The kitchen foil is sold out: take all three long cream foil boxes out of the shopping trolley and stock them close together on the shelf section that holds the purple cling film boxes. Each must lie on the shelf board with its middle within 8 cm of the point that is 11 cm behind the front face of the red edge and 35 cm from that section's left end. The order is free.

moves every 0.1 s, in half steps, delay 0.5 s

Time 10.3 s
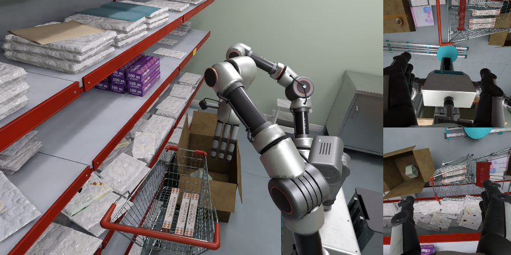C532 R561652556500600500474500404126t500425645i523574647m500574647r477574647e638623544 L541624433500600500526500597126t500576645i523426647m500426647r477426647e572608367

hold
E490502
E466507
E432513
E401519
E382523
E379524
E393521
E422515
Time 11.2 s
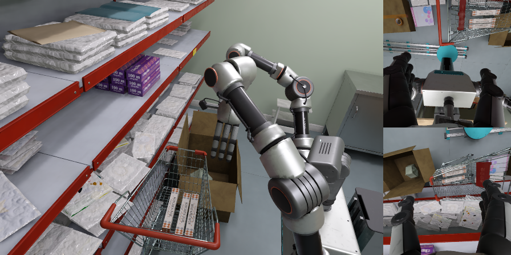C532 R560651556500600500474500404126t500425645i523574647m500574647r477574647e637623544 L541624433500600500526500597126t500576645i523426647m500426647r477426647e572608367

hold
hold
hold
hold
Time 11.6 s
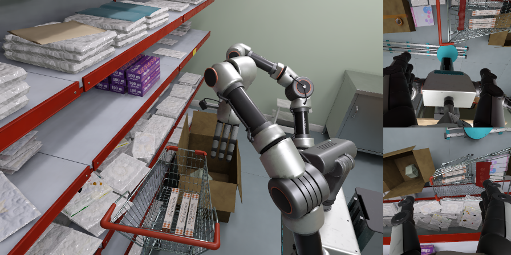C532 R561652556500600500474500404126t500425645i523574647m500574647r477574647e637623544 L541624433500600500526500597126t500576645i523426647m500426647r477426647e572608367

hold
hold
hold
B500499502
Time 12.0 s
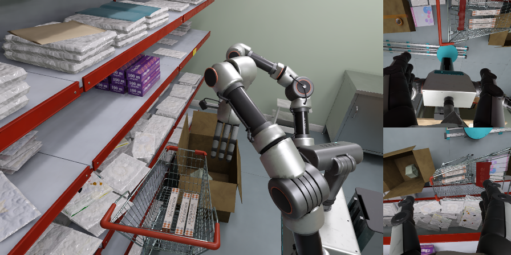C532 R560651556500600500474500404126t500425645i523574647m500574647r477574647e638623544 L541624433500600500526500597126t500576645i523426647m500426647r477426647e572608367

B500496510
B500491522
B500486535
B499481546
B498477556
B498473564
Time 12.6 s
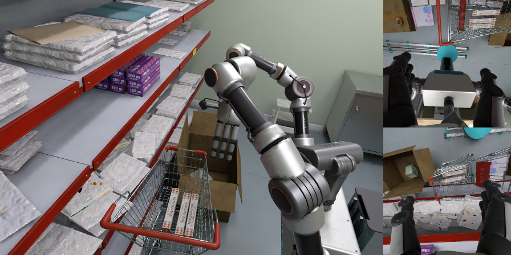C532 R560651556500600500474500403126t500425645i523574647m500574647r477574647e637623544 L541624432500600500525500597126t500576645i523426647m500426647r477426647e572608367

B496471570
B494470573
B492469575
B490470575
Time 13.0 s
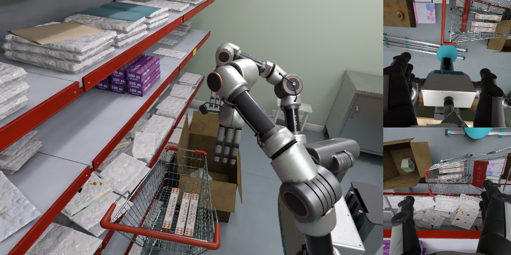C532 R543652551500600500488500401126t500425645i523574647m500574647r477574647e621623550 L541624426500600500511500599126t500576645i523426647m500426647r477426647e582608365

B489472573
B489474568
B489477562
B489481554
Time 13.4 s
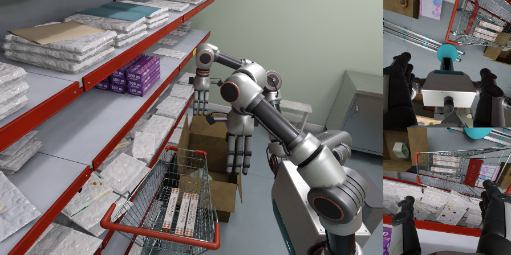C532 R523652541500600500507500400126t500425645i523574647m500574647r477574647e603623554 L546624418500600500492500600126t500576645i523426647m500426647r477426647e595608366

B490486544
B492490532
B496493520
hold
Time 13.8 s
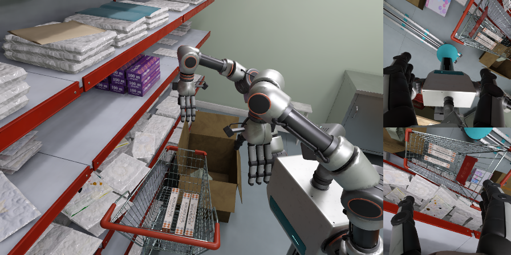C532 R506651522500600500531500405126t500425645i523574647m500574647r477574647e577623554 L557624408500600500469500595126t500576645i523426647m500426647r477426647e619608370

hold
hold
hold
hold
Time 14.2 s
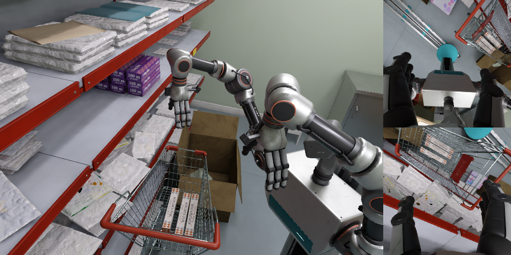C532 R501651513500600500540500408126t500425645i523574647m500574647r477574647e569623552 L563624404499600500459500591126t500576645i523426647m500426647r477426647e628608373

hold
hold
hold
hold
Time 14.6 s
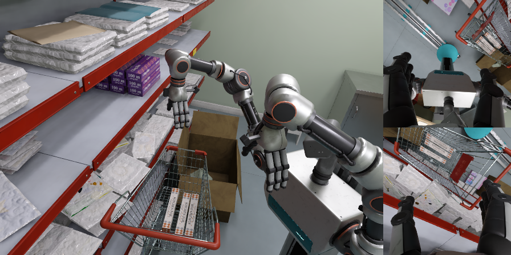C532 R500652512500600500541500409126t500425645i523574647m500574647r477574647e568623552 L563624404500600500459500591126t500576645i523426647m500426647r477426647e629608373

hold
hold
R500494500e500494500 L500494500e500494500
R500482500e500480500 L500482500e500480500
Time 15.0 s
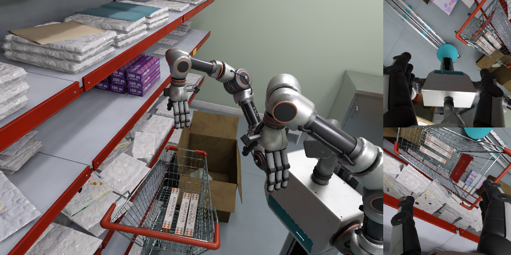C532 R500652513500600500541500409126t500425645i523574647m500574647r477574647e568623552 L563624404500600500459500591126t500576645i523426647m500426647r477426647e629608373

R500468500e500466500 L500468500e500466500
R500456500e499458498 L500456500e498460501
R500448500e500456496 L500448500e497458507
R500450500e500456496 L500450500e499456510
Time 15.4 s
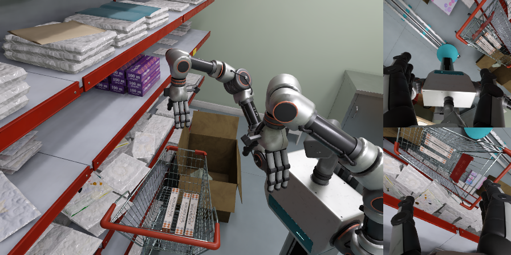C532 R500651512500600500541500409126t500425645i523574647m500574647r477574647e568623552 L563624404500600500459500591126t500576645i523426647m500426647r477426647e629608373

R500458500e502458499 L500456500e502458503
R500460500e500460500 L498460501e500460500
R500460500e500460500 L498460501e500460500
R500460500e500460500 L500460500e499460498
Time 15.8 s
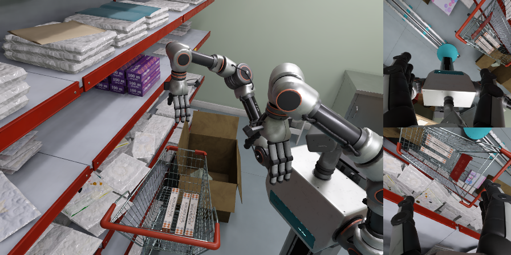C532 R500642512500600500541500409126t500425645i523574647m500574647r477574647e568614551 L563614404500600500459500591126t500576645i523426647m500426647r477426647e628600374

R500458500e500458500 L500458500e502458503
R500460500e500458500 L500460500e500458500
R500458500e500458500 L500458500e501458502
R500458500e500458500 L499458498e501458502
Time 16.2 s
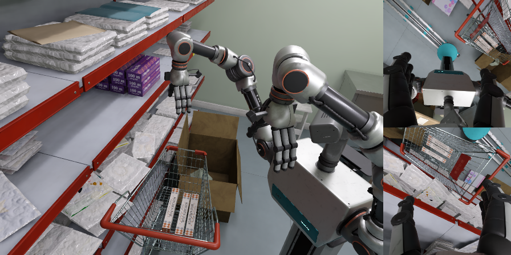C532 R500632513500600500541500409126t500425645i523574647m500574647r477574647e568605551 L563605404500600500459500591126t500576645i523426647m500426647r477426647e628590375

R500460500e500458500 L500460500e500458500
R500466500e499462503 L500466500e498462489
R500476500e500468507 L500476500e501464487
Le503480493
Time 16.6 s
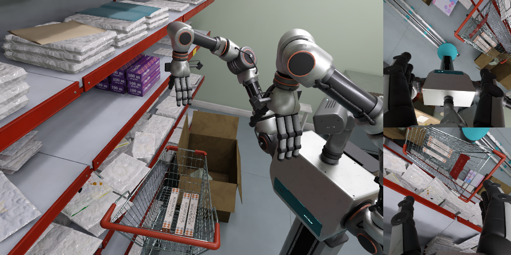C532 R500623513500600500541500409126t500425645i523574647m500574647r477574647e568596551 L563596404500600500459500591126t500576645i523426647m500426647r477426647e629581375

hold
R498498501
hold
L500498500
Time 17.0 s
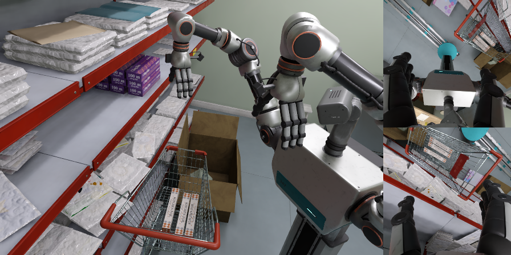C532 R500616513500600500541500409126t500425645i523574647m500574647r477574647e568588551 L563589404500600500459500591126t500576645i523426647m500426647r477426647e629573374

hold
R499504506
R494514525501500502500
R489528554502502503500e513512532
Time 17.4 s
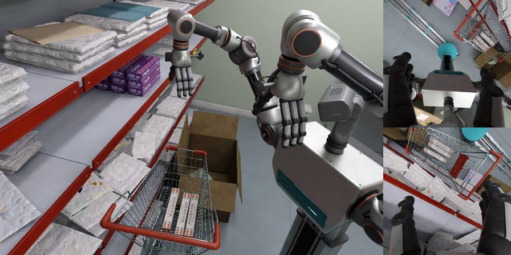C532 R500615513500600500541500409126t500425645i523574647m500574647r477574647e568587552 L563588404500600500459500591126t500576645i523426647m500426647r477426647e629572373

R486548582502502503500e520520547
R485570607502500503500e524532560
R486594623503498505500e529544572
R492622629504492502500e530558581
R498648624504486500500e526574583
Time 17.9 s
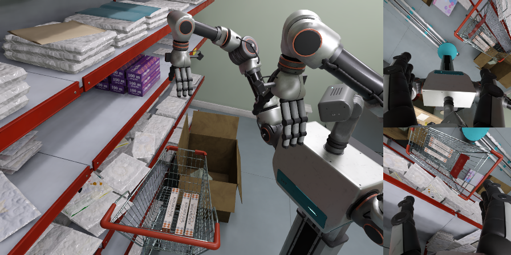C532 R499617516499600501540501409126t500425645i523574647m500574647r477574647e569589555 L563588404500600500459500591126t500576645i523426647m500426647r477426647e629572373

R504672607503480498500e524586579
R510692579501470497500e517596572
R516696551501460497500e511594559
R520678535503454498500e510576541
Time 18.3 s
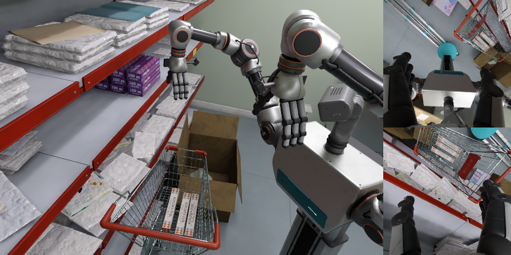C532 R496632537496600502540503409126t500425645i523574647m500574647r477574647e573595566 L563588404500600500459500591126t500576645i523426647m500426647r477426647e629572373

R525656529503452498500e508556528
R533642522502452496500e509546522
R538632511501450497500e506542517
R540620503499452498500e507538515
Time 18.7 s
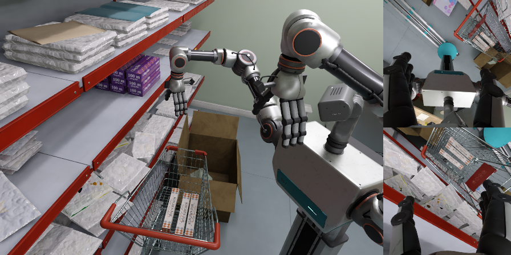C532 R497669560497600502554503416126t500425645i523574647m500574647r477574647e578614584 L563588404500600500459500591126t500576645i523426647m500426647r477426647e629572373

R538606497499456498500e506536513
R538590493499462498500e504530510
R533572489497468499500e502524506
R527552490497476499500e500518504
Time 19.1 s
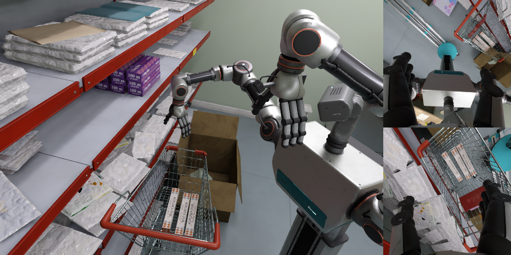C532 R504709567499600503583502445126t500425645i523574647m500574647r477574647e580630592 L563588404500600500459500591126t500576645i523426647m500426647r477426647e629572373

R518534491497484499500e499512503
R510518496499492498500e501504502
R504506500e500502500
R500500500500500500500
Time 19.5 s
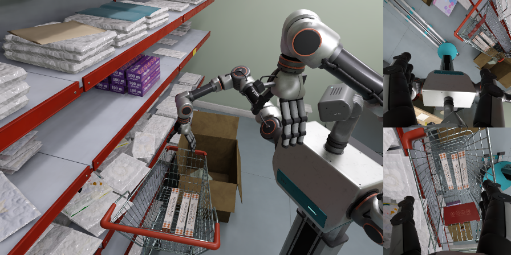C532 R512731566500600502597501474126t500425645i523574647m500574647r477574647e581637594 L563588404500600500459500591126t500576645i523426647m500426647r477426647e629572373

hold
hold
R494540494501500502500t500504500i500496500m500496500r500496500
R490582488t500510500i500490500m500490500r500490500
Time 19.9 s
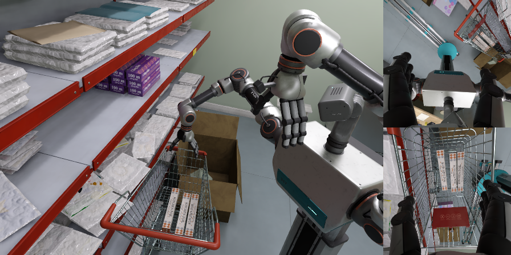C532 R516738564500600500599500485126t500425645i523574647m500574647r477574647e581639594 L563588404500600500459500591126t500576645i523426647m500426647r477426647e629572373

R487600487504500502500t500512500i500488500m500488500r500488500
R487600487t500510500i500489500m500489500r500489500
R487596487502500503500t500508499i500489499m500489499r500489499
R489596486503500505500t500507500i500489500m500489500r500489500
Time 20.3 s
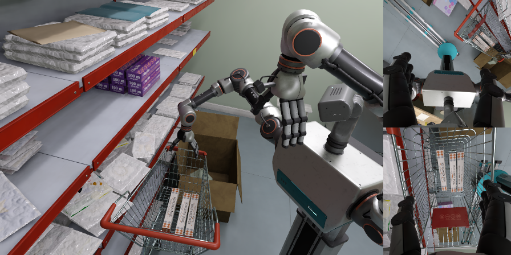C532 R515741564499600500599501485126t500425645i523573647m500573647r477573647e580641594 L563588404500600500459500591126t500576645i523426647m500426647r477426647e629572373

R490596488505500504500t500506500i500489500m500489500r500489500
R487596487t500507500i500488500m500488500r500488500
R487598487504498502500t500507499i500488500m500488500r500488500
R487598487505498504500t500508499i500488500m500488500r500488500
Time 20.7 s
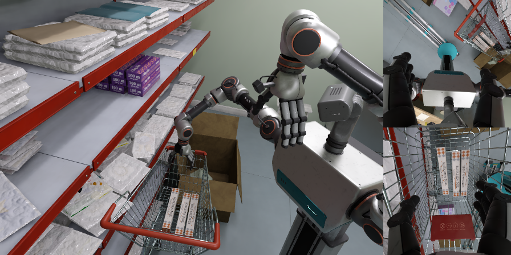C532 R512763561498600502599502485104t500438646i523559647m500559647r477559647e570654592 L563588404500600500459500591126t500576645i523426647m500426647r477426647e629572373

R487596487503500505500t500509499i500495500m500495500r500495500
R489596486t500510500i500495500m500495500r500495500
R489596486503500505500t500510500i500497500m500497500r500497500e477570460
R487596487505500504500t500511500i500497500m500497500r500497500
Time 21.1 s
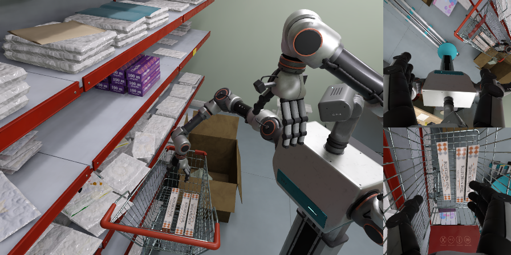C532 R510785558497600505599504486083t500445646i523545647m500545647r477545647e563670588 L563588404500600500459500591126t500576645i523426647m500426647r477426647e629572373

R485596488505500504500t500502500i500497500m500497500r500497500
R490590488t500509499i500493499m500493499r500493499
R493554493502500503500t500503500i500499500m500499500r500499500
R497516499t500507500i500497500m500497500r500497500
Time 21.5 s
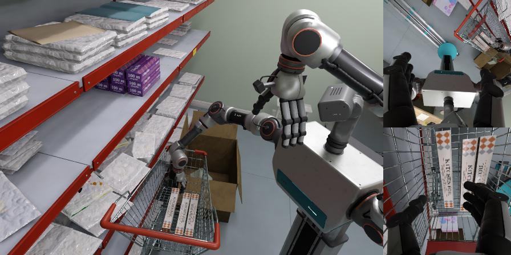C532 R507803555495600506599506486068t500453645i523539647m500539647r477539647e560683582 L563588404500600500459500591126t500576645i523426647m500426647r477426647e629572373

Rt500501500i500503500m500503500r500503500
R500500500
R500506500
R500534504
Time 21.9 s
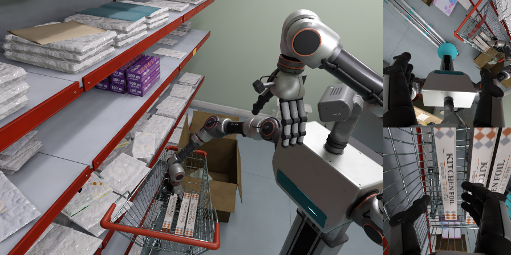C532 R505824553493599508599508486054t500462645i523533646m500533646r477533646e555701570 L563588404500600500459500591126t500576645i523426647m500426647r477426647e629572373

R500564507
R502572506
R502566506t500502500i500498500m500498500r500498500
R502550506t500503500
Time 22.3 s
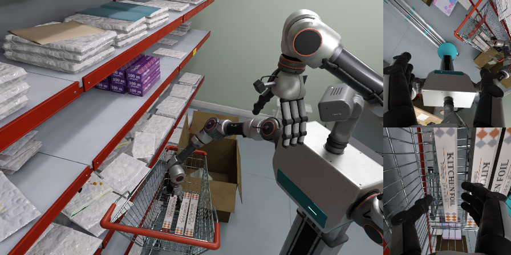C532 R505824553492599509599509486055t500463645i523536646m500536646r477536646e555701570 L563588404500600500459500591126t500576645i523426647m500426647r477426647e629572373

R502534503t500502500
R501516502t500503500i500498500m500498500r500498500
Rt500500501i500499500m500499500r500500501
Rt500499500
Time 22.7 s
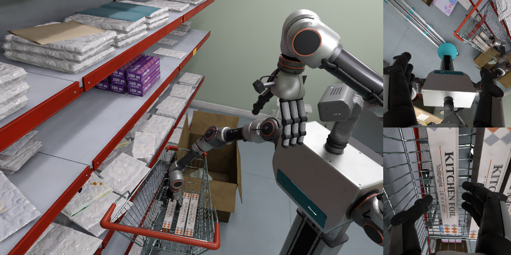C532 R505837554493599508599508486056t500463645i523536646m500536646r477536646e556710563 L563588404500600500459500591126t500576645i523426647m500426647r477426647e629572373

Rt500502500i500498500m500498500r500498500
Rt500505500i500495500m500495500r500494500
hold
Rt500505500i500495500m500495500r500494500
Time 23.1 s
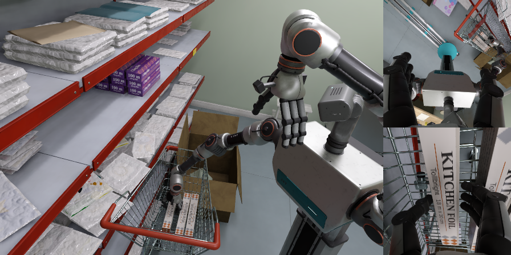C532 R505843555493599509599508486051t500465645i523534646m500534646r477534647e558718557 L563588404500600500459500591126t500576645i523426647m500426647r477426647e629572373

Rt500500499i500495500m500495500r500495500
Ri500499500m500500501r500499500
Rt500509498i500497499m500497499r500496499
Rt500519495i500494498m500494498r500493497
Rt500525493i500490498m500489497r500489497
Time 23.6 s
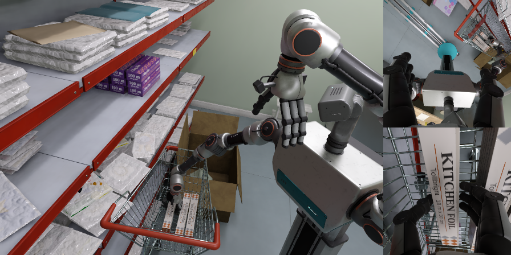C532 R505843555492599509599509486045t500468645i523530647m500530646r477530647e558718557 L563588404500600500459500591126t500576645i523426647m500426647r477426647e629572373

Rt500523493i500490498r500488497
R500500500i500489497m500488497
Rr500487497
hold
R500496500
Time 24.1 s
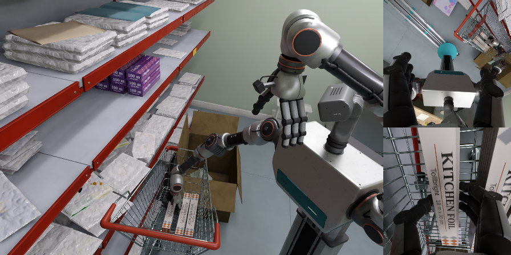C532 R505843555493599509599509486041t500470644i523529646m500529646r477528647e558718557 L563588404500600500459500591126t500576645i523426647m500426647r477426647e629572373

R499472498
R498442497
R502416499
R506400498
R507392500
R507392500
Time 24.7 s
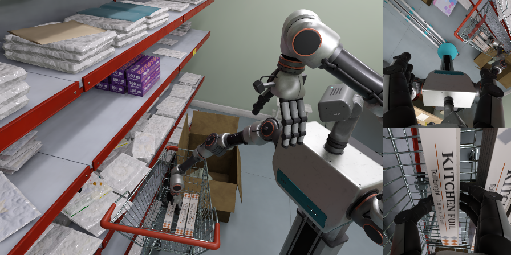C532 R505842554493599509599509486040t500470644i523528646m500528646r477528647e558718557 L563588404500600500459500591126t500576645i523426647m500426647r477426647e629572373

R507392500
R507390500
R507390500
R507390500
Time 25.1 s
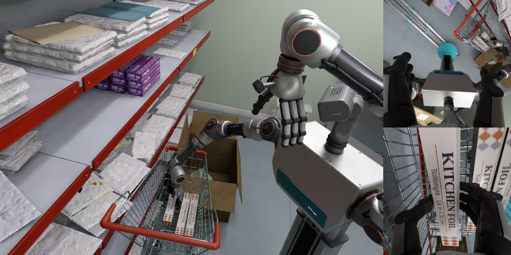C532 R506820554492599509599510486040t500470644i523528646m500528646r477528647e556697573 L563588404500600500459500591126t500576645i523426647m500426647r477426647e629572373

R509390499501500502500
R509390499500500504500
R509390499499502506500
R509392499500502507500
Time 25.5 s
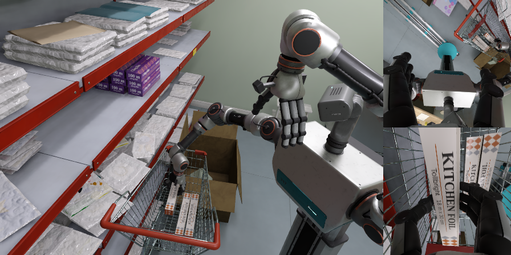C532 R507800554492599509599509486040t500470644i523528646m500528646r477528647e558684581 L563588404500600500459500591126t500576645i523426647m500426647r477426647e629572373

R502392496500500507500
R494396494500500507500
R483400492501502513500
R474402488502504518500
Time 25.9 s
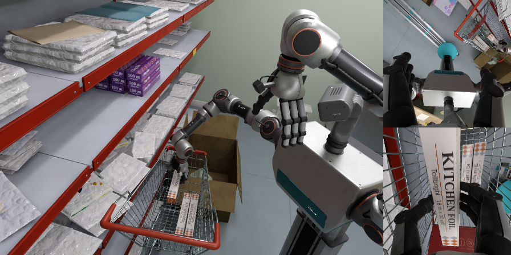C532 R509773554488599509598513486040t500470644i523528646m500528646r477528647e566663590 L563588404500600500459500591126t500576645i523426647m500426647r477426647e629572373

R463406486502504522500e524478508
R453410482503504527500
R448412481501504528500
R443414482503502527500
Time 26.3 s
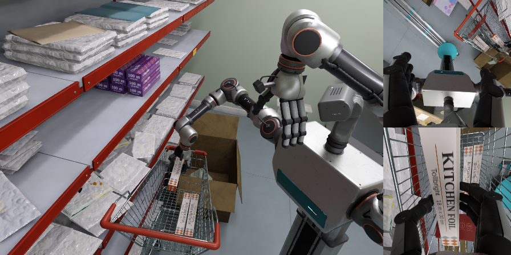C532 R508751553481598510597521485040t500470644i523528646m500528646r477528647e573650593 L563588404500600500459500591126t500576645i523426647m500426647r477426647e629572373

R442414480504502528500
R442414480502504529500
R444416479501504528500
R444416479503504527500
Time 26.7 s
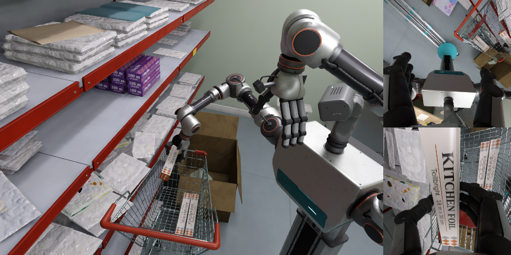C532 R498731549463592513591539483040t500470644i523528646m500528646r477528647e577646594 L563588404500600500459500591126t500576645i523426647m500426647r477426647e629572373

R442414480504504528500
R445420480503504527500
R468452487502502518500
R491484496
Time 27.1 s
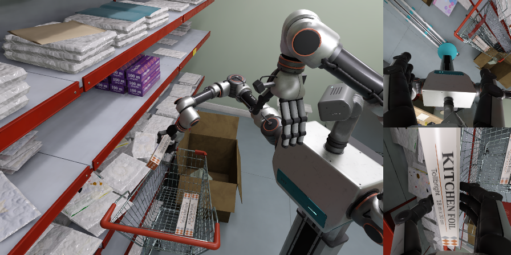C532 R485712545445582515580557482040t500470644i523528646m500528646r477528647e575648594 L563588404500600500459500591126t500576645i523426647m500426647r477426647e629572373

hold
hold
hold
hold
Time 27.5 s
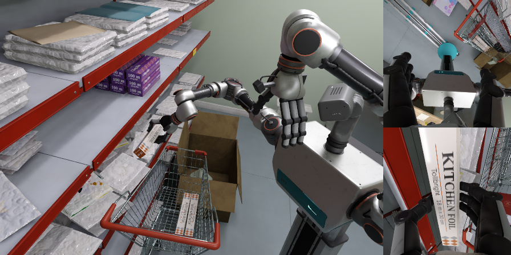C532 R474696542432571518569570481040t500470644i523528646m500528646r477528647e570651592 L563588404500600500459500591126t500576645i523426647m500426647r477426647e629572373

hold
R502500499
hold
hold
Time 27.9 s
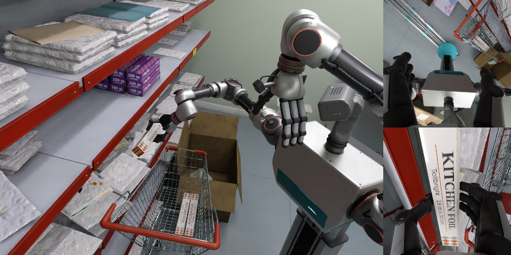C532 R474696542432571518568571481040t500470644i523528646m500528646r477528647e570651592 L563588404500600500459500591126t500576645i523426647m500426647r477426647e629572373

hold
R485458502
R468418506
R460406509
R456416509
R445434514
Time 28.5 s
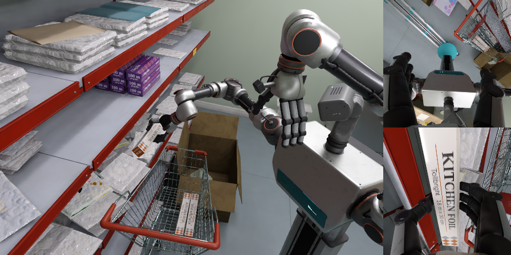C532 R474696542432571518568571481040t500470644i523528646m500528646r477528647e570651592 L563588404500600500459500591126t500576645i523426647m500426647r477426647e629572373

R431454518
R416476520
R406492524
R402498524
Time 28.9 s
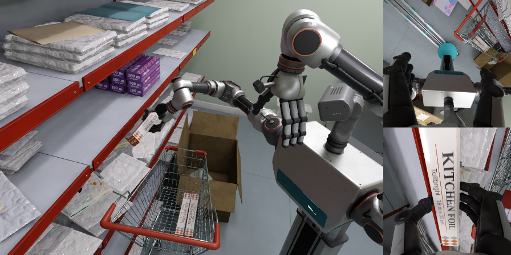C532 R467680543432571518569570481040t500470644i523529646m500528646r477528647e567654590 L563588404500600500459500591126t500576645i523426647m500426647r477426647e629572373

R402502524
R405506525499500498500
R409508525498500494500
R411512523498502489500
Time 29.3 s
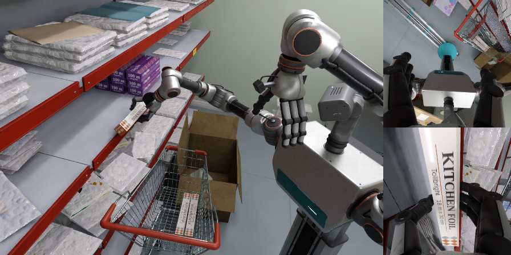C532 R448672548432572518569570481040t500470644i523529646m500528646r477528647e552662581 L563588404500600500459500591126t500576645i523426647m500426647r477426647e629572373

R414514521498502489500
R428514517498502489500
R446512513499502491500
R471508507502500496500
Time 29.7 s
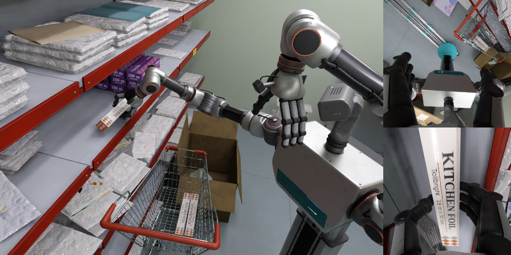C532 R430673553434574516571568481040t500470644i523529646m500528646r477528647e541665571 L563588404500600500459500591126t500576645i523426647m500426647r477426647e629572373

R490506504t500515496i500491498m500491498r500490498
R497502507501502502500t500505499i500497500m500497500r500497500
Rt500499500i500501500m500501500r500501500
R497498502t500499500i500501500m500501500r500501500
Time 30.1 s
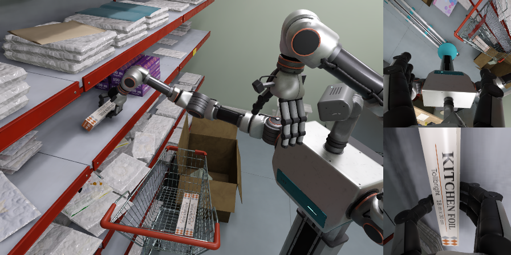C532 R413677558442580514578559478040t500470644i523529646m500528646r477528647e527658552 L562588404500600500459500591126t500576645i523426647m500426647r477426647e629572373

R496496500t500501500
R494496499t500500499
R496496500t500497500i500504500m500503500r500503500
Rt500490500i500510500m500510500r500510500
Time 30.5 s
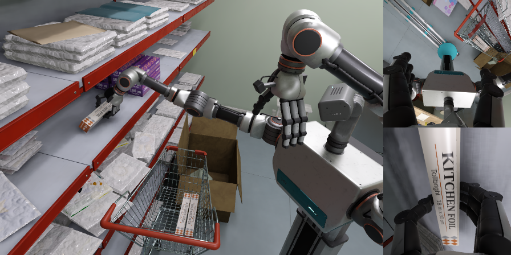C532 R410678559443581514578559479042t500469645i523529647m500529647r477529647e524652545 L563588404500600500459500591126t500576645i523426647m500426647r477426647e629572373

Rt500489500i500510500m500510500r500511499
Rt500490500i500506500m500507500r500507500
Rt500493500m500502500r500502500
Rt500499500
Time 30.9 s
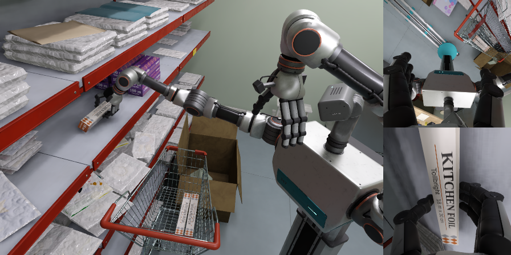C532 R409678559443581515578559479046t500467645i523531646m500531647r477531647e524650543 L563588404500600500459500591126t500576645i523426647m500426647r477426647e629572373

Rt500502500r500499500
R498498501
hold
hold
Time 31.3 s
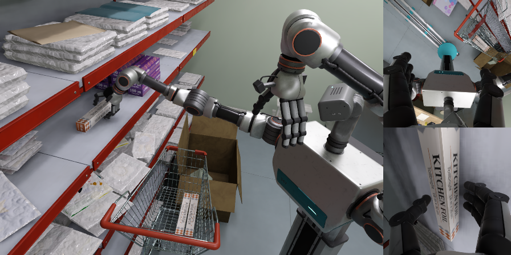C532 R409677559443581515578559479064t500458645i523539646m500540647r477540647e524650543 L563588404500600500459500591126t500576645i523426647m500426647r477426647e629572373

hold
R513486499504502510500
R530476495506500517500e537566585
R546478490505498518500e550554589
R568484483e554536584
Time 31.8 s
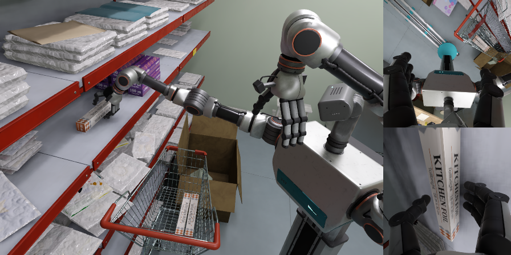C532 R409677559443581515578559478063t500458645i523539646m500539647r477539647e523649543 L563588404500600500459500591126t500576645i523426647m500426647r477426647e629572373

R589490477499498503500t500501500
R601494472i500499500m500499500r500499500
R604498470
R603500472499500498500
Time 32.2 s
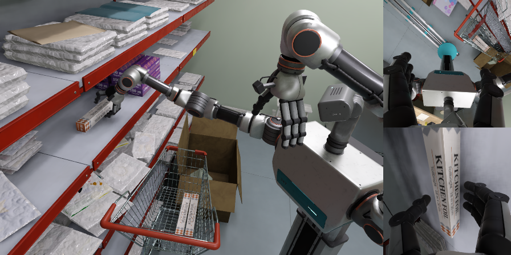C532 R413674558437575518573566480063t500459645i523539646m500539647r477539647e530659556 L563588404500600500459500591126t500576645i523426647m500426647r477426647e629572373

R603500475t500501500
R604500474
R604500474
R598506476
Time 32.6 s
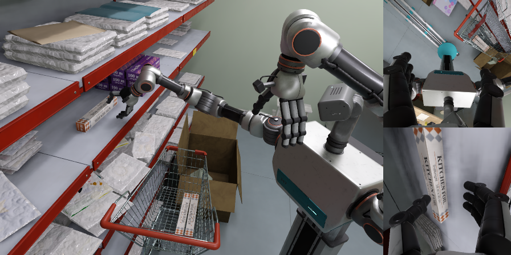C532 R432671553433572518570569481062t500459645i523539646m500539647r477539647e543662573 L563588404500600500459500591126t500576645i523426647m500426647r477426647e629572373

R593516479t500501500
R586534486498498489500i500499500m500499500r500499500
R577550491498498485500
R569566497498498482500
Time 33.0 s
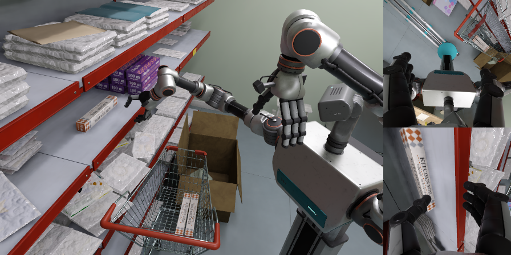C532 R452671547433572518570569481062t500459645i523539646m500539647r477539647e554660582 L563588404500600500459500591126t500576645i523426647m500426647r477426647e629572373

R563578503499496479500t500501500
R560584505498496478500i500499500m500499500r500499500
R559586503497498481500e530486510
R557586504497498481500t500504500i500498500m500497500r500497500
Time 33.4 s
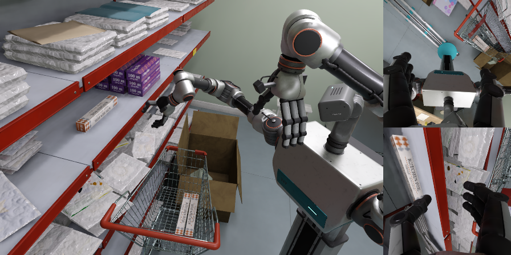C532 R473675543435574518571568481061t500460645i523539646m500539647r477539647e566654590 L563588404500600500459500591126t500576645i523426647m500426647r477426647e629572373

R557586504497496481500t500501500i500499500m500499500r500499500
R559586503499496479500
R557586504499498479500
R557586504497498481500
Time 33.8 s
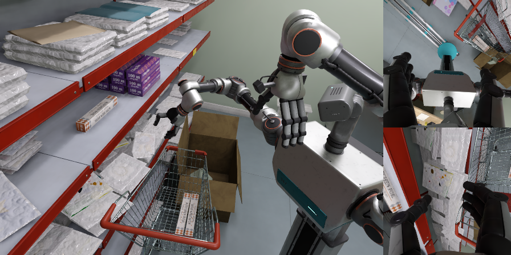C532 R489694543447583516581556482060t500460645i523538647m500538647r477538647e577648594 L563588404500600500459500591126t500576645i523426647m500426647r477426647e629572373

R554586503497496481500t500501500i500499500
R549588502499496479500
R544590503498498482500
R536594501499498487500
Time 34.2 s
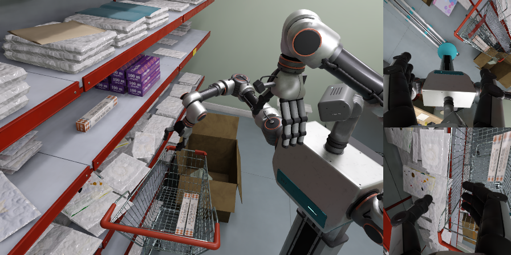C532 R502713543458590514588544483057t500462645i523537647m500536647r477536647e581645595 L563588404500600500459500591126t500576645i523426647m500426647r477426647e629572373

R529596501499498491500
R519598500500498493500
R512600500
R507604500501500497500
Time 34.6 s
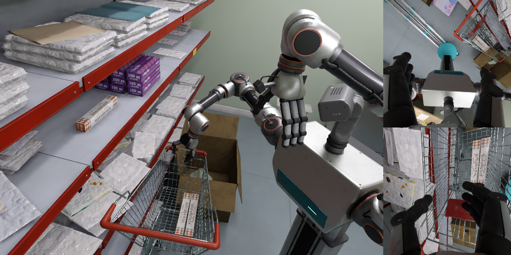C532 R513733544472595512594530485057t500462645i523536647m500536647r477536647e579646595 L563588404500600500459500591126t500576645i523426647m500426647r477426647e629572373

R506604498498500497500
R506604498498500497500
R504604500501500497500
R502604499501498497500
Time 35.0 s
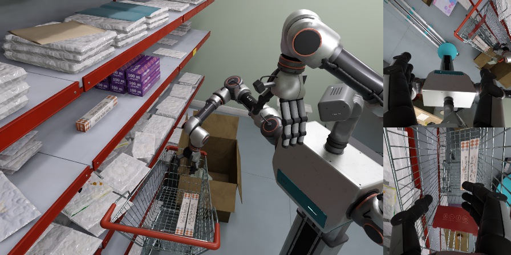C532 R519752544477597511596524485056t500462645i523536647m500536647r477537647e574651594 L563588404500600500459500591126t500576645i523426647m500426647r477426647e629572373

R504604500
R504604500501500497500e470564467
R503604498
R502602499499500498500r500499500
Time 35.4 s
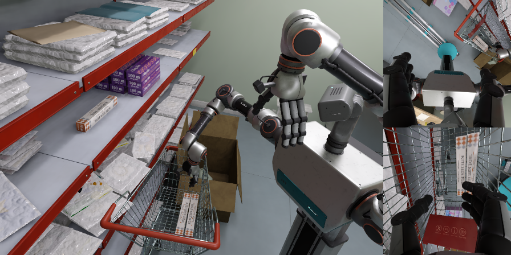C532 R521778544480598510597521485056t500463645i523536647m500536647r477537647e564667588 L563588404500600500459500591126t500576645i523426647m500426647r477426647e629572373

R504592500501500497500
R503554501
R503516501500500500500
hold
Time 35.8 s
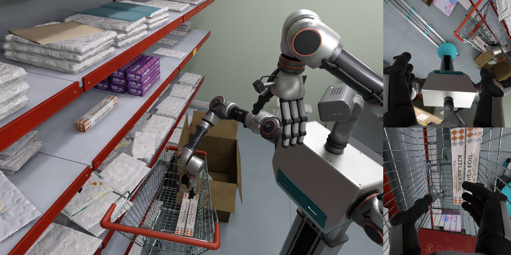C532 R521799544483598510597519486056t500463645i523536647m500536647r477537647e559678583 L563588404500600500459500591126t500576645i523426647m500426647r477426647e629572373

hold
hold
R499506498
R499536503
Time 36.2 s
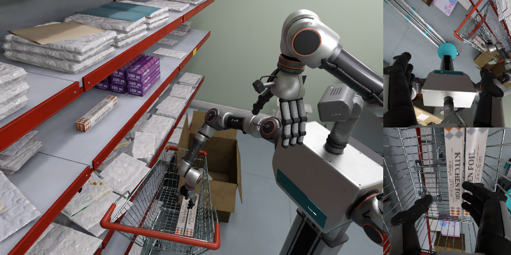C532 R522817543484598511598517486056t500463645i523536647m500536647r477536647e556691576 L563588404500600500459500591126t500576645i523426647m500426647r477426647e629572373

R502566506
R503574508
R502568506
R500552504
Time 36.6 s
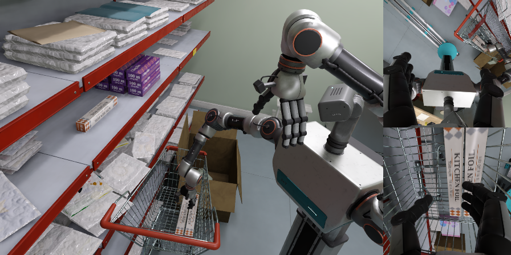C532 R522817543484598510597517486056t500463645i523536647m500536647r477536647e556691576 L563588404500600500459500591126t500576645i523426647m500426647r477426647e629572373

R499538503
R486520504
R475510506m500501500r500501500
R465510508
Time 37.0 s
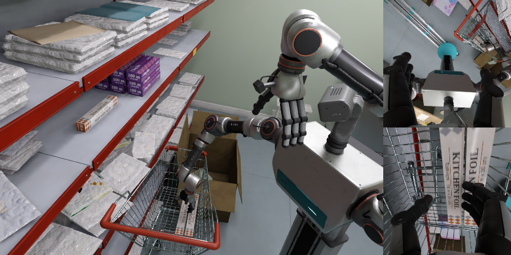C532 R522831544484598510598517486056t500463645i523536647m500536647r477536647e555702570 L563588404500600500459500591126t500576645i523426647m500426647r477426647e629572373

R463510509
R464510506i500500501
R467510507m500499501
R478508507
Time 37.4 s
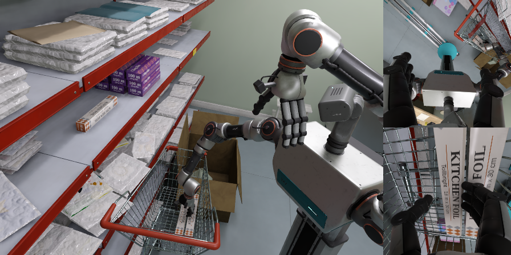C532 R521836545485598510598516486056t500463645i523536646m500536646r477536647e555705566 L564588404499600500459500591126t500576645i523426647m500426647r477426647e629572373

Ri500500502
R495510503
Rr500499500
hold
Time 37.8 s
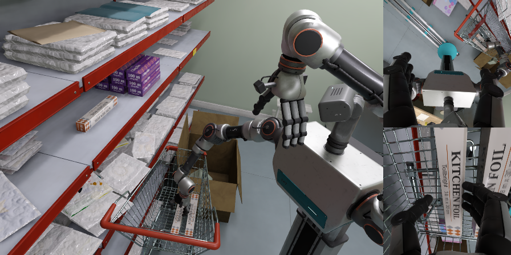C532 R514836546486598510598516486056t500463645i523536646m500537646r477537646e554707564 L563588404500600500459500591126t500576645i523426647m500426647r477426647e629572373

Rr500498500
R507516500
R516526499t500502500i500499501m500497500r500497501e501510490
R514536500t500503500i500498500m500498500r500499501
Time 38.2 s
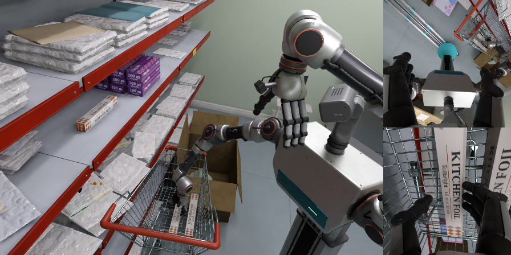C532 R512836546486598511598516486056t500463645i523536646m500537647r477537646e554707564 L563588404500600500459500591126t500576645i523426647m500426647r477426647e629572373

R506534501t500507499i500496499m500497499r500498500
R503522501t500501500i500499499m500499500r500499500
hold
hold
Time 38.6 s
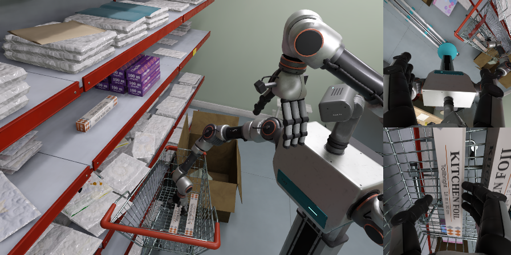C532 R513837546485598511598516486056t500463645i523536647m500536647r477536646e554707564 L563588404500600500459500591126t500576645i523426647m500426647r477426647e629572373

Rt500502500i500498500m500498500r500497500
Rt500505500i500495500m500495500r500495500
Rm500495500r500495500
Rt500505500i500495500m500495500r500494500
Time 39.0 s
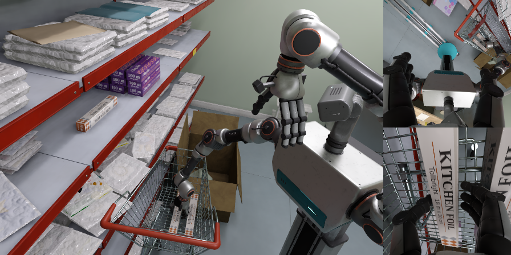C532 R515844547484598510598517486049t500466645i523533647m500534646r477534647e554712560 L563588404500600500459500591126t500576645i523426647m500426647r477426647e629572373

Rt500499500i500495500m500499500r500499500
Rt500504499i500498499m500498499r500498499
Rt500513497i500495499m500494498r500494498
Rt500522494i500492498m500490498r500490498
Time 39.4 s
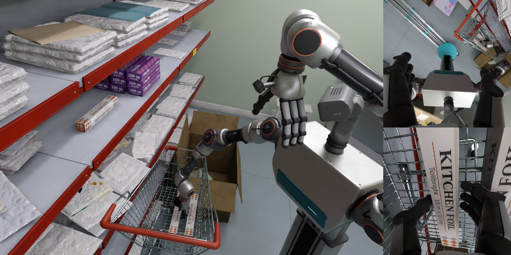C532 R515844546484598510597517486048t500466645i523533647m500532647r477532647e554712560 L563588404500600500459500591126t500576645i523426647m500426647r477426647e629572373

Rt500523493i500490498m500489498r500489498
Rt500522493i500489497m500488497r500488497
Ri500488497r500487497
hold
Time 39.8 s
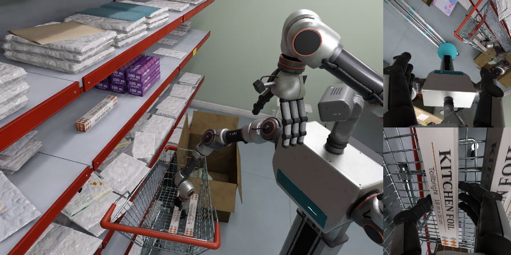C532 R515844546484598510597517486045t500467645i523529647m500530647r477530647e554712560 L563588404500600500459500591126t500576645i523426647m500426647r477426647e629572373

hold
R500472500
R501440497
R499416498
R500400500
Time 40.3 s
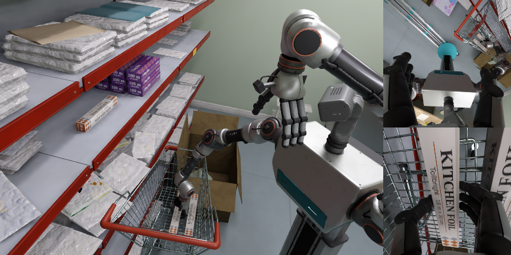C532 R515844546484598510597517486041t500470644i523529646m500529646r477529647e554712560 L563588404500600500459500591126t500576645i523426647m500426647r477426647e629572373

R499392503
R501390502
R501392502
R498392501
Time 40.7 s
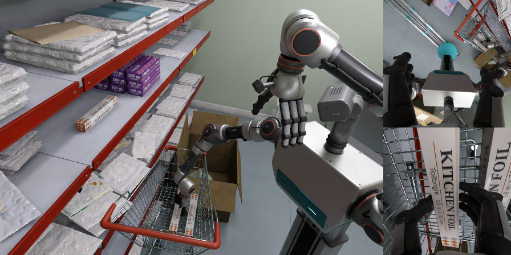C532 R515833546484598510597517486041t500470644i523529646m500529646r477529647e553703567 L563588404500600500459500591126t500576645i523426647m500426647r477426647e629572373

R501390502
R501390502
R501390502499500503500
R500390500500500504500
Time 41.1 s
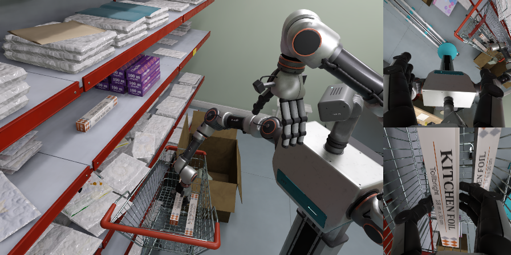C532 R515810546484598510597518486041t500470644i523529646m500529646r477529647e556685579 L563588404500600500459500591126t500576645i523426647m500426647r477426647e629572373

R500392500500500504500
R497392499500502507500
R496394500500502507500
R487396499502502506500
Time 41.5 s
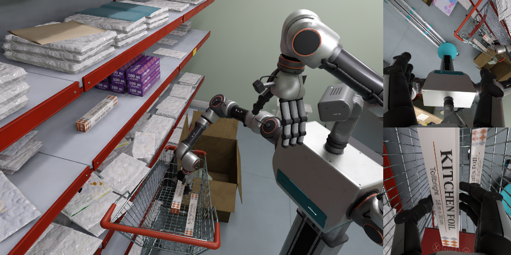C532 R515789547483598510597518486041t500470644i523529646m500529646r477529647e560674585 L563588404500600500459500591126t500576645i523426647m500426647r477426647e629572373

R477402498502502511500e532468513
R466406495501502516500e531476511
R455410493501502521500e521482508
R448414493502502522500e512488504
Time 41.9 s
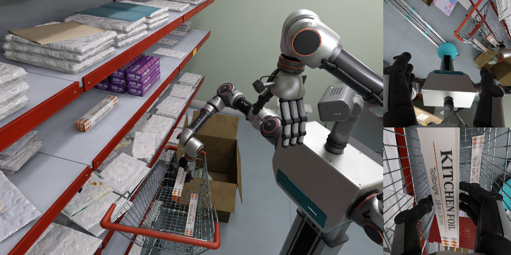C532 R515762547478597511596524485041t500470644i523529646m500529646r477529647e570656592 L563588404500600500459500591126t500576645i523426647m500426647r477426647e629572373

R441416493502504525500e506498501
R435418491502504525500
R434418490502504525500
R434418490502504525500
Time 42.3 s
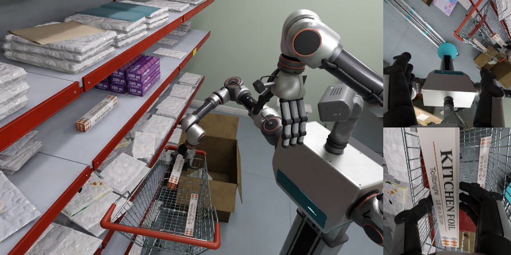C532 R509744546469594512593533484041t500470644i523529646m500529646r477529647e576651594 L563588404500600500459500591126t500576645i523426647m500426647r477426647e629572373

R434418490502502525500
R434416490502502525500
R435418491503504527500
R440424491503504524500
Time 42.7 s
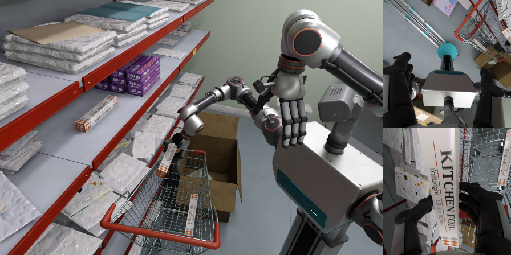C532 R493723544451586515584551482041t500470644i523529646m500529646r477529647e576651594 L563588404500600500459500591126t500576645i523426647m500426647r477426647e629572373

R464452495502502515500
hold
R500498500
hold
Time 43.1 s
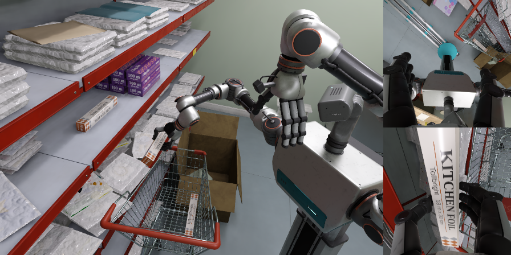C532 R479705542436575517573566482041t500470644i523529646m500529646r477529647e572653593 L563588404500600500459500591126t500576645i523426647m500426647r477426647e629572373

R500492500
R488458503
R472420508
R463404509
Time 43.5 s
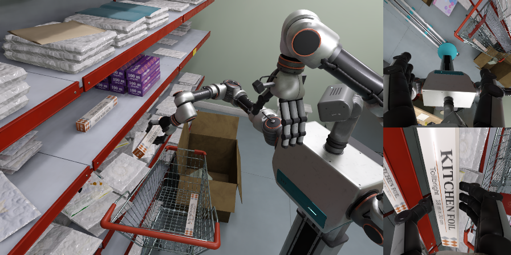C532 R473699542432571518568571482041t500470644i523529646m500529646r477529647e570654592 L563588404500600500459500591126t500576645i523426647m500426647r477426647e629572373

R460408509
R449426513
R432448517
R416474520
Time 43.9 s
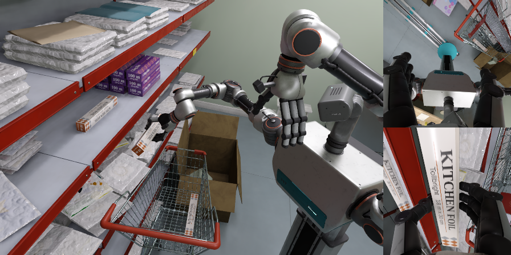C532 R471690543432571518568571482041t500471644i523529646m500529646r477529647e569654591 L563588404500600500459500591126t500576645i523426647m500426647r477426647e629572373

R405492525
R400500525e445514459
R400502525500502500500e444508453
R409508525497502492500
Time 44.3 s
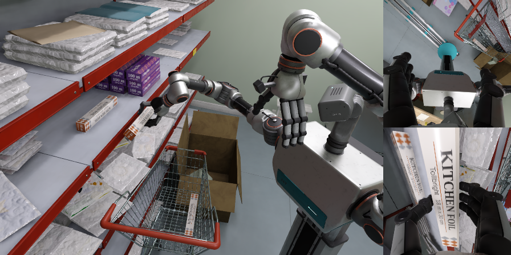C532 R461675545432571518569570482041t500471644i523529646m500529646r477529647e562656588 L563588404500600500459500591126t500576645i523426647m500426647r477426647e629572373

R421518522495500482500
R434522516495500477500
R450520511495502482500
R473514505499502491500
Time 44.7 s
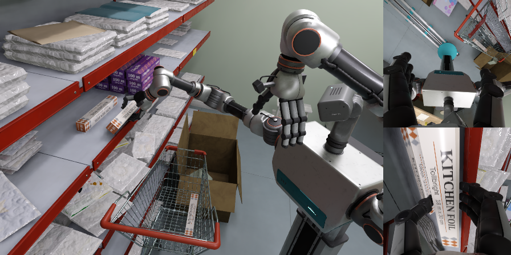C532 R438673552433572518570569481041t500471644i523529646m500529646r477529647e546660576 L563588404500600500459500591126t500576645i523426647m500426647r477426647e629572373

R490508504t500516496i500491498m500491498r500490498
R499502503501500502500t500505499i500497500m500497500r500497500
R499498503t500499500i500501500m500501500r500501500
R497498502t500499500i500501500m500501500r500501500
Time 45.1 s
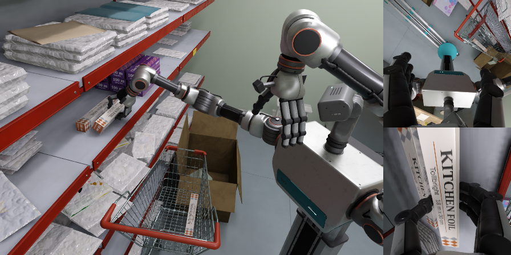C532 R423678555445583514580556478041t500471644i523529646m500529646r477529647e532658560 L562588404500600500459500591126t500576645i523426647m500426647r477426647e629572373

R494498499
R494496499
R496496500t500497500i500503500m500503500r500503500
Rt500490500i500509500m500509500r500509500
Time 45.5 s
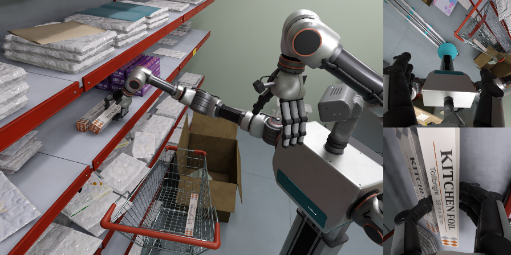C532 R422679556446583514580556478042t500470645i523530647m500530647r477530647e531658558 L563588404500600500459500591126t500576645i523426647m500426647r477426647e629572373

R501498502t500489500i500511500m500510500r500510500
Rt500489500i500506500m500506500r500506500
hold
Rt500499500i500499500m500499500
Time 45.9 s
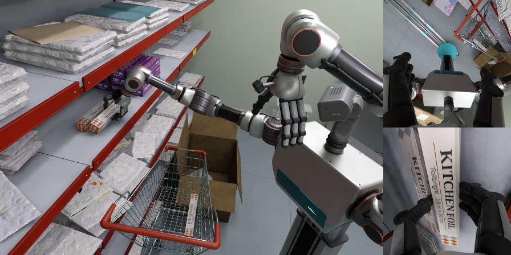C532 R421678556446583514580556478046t500468645i523532647m500532647r477532647e530657557 L563588404500600500459500591126t500576645i523426647m500426647r477426647e629572373

R511490498503500508500t500502500r500499500
R532470491508500523500t500503500
R560466486507500526500
R584478480502500515500
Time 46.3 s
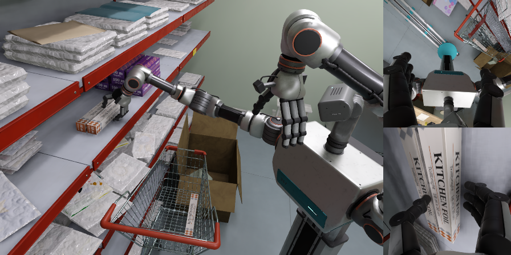C532 R421678556446583514580556478064t500458645i523540647m500540647r477540647e530657557 L563588404500600500459500591126t500576645i523426647m500426647r477426647e629572373

R597490477t500502500i500499500m500499500
R601496472t500505500i500497500m500497500r500497500
R602498471499498498500t500501500i500499500m500499500r500499500
R603498472
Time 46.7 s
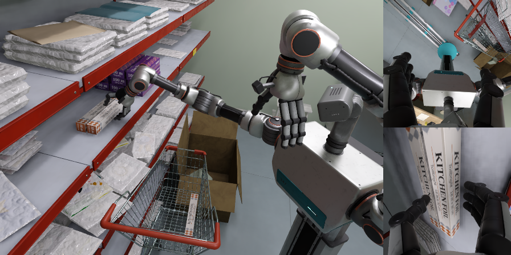C532 R427673554436575518572567481063t500458645i523540647m500539647r477539647e539660568 L563588404500600500459500591126t500576645i523426647m500426647r477426647e629572373

R603502475t500499500
R600510479
R594522483496500490500
R582536488496500479500
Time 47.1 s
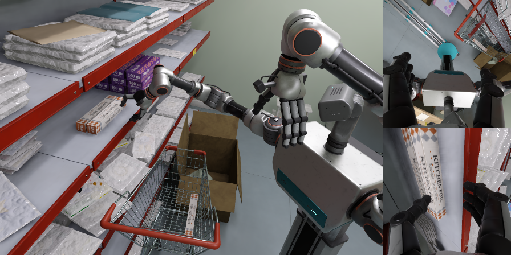C532 R449672548433572518570569481059t500461645i523538647m500537647r477538647e552659581 L563588404500600500459500591126t500576645i523426647m500426647r477426647e629572373

R569552494496498467500t500501500i500499500
R561566499494498461500
R559576503493498459500
R557578504493498459500
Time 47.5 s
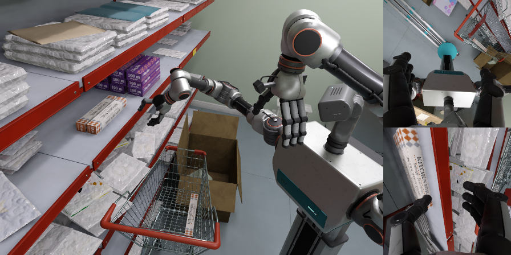C532 R471674543435574518571568481060t500460645i523538647m500538647r477538647e565655589 L563588404500600500459500591126t500576645i523426647m500426647r477426647e629572373

R557578504493498459500m500499500r500499500
R557578504494498461500
R555580505494498461500
R555580505494498461500
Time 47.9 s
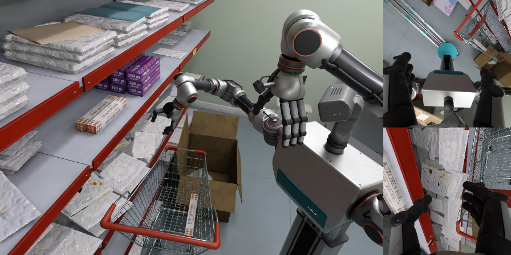C532 R486688542455588514586547480059t500461645i523538647m500538647r477538647e570653592 L563588404500600500459500591126t500576645i523426647m500426647r477426647e629572373

R555580505494498461500t500501500i500499500
R555580505494498461500
R554580503494498461500
R553582502494498461500
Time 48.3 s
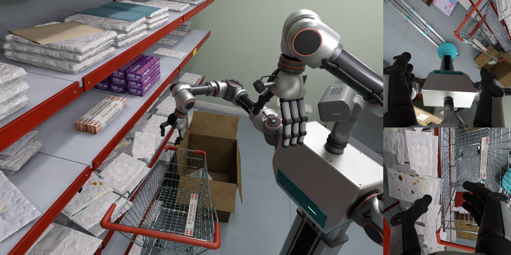C532 R499705543482598509596519480059t500461645i523538647m500537647r477537647e571653592 L563588404500600500459500591126t500576645i523426647m500426647r477426647e629572373

R549584502495498463500t500501500i500499500m500499500r500499500
R542588502495498465500
R536592501496498472500
R532596501499498484500
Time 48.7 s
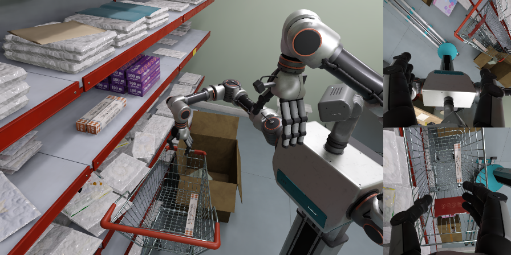C532 R512723544511599505598490481058t500461645i523537647m500537647r477537647e570654592 L563588404500600500459500591126t500576645i523426647m500426647r477426647e629572373

R524600501500500493500
R516602499500500496500
R512604497498500497500
R511606498498500497500e476544477
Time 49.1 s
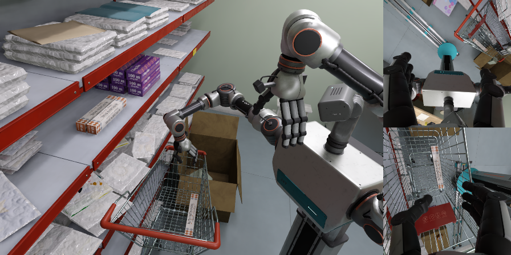C532 R522743544536593502592464483057t500462645i523536647m500537647r477537647e564661589 L563588404500600500459500591126t500576645i523426647m500426647r477426647e629572373

R509608499500500496500e472550471
R509606499500500496500
R511606498500500496500
R511606498501500497500
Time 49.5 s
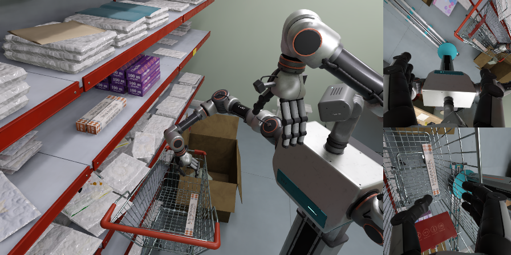C532 R527765544542591501590459484057t500462645i523536647m500536647r477537647e560670586 L563588404500600500459500591126t500576645i523426647m500426647r477426647e629572373

R511606498501498497500
R511606498500498496500
R511608498500500496500
R511608498501500497500
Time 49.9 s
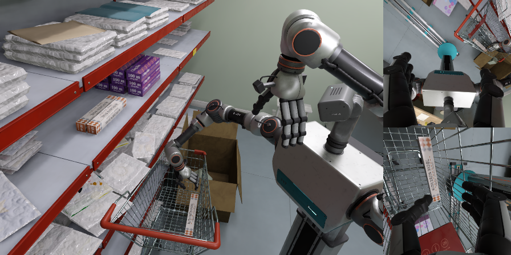C532 R529789543546589500588454484057t500462645i523536647m500536647r477537647e554683578 L563588404500600500459500591126t500576645i523426647m500426647r477426647e629572373

R508582497500500500500
R503538498
hold
hold
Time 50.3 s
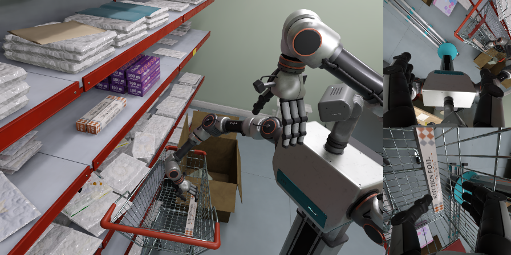C532 R531813543550586500585450485057t500462645i523536647m500536647r477537647e552700567 L563588404500600500459500591126t500576645i523426647m500426647r477426647e629572373

hold
R500500500500500500500
R500506500
R508534505
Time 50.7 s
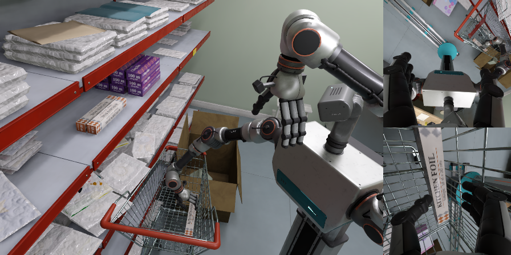C532 R532824543551586500585450485057t500462645i523536647m500536647r477537647e552709560 L563588404500600500459500591126t500576645i523426647m500426647r477426647e629572373

R514564508
R513574506500498500500
R506568506
R500554504
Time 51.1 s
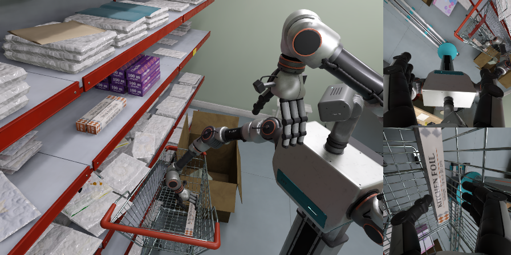C532 R532824543551586500585450485057t500462645i523536647m500536647r477537647e552709560 L563588404500600500459500591126t500576645i523426647m500426647r477426647e629572373

R498540504502500503500
R486518504504498517500
R476498503504498528500
R470490505504498533500
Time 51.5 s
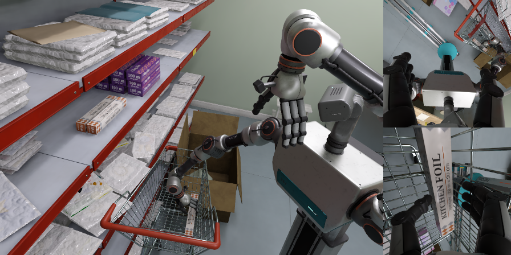C532 R535838544551586500585449485057t500462645i523536647m500536647r477537647e554722548 L563588404500600500459500591126t500576645i523426647m500426647r477426647e629572373

R471488502504498533500
R471488502503498534500
R473488503501498532500
R484492501501498521500r500499499
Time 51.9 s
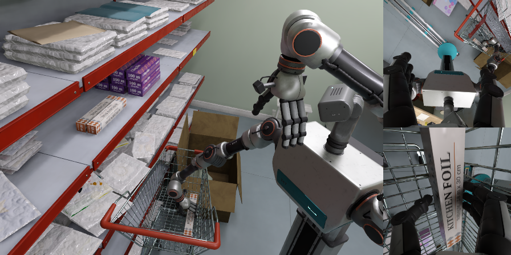C532 R532843545542591502590459485057t500462645i523537647m500537647r477537647e556722548 L563588404500600500459500591126t500576645i523426647m500426647r477426647e629572373

hold
R500500500
hold
R502500499500500500500
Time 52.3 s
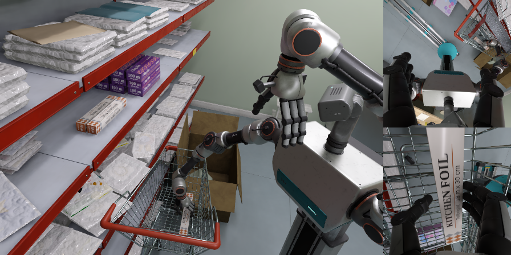C532 R526841546521598505597480486057t500462645i523537647m500537647r477537647e556715558 L563588404500600500459500591126t500576645i523426647m500426647r477426647e629572373

R503500498502500511500
R506500498504498521500
R508500497504498526500
R510502496502498525500t500502500i500498500m500498500r500498501
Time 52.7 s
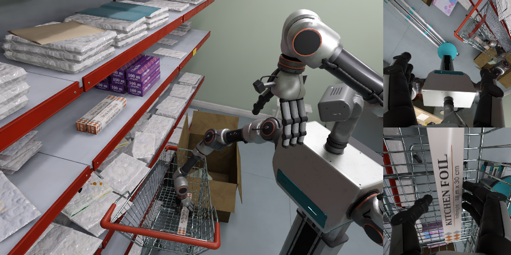C532 R524840546515599506598486486057t500462645i523537647m500537647r477536646e556712561 L563588404500600500459500591126t500576645i523426647m500426647r477426647e629572373

R506510498501498516500t500504499r500498500
R504518500501498509500t500502500m500498500
R503514498t500504500i500498500m500498500r500498500
Rt500500501i500499500m500499500r500499500
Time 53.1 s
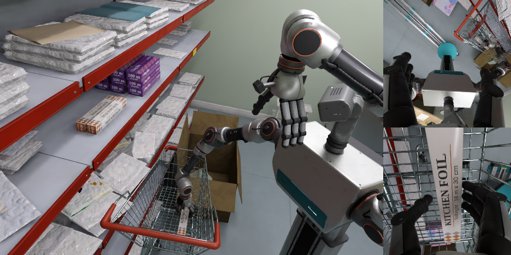C532 R525840546504600508599497487057t500462645i523536647m500536647r477536646e556710563 L563588404500600500459500591126t500576645i523426647m500426647r477426647e629572373

hold
Rt500502500i500497500m500497500r500498500
Rt500506500i500494500m500495500r500495500
Rm500494500
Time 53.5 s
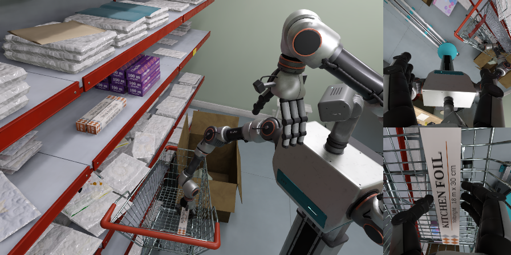C532 R526843545493599509599508488052t500465645i523535647m500535647r477534646e556710564 L563588404500600500459500591126t500576645i523426647m500426647r477426647e629572373

Rt500506500i500494500m500494500r500495500
Rt500501500i500499500m500494500r500495500
Rt500506499i500497499m500497499r500498500
Rt500514496i500493498m500494498r500494499
Rt500522493i500489497m500490497r500491498
Rt500523492i500489497m500489497r500490497
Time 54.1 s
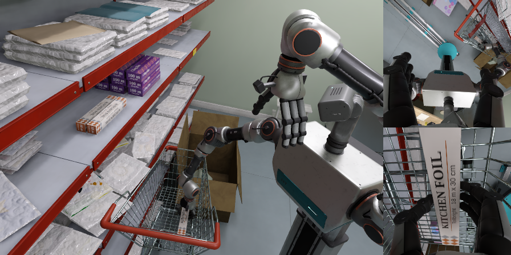C532 R526843545493599509599508488044t500469645i523530647m500530647r477530647e556710564 L563588404500600500459500591126t500576645i523426647m500426647r477426647e629572373

Ri500488497m500488497r500489497
Rt500521493
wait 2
R499474498
R499444498
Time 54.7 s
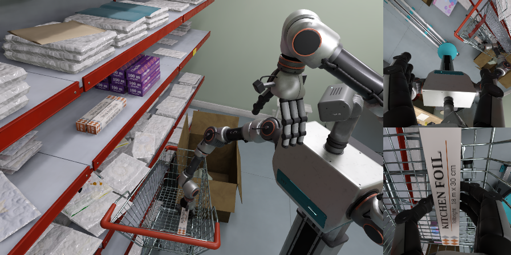C532 R526843545493599509599508488040t500471645i523529647m500529647r477529647e556710564 L563588404500600500459500591126t500576645i523426647m500426647r477426647e629572373

R497422499e488434541
R496408500
R494398502
R494396502
R496398500
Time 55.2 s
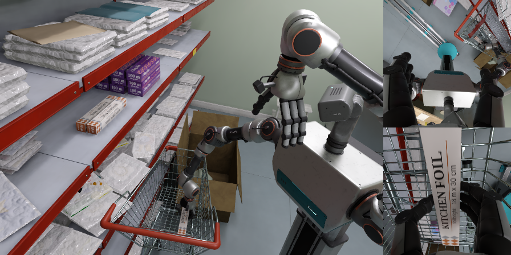C532 R526841545493599509599508488040t500471645i523529647m500529647r477529646e556708565 L563588404500600500459500591126t500576645i523426647m500426647r477426647e629572373

R494398502
R495398503
R494396502
R494398502499500503500
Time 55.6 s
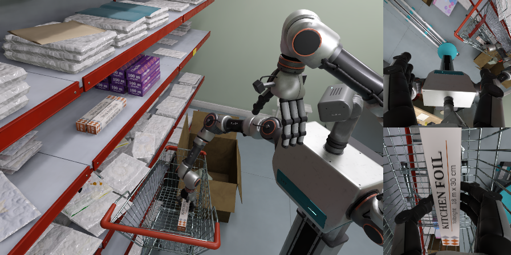C532 R525819545492599509599509488040t500471645i523529647m500529647r477529646e556689577 L563588404500600500459500591126t500576645i523426647m500426647r477426647e629572373

R494398502500502504500
R494398502500502504500
R493398500499502506500
R490400499500500507500
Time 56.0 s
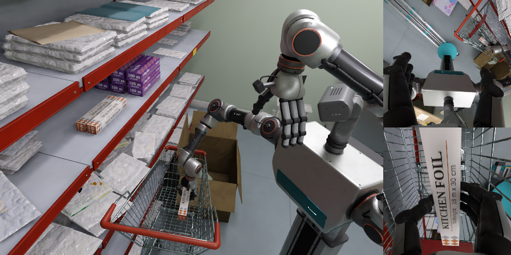C532 R524797546492599509599509488040t500471645i523529647m500529647r477529646e560674585 L563588404500600500459500591126t500576645i523426647m500426647r477426647e629572373

R486402500502500506500
R478404500501502509500
R471408499500502512500
R460414497502502518500
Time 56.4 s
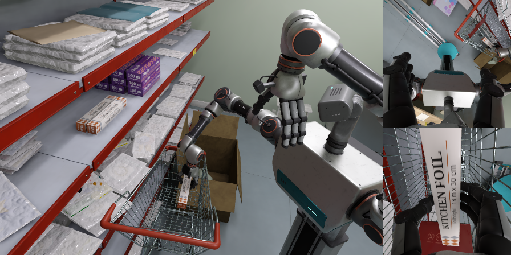C532 R523777546489599509599512488040t500471645i523529647m500529647r477529646e566663590 L563588404500600500459500591126t500576645i523426647m500426647r477426647e629572373

R452420495502504522500e518488505
R444422493502504525500e511500502
R436424493502504525500
R434426492502504525500
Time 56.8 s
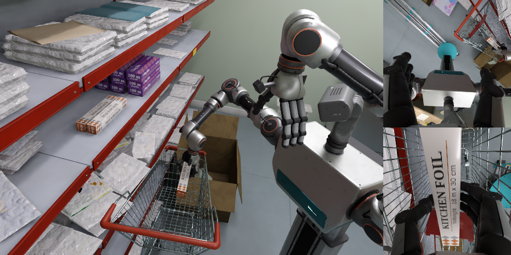C532 R519753546482598510597519487040t500471645i523529647m500529647r477529646e576651594 L563588404500600500459500591126t500576645i523426647m500426647r477426647e629572373

R434426492503504527500
R434426492503504527500
R434426492502504525500
R434426492502504525500
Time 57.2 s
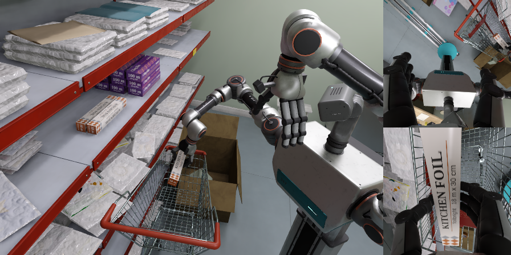C532 R509737545469594511593533485040t500471645i523529647m500529647r477529646e578649595 L563588404500600500459500591126t500576645i523426647m500426647r477426647e629572373

R434426492503504527500
R434426492503504527500
R438430492502504525500
R464458495501502516500
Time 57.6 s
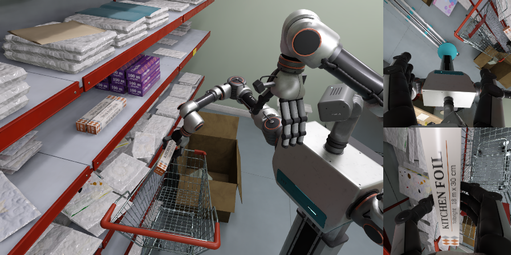C532 R494720544452586514585550483040t500471645i523529647m500529647r477529646e577650595 L563588404500600500459500591126t500576645i523426647m500426647r477426647e629572373

R489486498
R500498500501500502500
hold
R500492500
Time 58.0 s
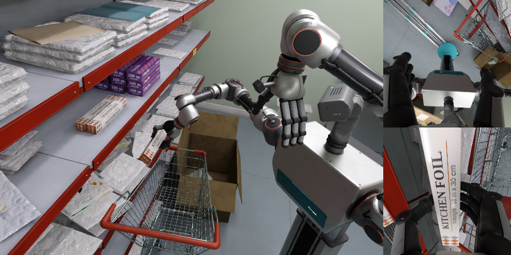C532 R477702542435574517572567481040t500471645i523529647m500529647r477529646e571653592 L563588404500600500459500591126t500576645i523426647m500426647r477426647e629572373

R488460503
R475424506
R469410508t500520494r500488497
R468412509
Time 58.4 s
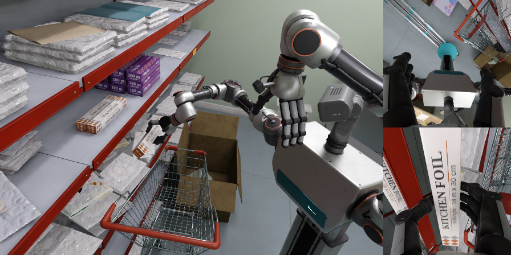C532 R473699542432571518568570481040t500471645i523529647m500529647r477529646e570654592 L563588404500600500459500591126t500576645i523426647m500426647r477426647e629572373

R460426511
R448444512499500498500
R436466515500500496500
R426482518498502494500
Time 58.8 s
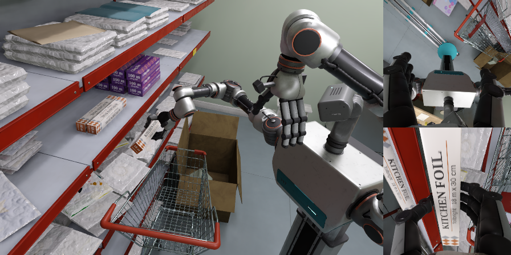C532 R470688543432571518568570481040t500471645i523529647m500529647r477529646e567654591 L563588404500600500459500591126t500576645i523426647m500426647r477426647e629572373

R420492520498502494500e443510458
R419498521500500493500e442506454
R426504518498500489500e446506452
R437512516496500486500e446500449
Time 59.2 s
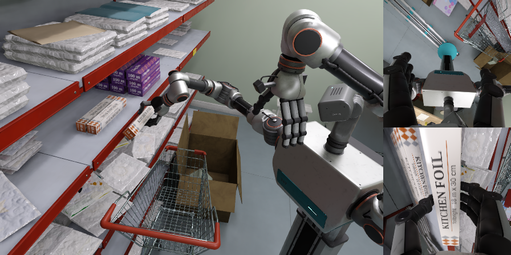C532 R462674545433572517569570481040t500471645i523529647m500529647r477529646e561657587 L563588404500600500459500591126t500576645i523426647m500426647r477426647e629572373

R457520511496502479500e452494450
R475526506496502474500e457494451
R489522502496500483500
R497514502t500515496i500491498m500491498r500491498
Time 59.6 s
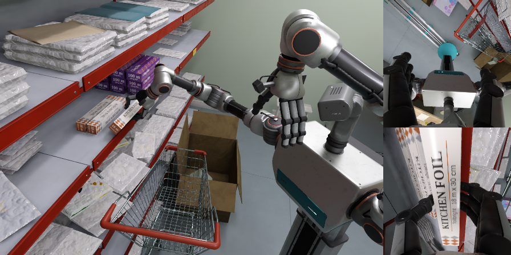C532 R443672550439577516575563480040t500471645i523529647m500529647r477529646e545660575 L563588404500600500459500591126t500576645i523426647m500426647r477426647e629572373

R499504503t500505499i500497499m500497499r500497499
R498498501t500499500i500501500m500501500r500501500
R496496500500500500500t500499500i500501500m500501500r500501500
R494496502
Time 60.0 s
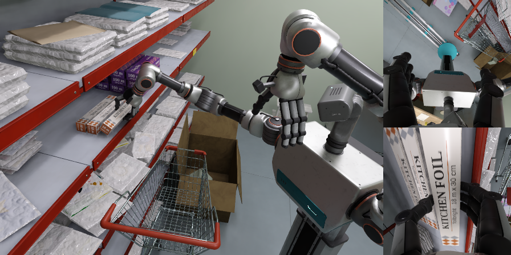C532 R435677552453587512584549477040t500471645i523529647m500529647r477529646e536659565 L563588404500600500459500591126t500576645i523426647m500426647r477426647e629572373

R494496502i500501500m500501500r500501500
R496496500t500497500i500504500m500504500r500504500
Rt500490500i500510500m500510500r500510500
Rt500489500r500510500
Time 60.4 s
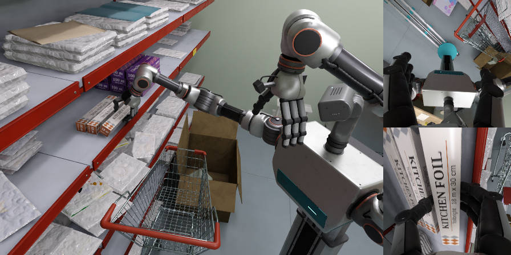C532 R434678552453587512584549477043t500469645i523530647m500530647r477530647e536659565 L563588404500600500459500591126t500576645i523426647m500426647r477426647e629572373

R500500500t500489499i500505500m500505500r500506500
Rt500495500r500501500
R500498500501500502500t500499500
R511490498504500514500t500502500
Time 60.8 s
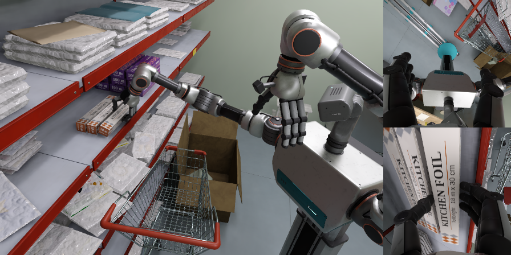C532 R433677553453587512584548477048t500467645i523533647m500533647r477533647e535658564 L563588404500600500459500591126t500576645i523426647m500426647r477426647e629572373

R523482495507500526500
R535478495508500531500
R544478491505500527500
R560484483504500517500
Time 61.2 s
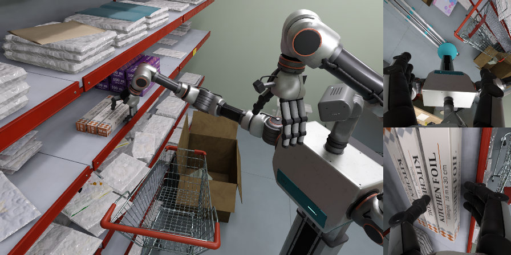C532 R433677553453587512584549477065t500457645i523540647m500540647r477540647e535658564 L563588404500600500459500591126t500576645i523426647m500426647r477426647e629572373

R576490478
R587492476t500504500i500498500m500498500r500498500
R589492477t500501500i500499500m500500499r500499500
R592492477m500499500
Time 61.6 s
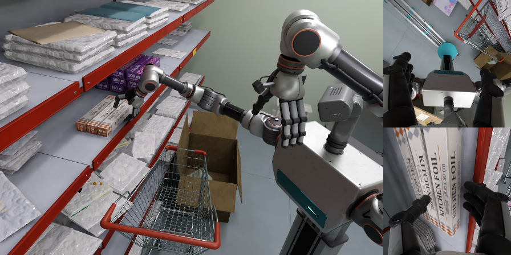C532 R438673552438576517574565480063t500458645i523540647m500539647r477539647e546660576 L563588404500600500459500591126t500576645i523426647m500426647r477426647e629572373

R592492477t500501500
R592492477t500500501
R584494480t500500501
R551496487t500500501
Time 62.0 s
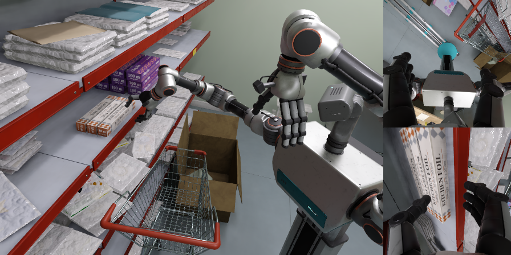C532 R455671547433572518570569481061t500460645i523539647m500539647r477539647e557657584 L563588404500600500459500591126t500576645i523426647m500426647r477426647e629572373

R517498496t500500499
hold
hold
hold
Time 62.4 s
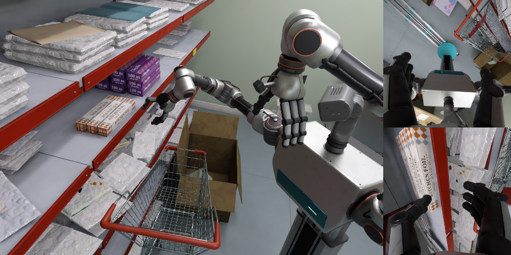C532 R475669541433572518570569481060t500460645i523539647m500538647r477538647e567654590 L563588404500600500459500591126t500576645i523426647m500426647r477426647e629572373

hold
R502498499
R502498499t500500501
hold
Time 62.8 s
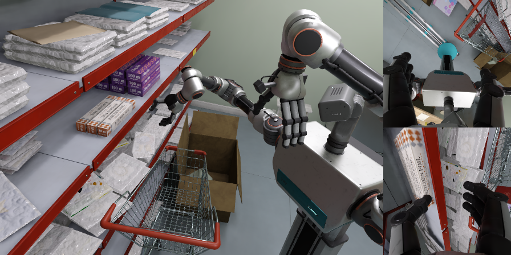C532 R479669540434573518570568481060t500460645i523539647m500538647r477538647e568653591 L563588404500600500459500591126t500576645i523426647m500426647r477426647e629572373

hold
hold
hold
hold
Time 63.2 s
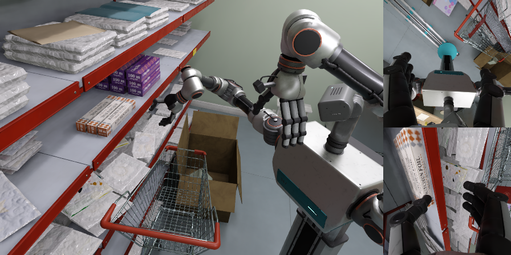C532 R479668540434573518570568481060t500460644i523539647m500538647r477538647e567653591 L563588404500600500459500591126t500576645i523426647m500426647r477426647e629572373

hold
hold
hold
hold
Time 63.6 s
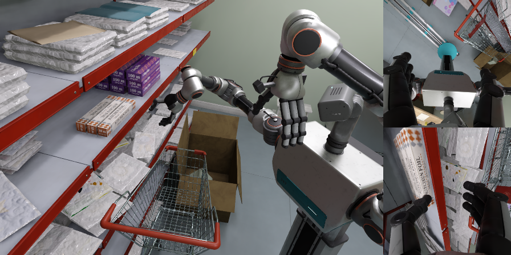C532 R479668540434573518571568481061t500460645i523539647m500538647r477538647e567653591 L563588404500600500459500591126t500576645i523426647m500426647r477426647e629572373

hold
hold
hold
hold
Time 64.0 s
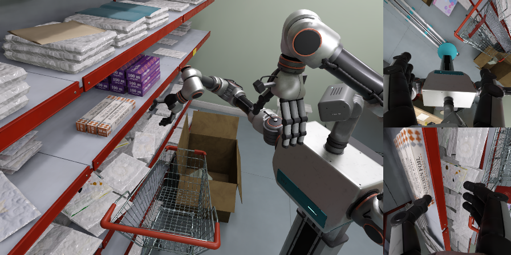C532 R479668540434573518571568481060t500460645i523539647m500538647r477538647e567653591 L563588404500600500459500591126t500576645i523426647m500426647r477426647e629572373

hold
hold
hold
hold
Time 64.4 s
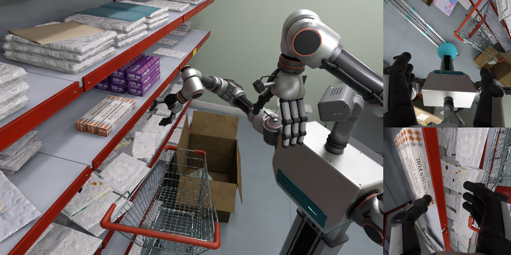C532 R479668540434573518571568481060t500460645i523539647m500538647r477538647e567653591 L563588404500600500459500591126t500576645i523426647m500426647r477426647e629572373

done
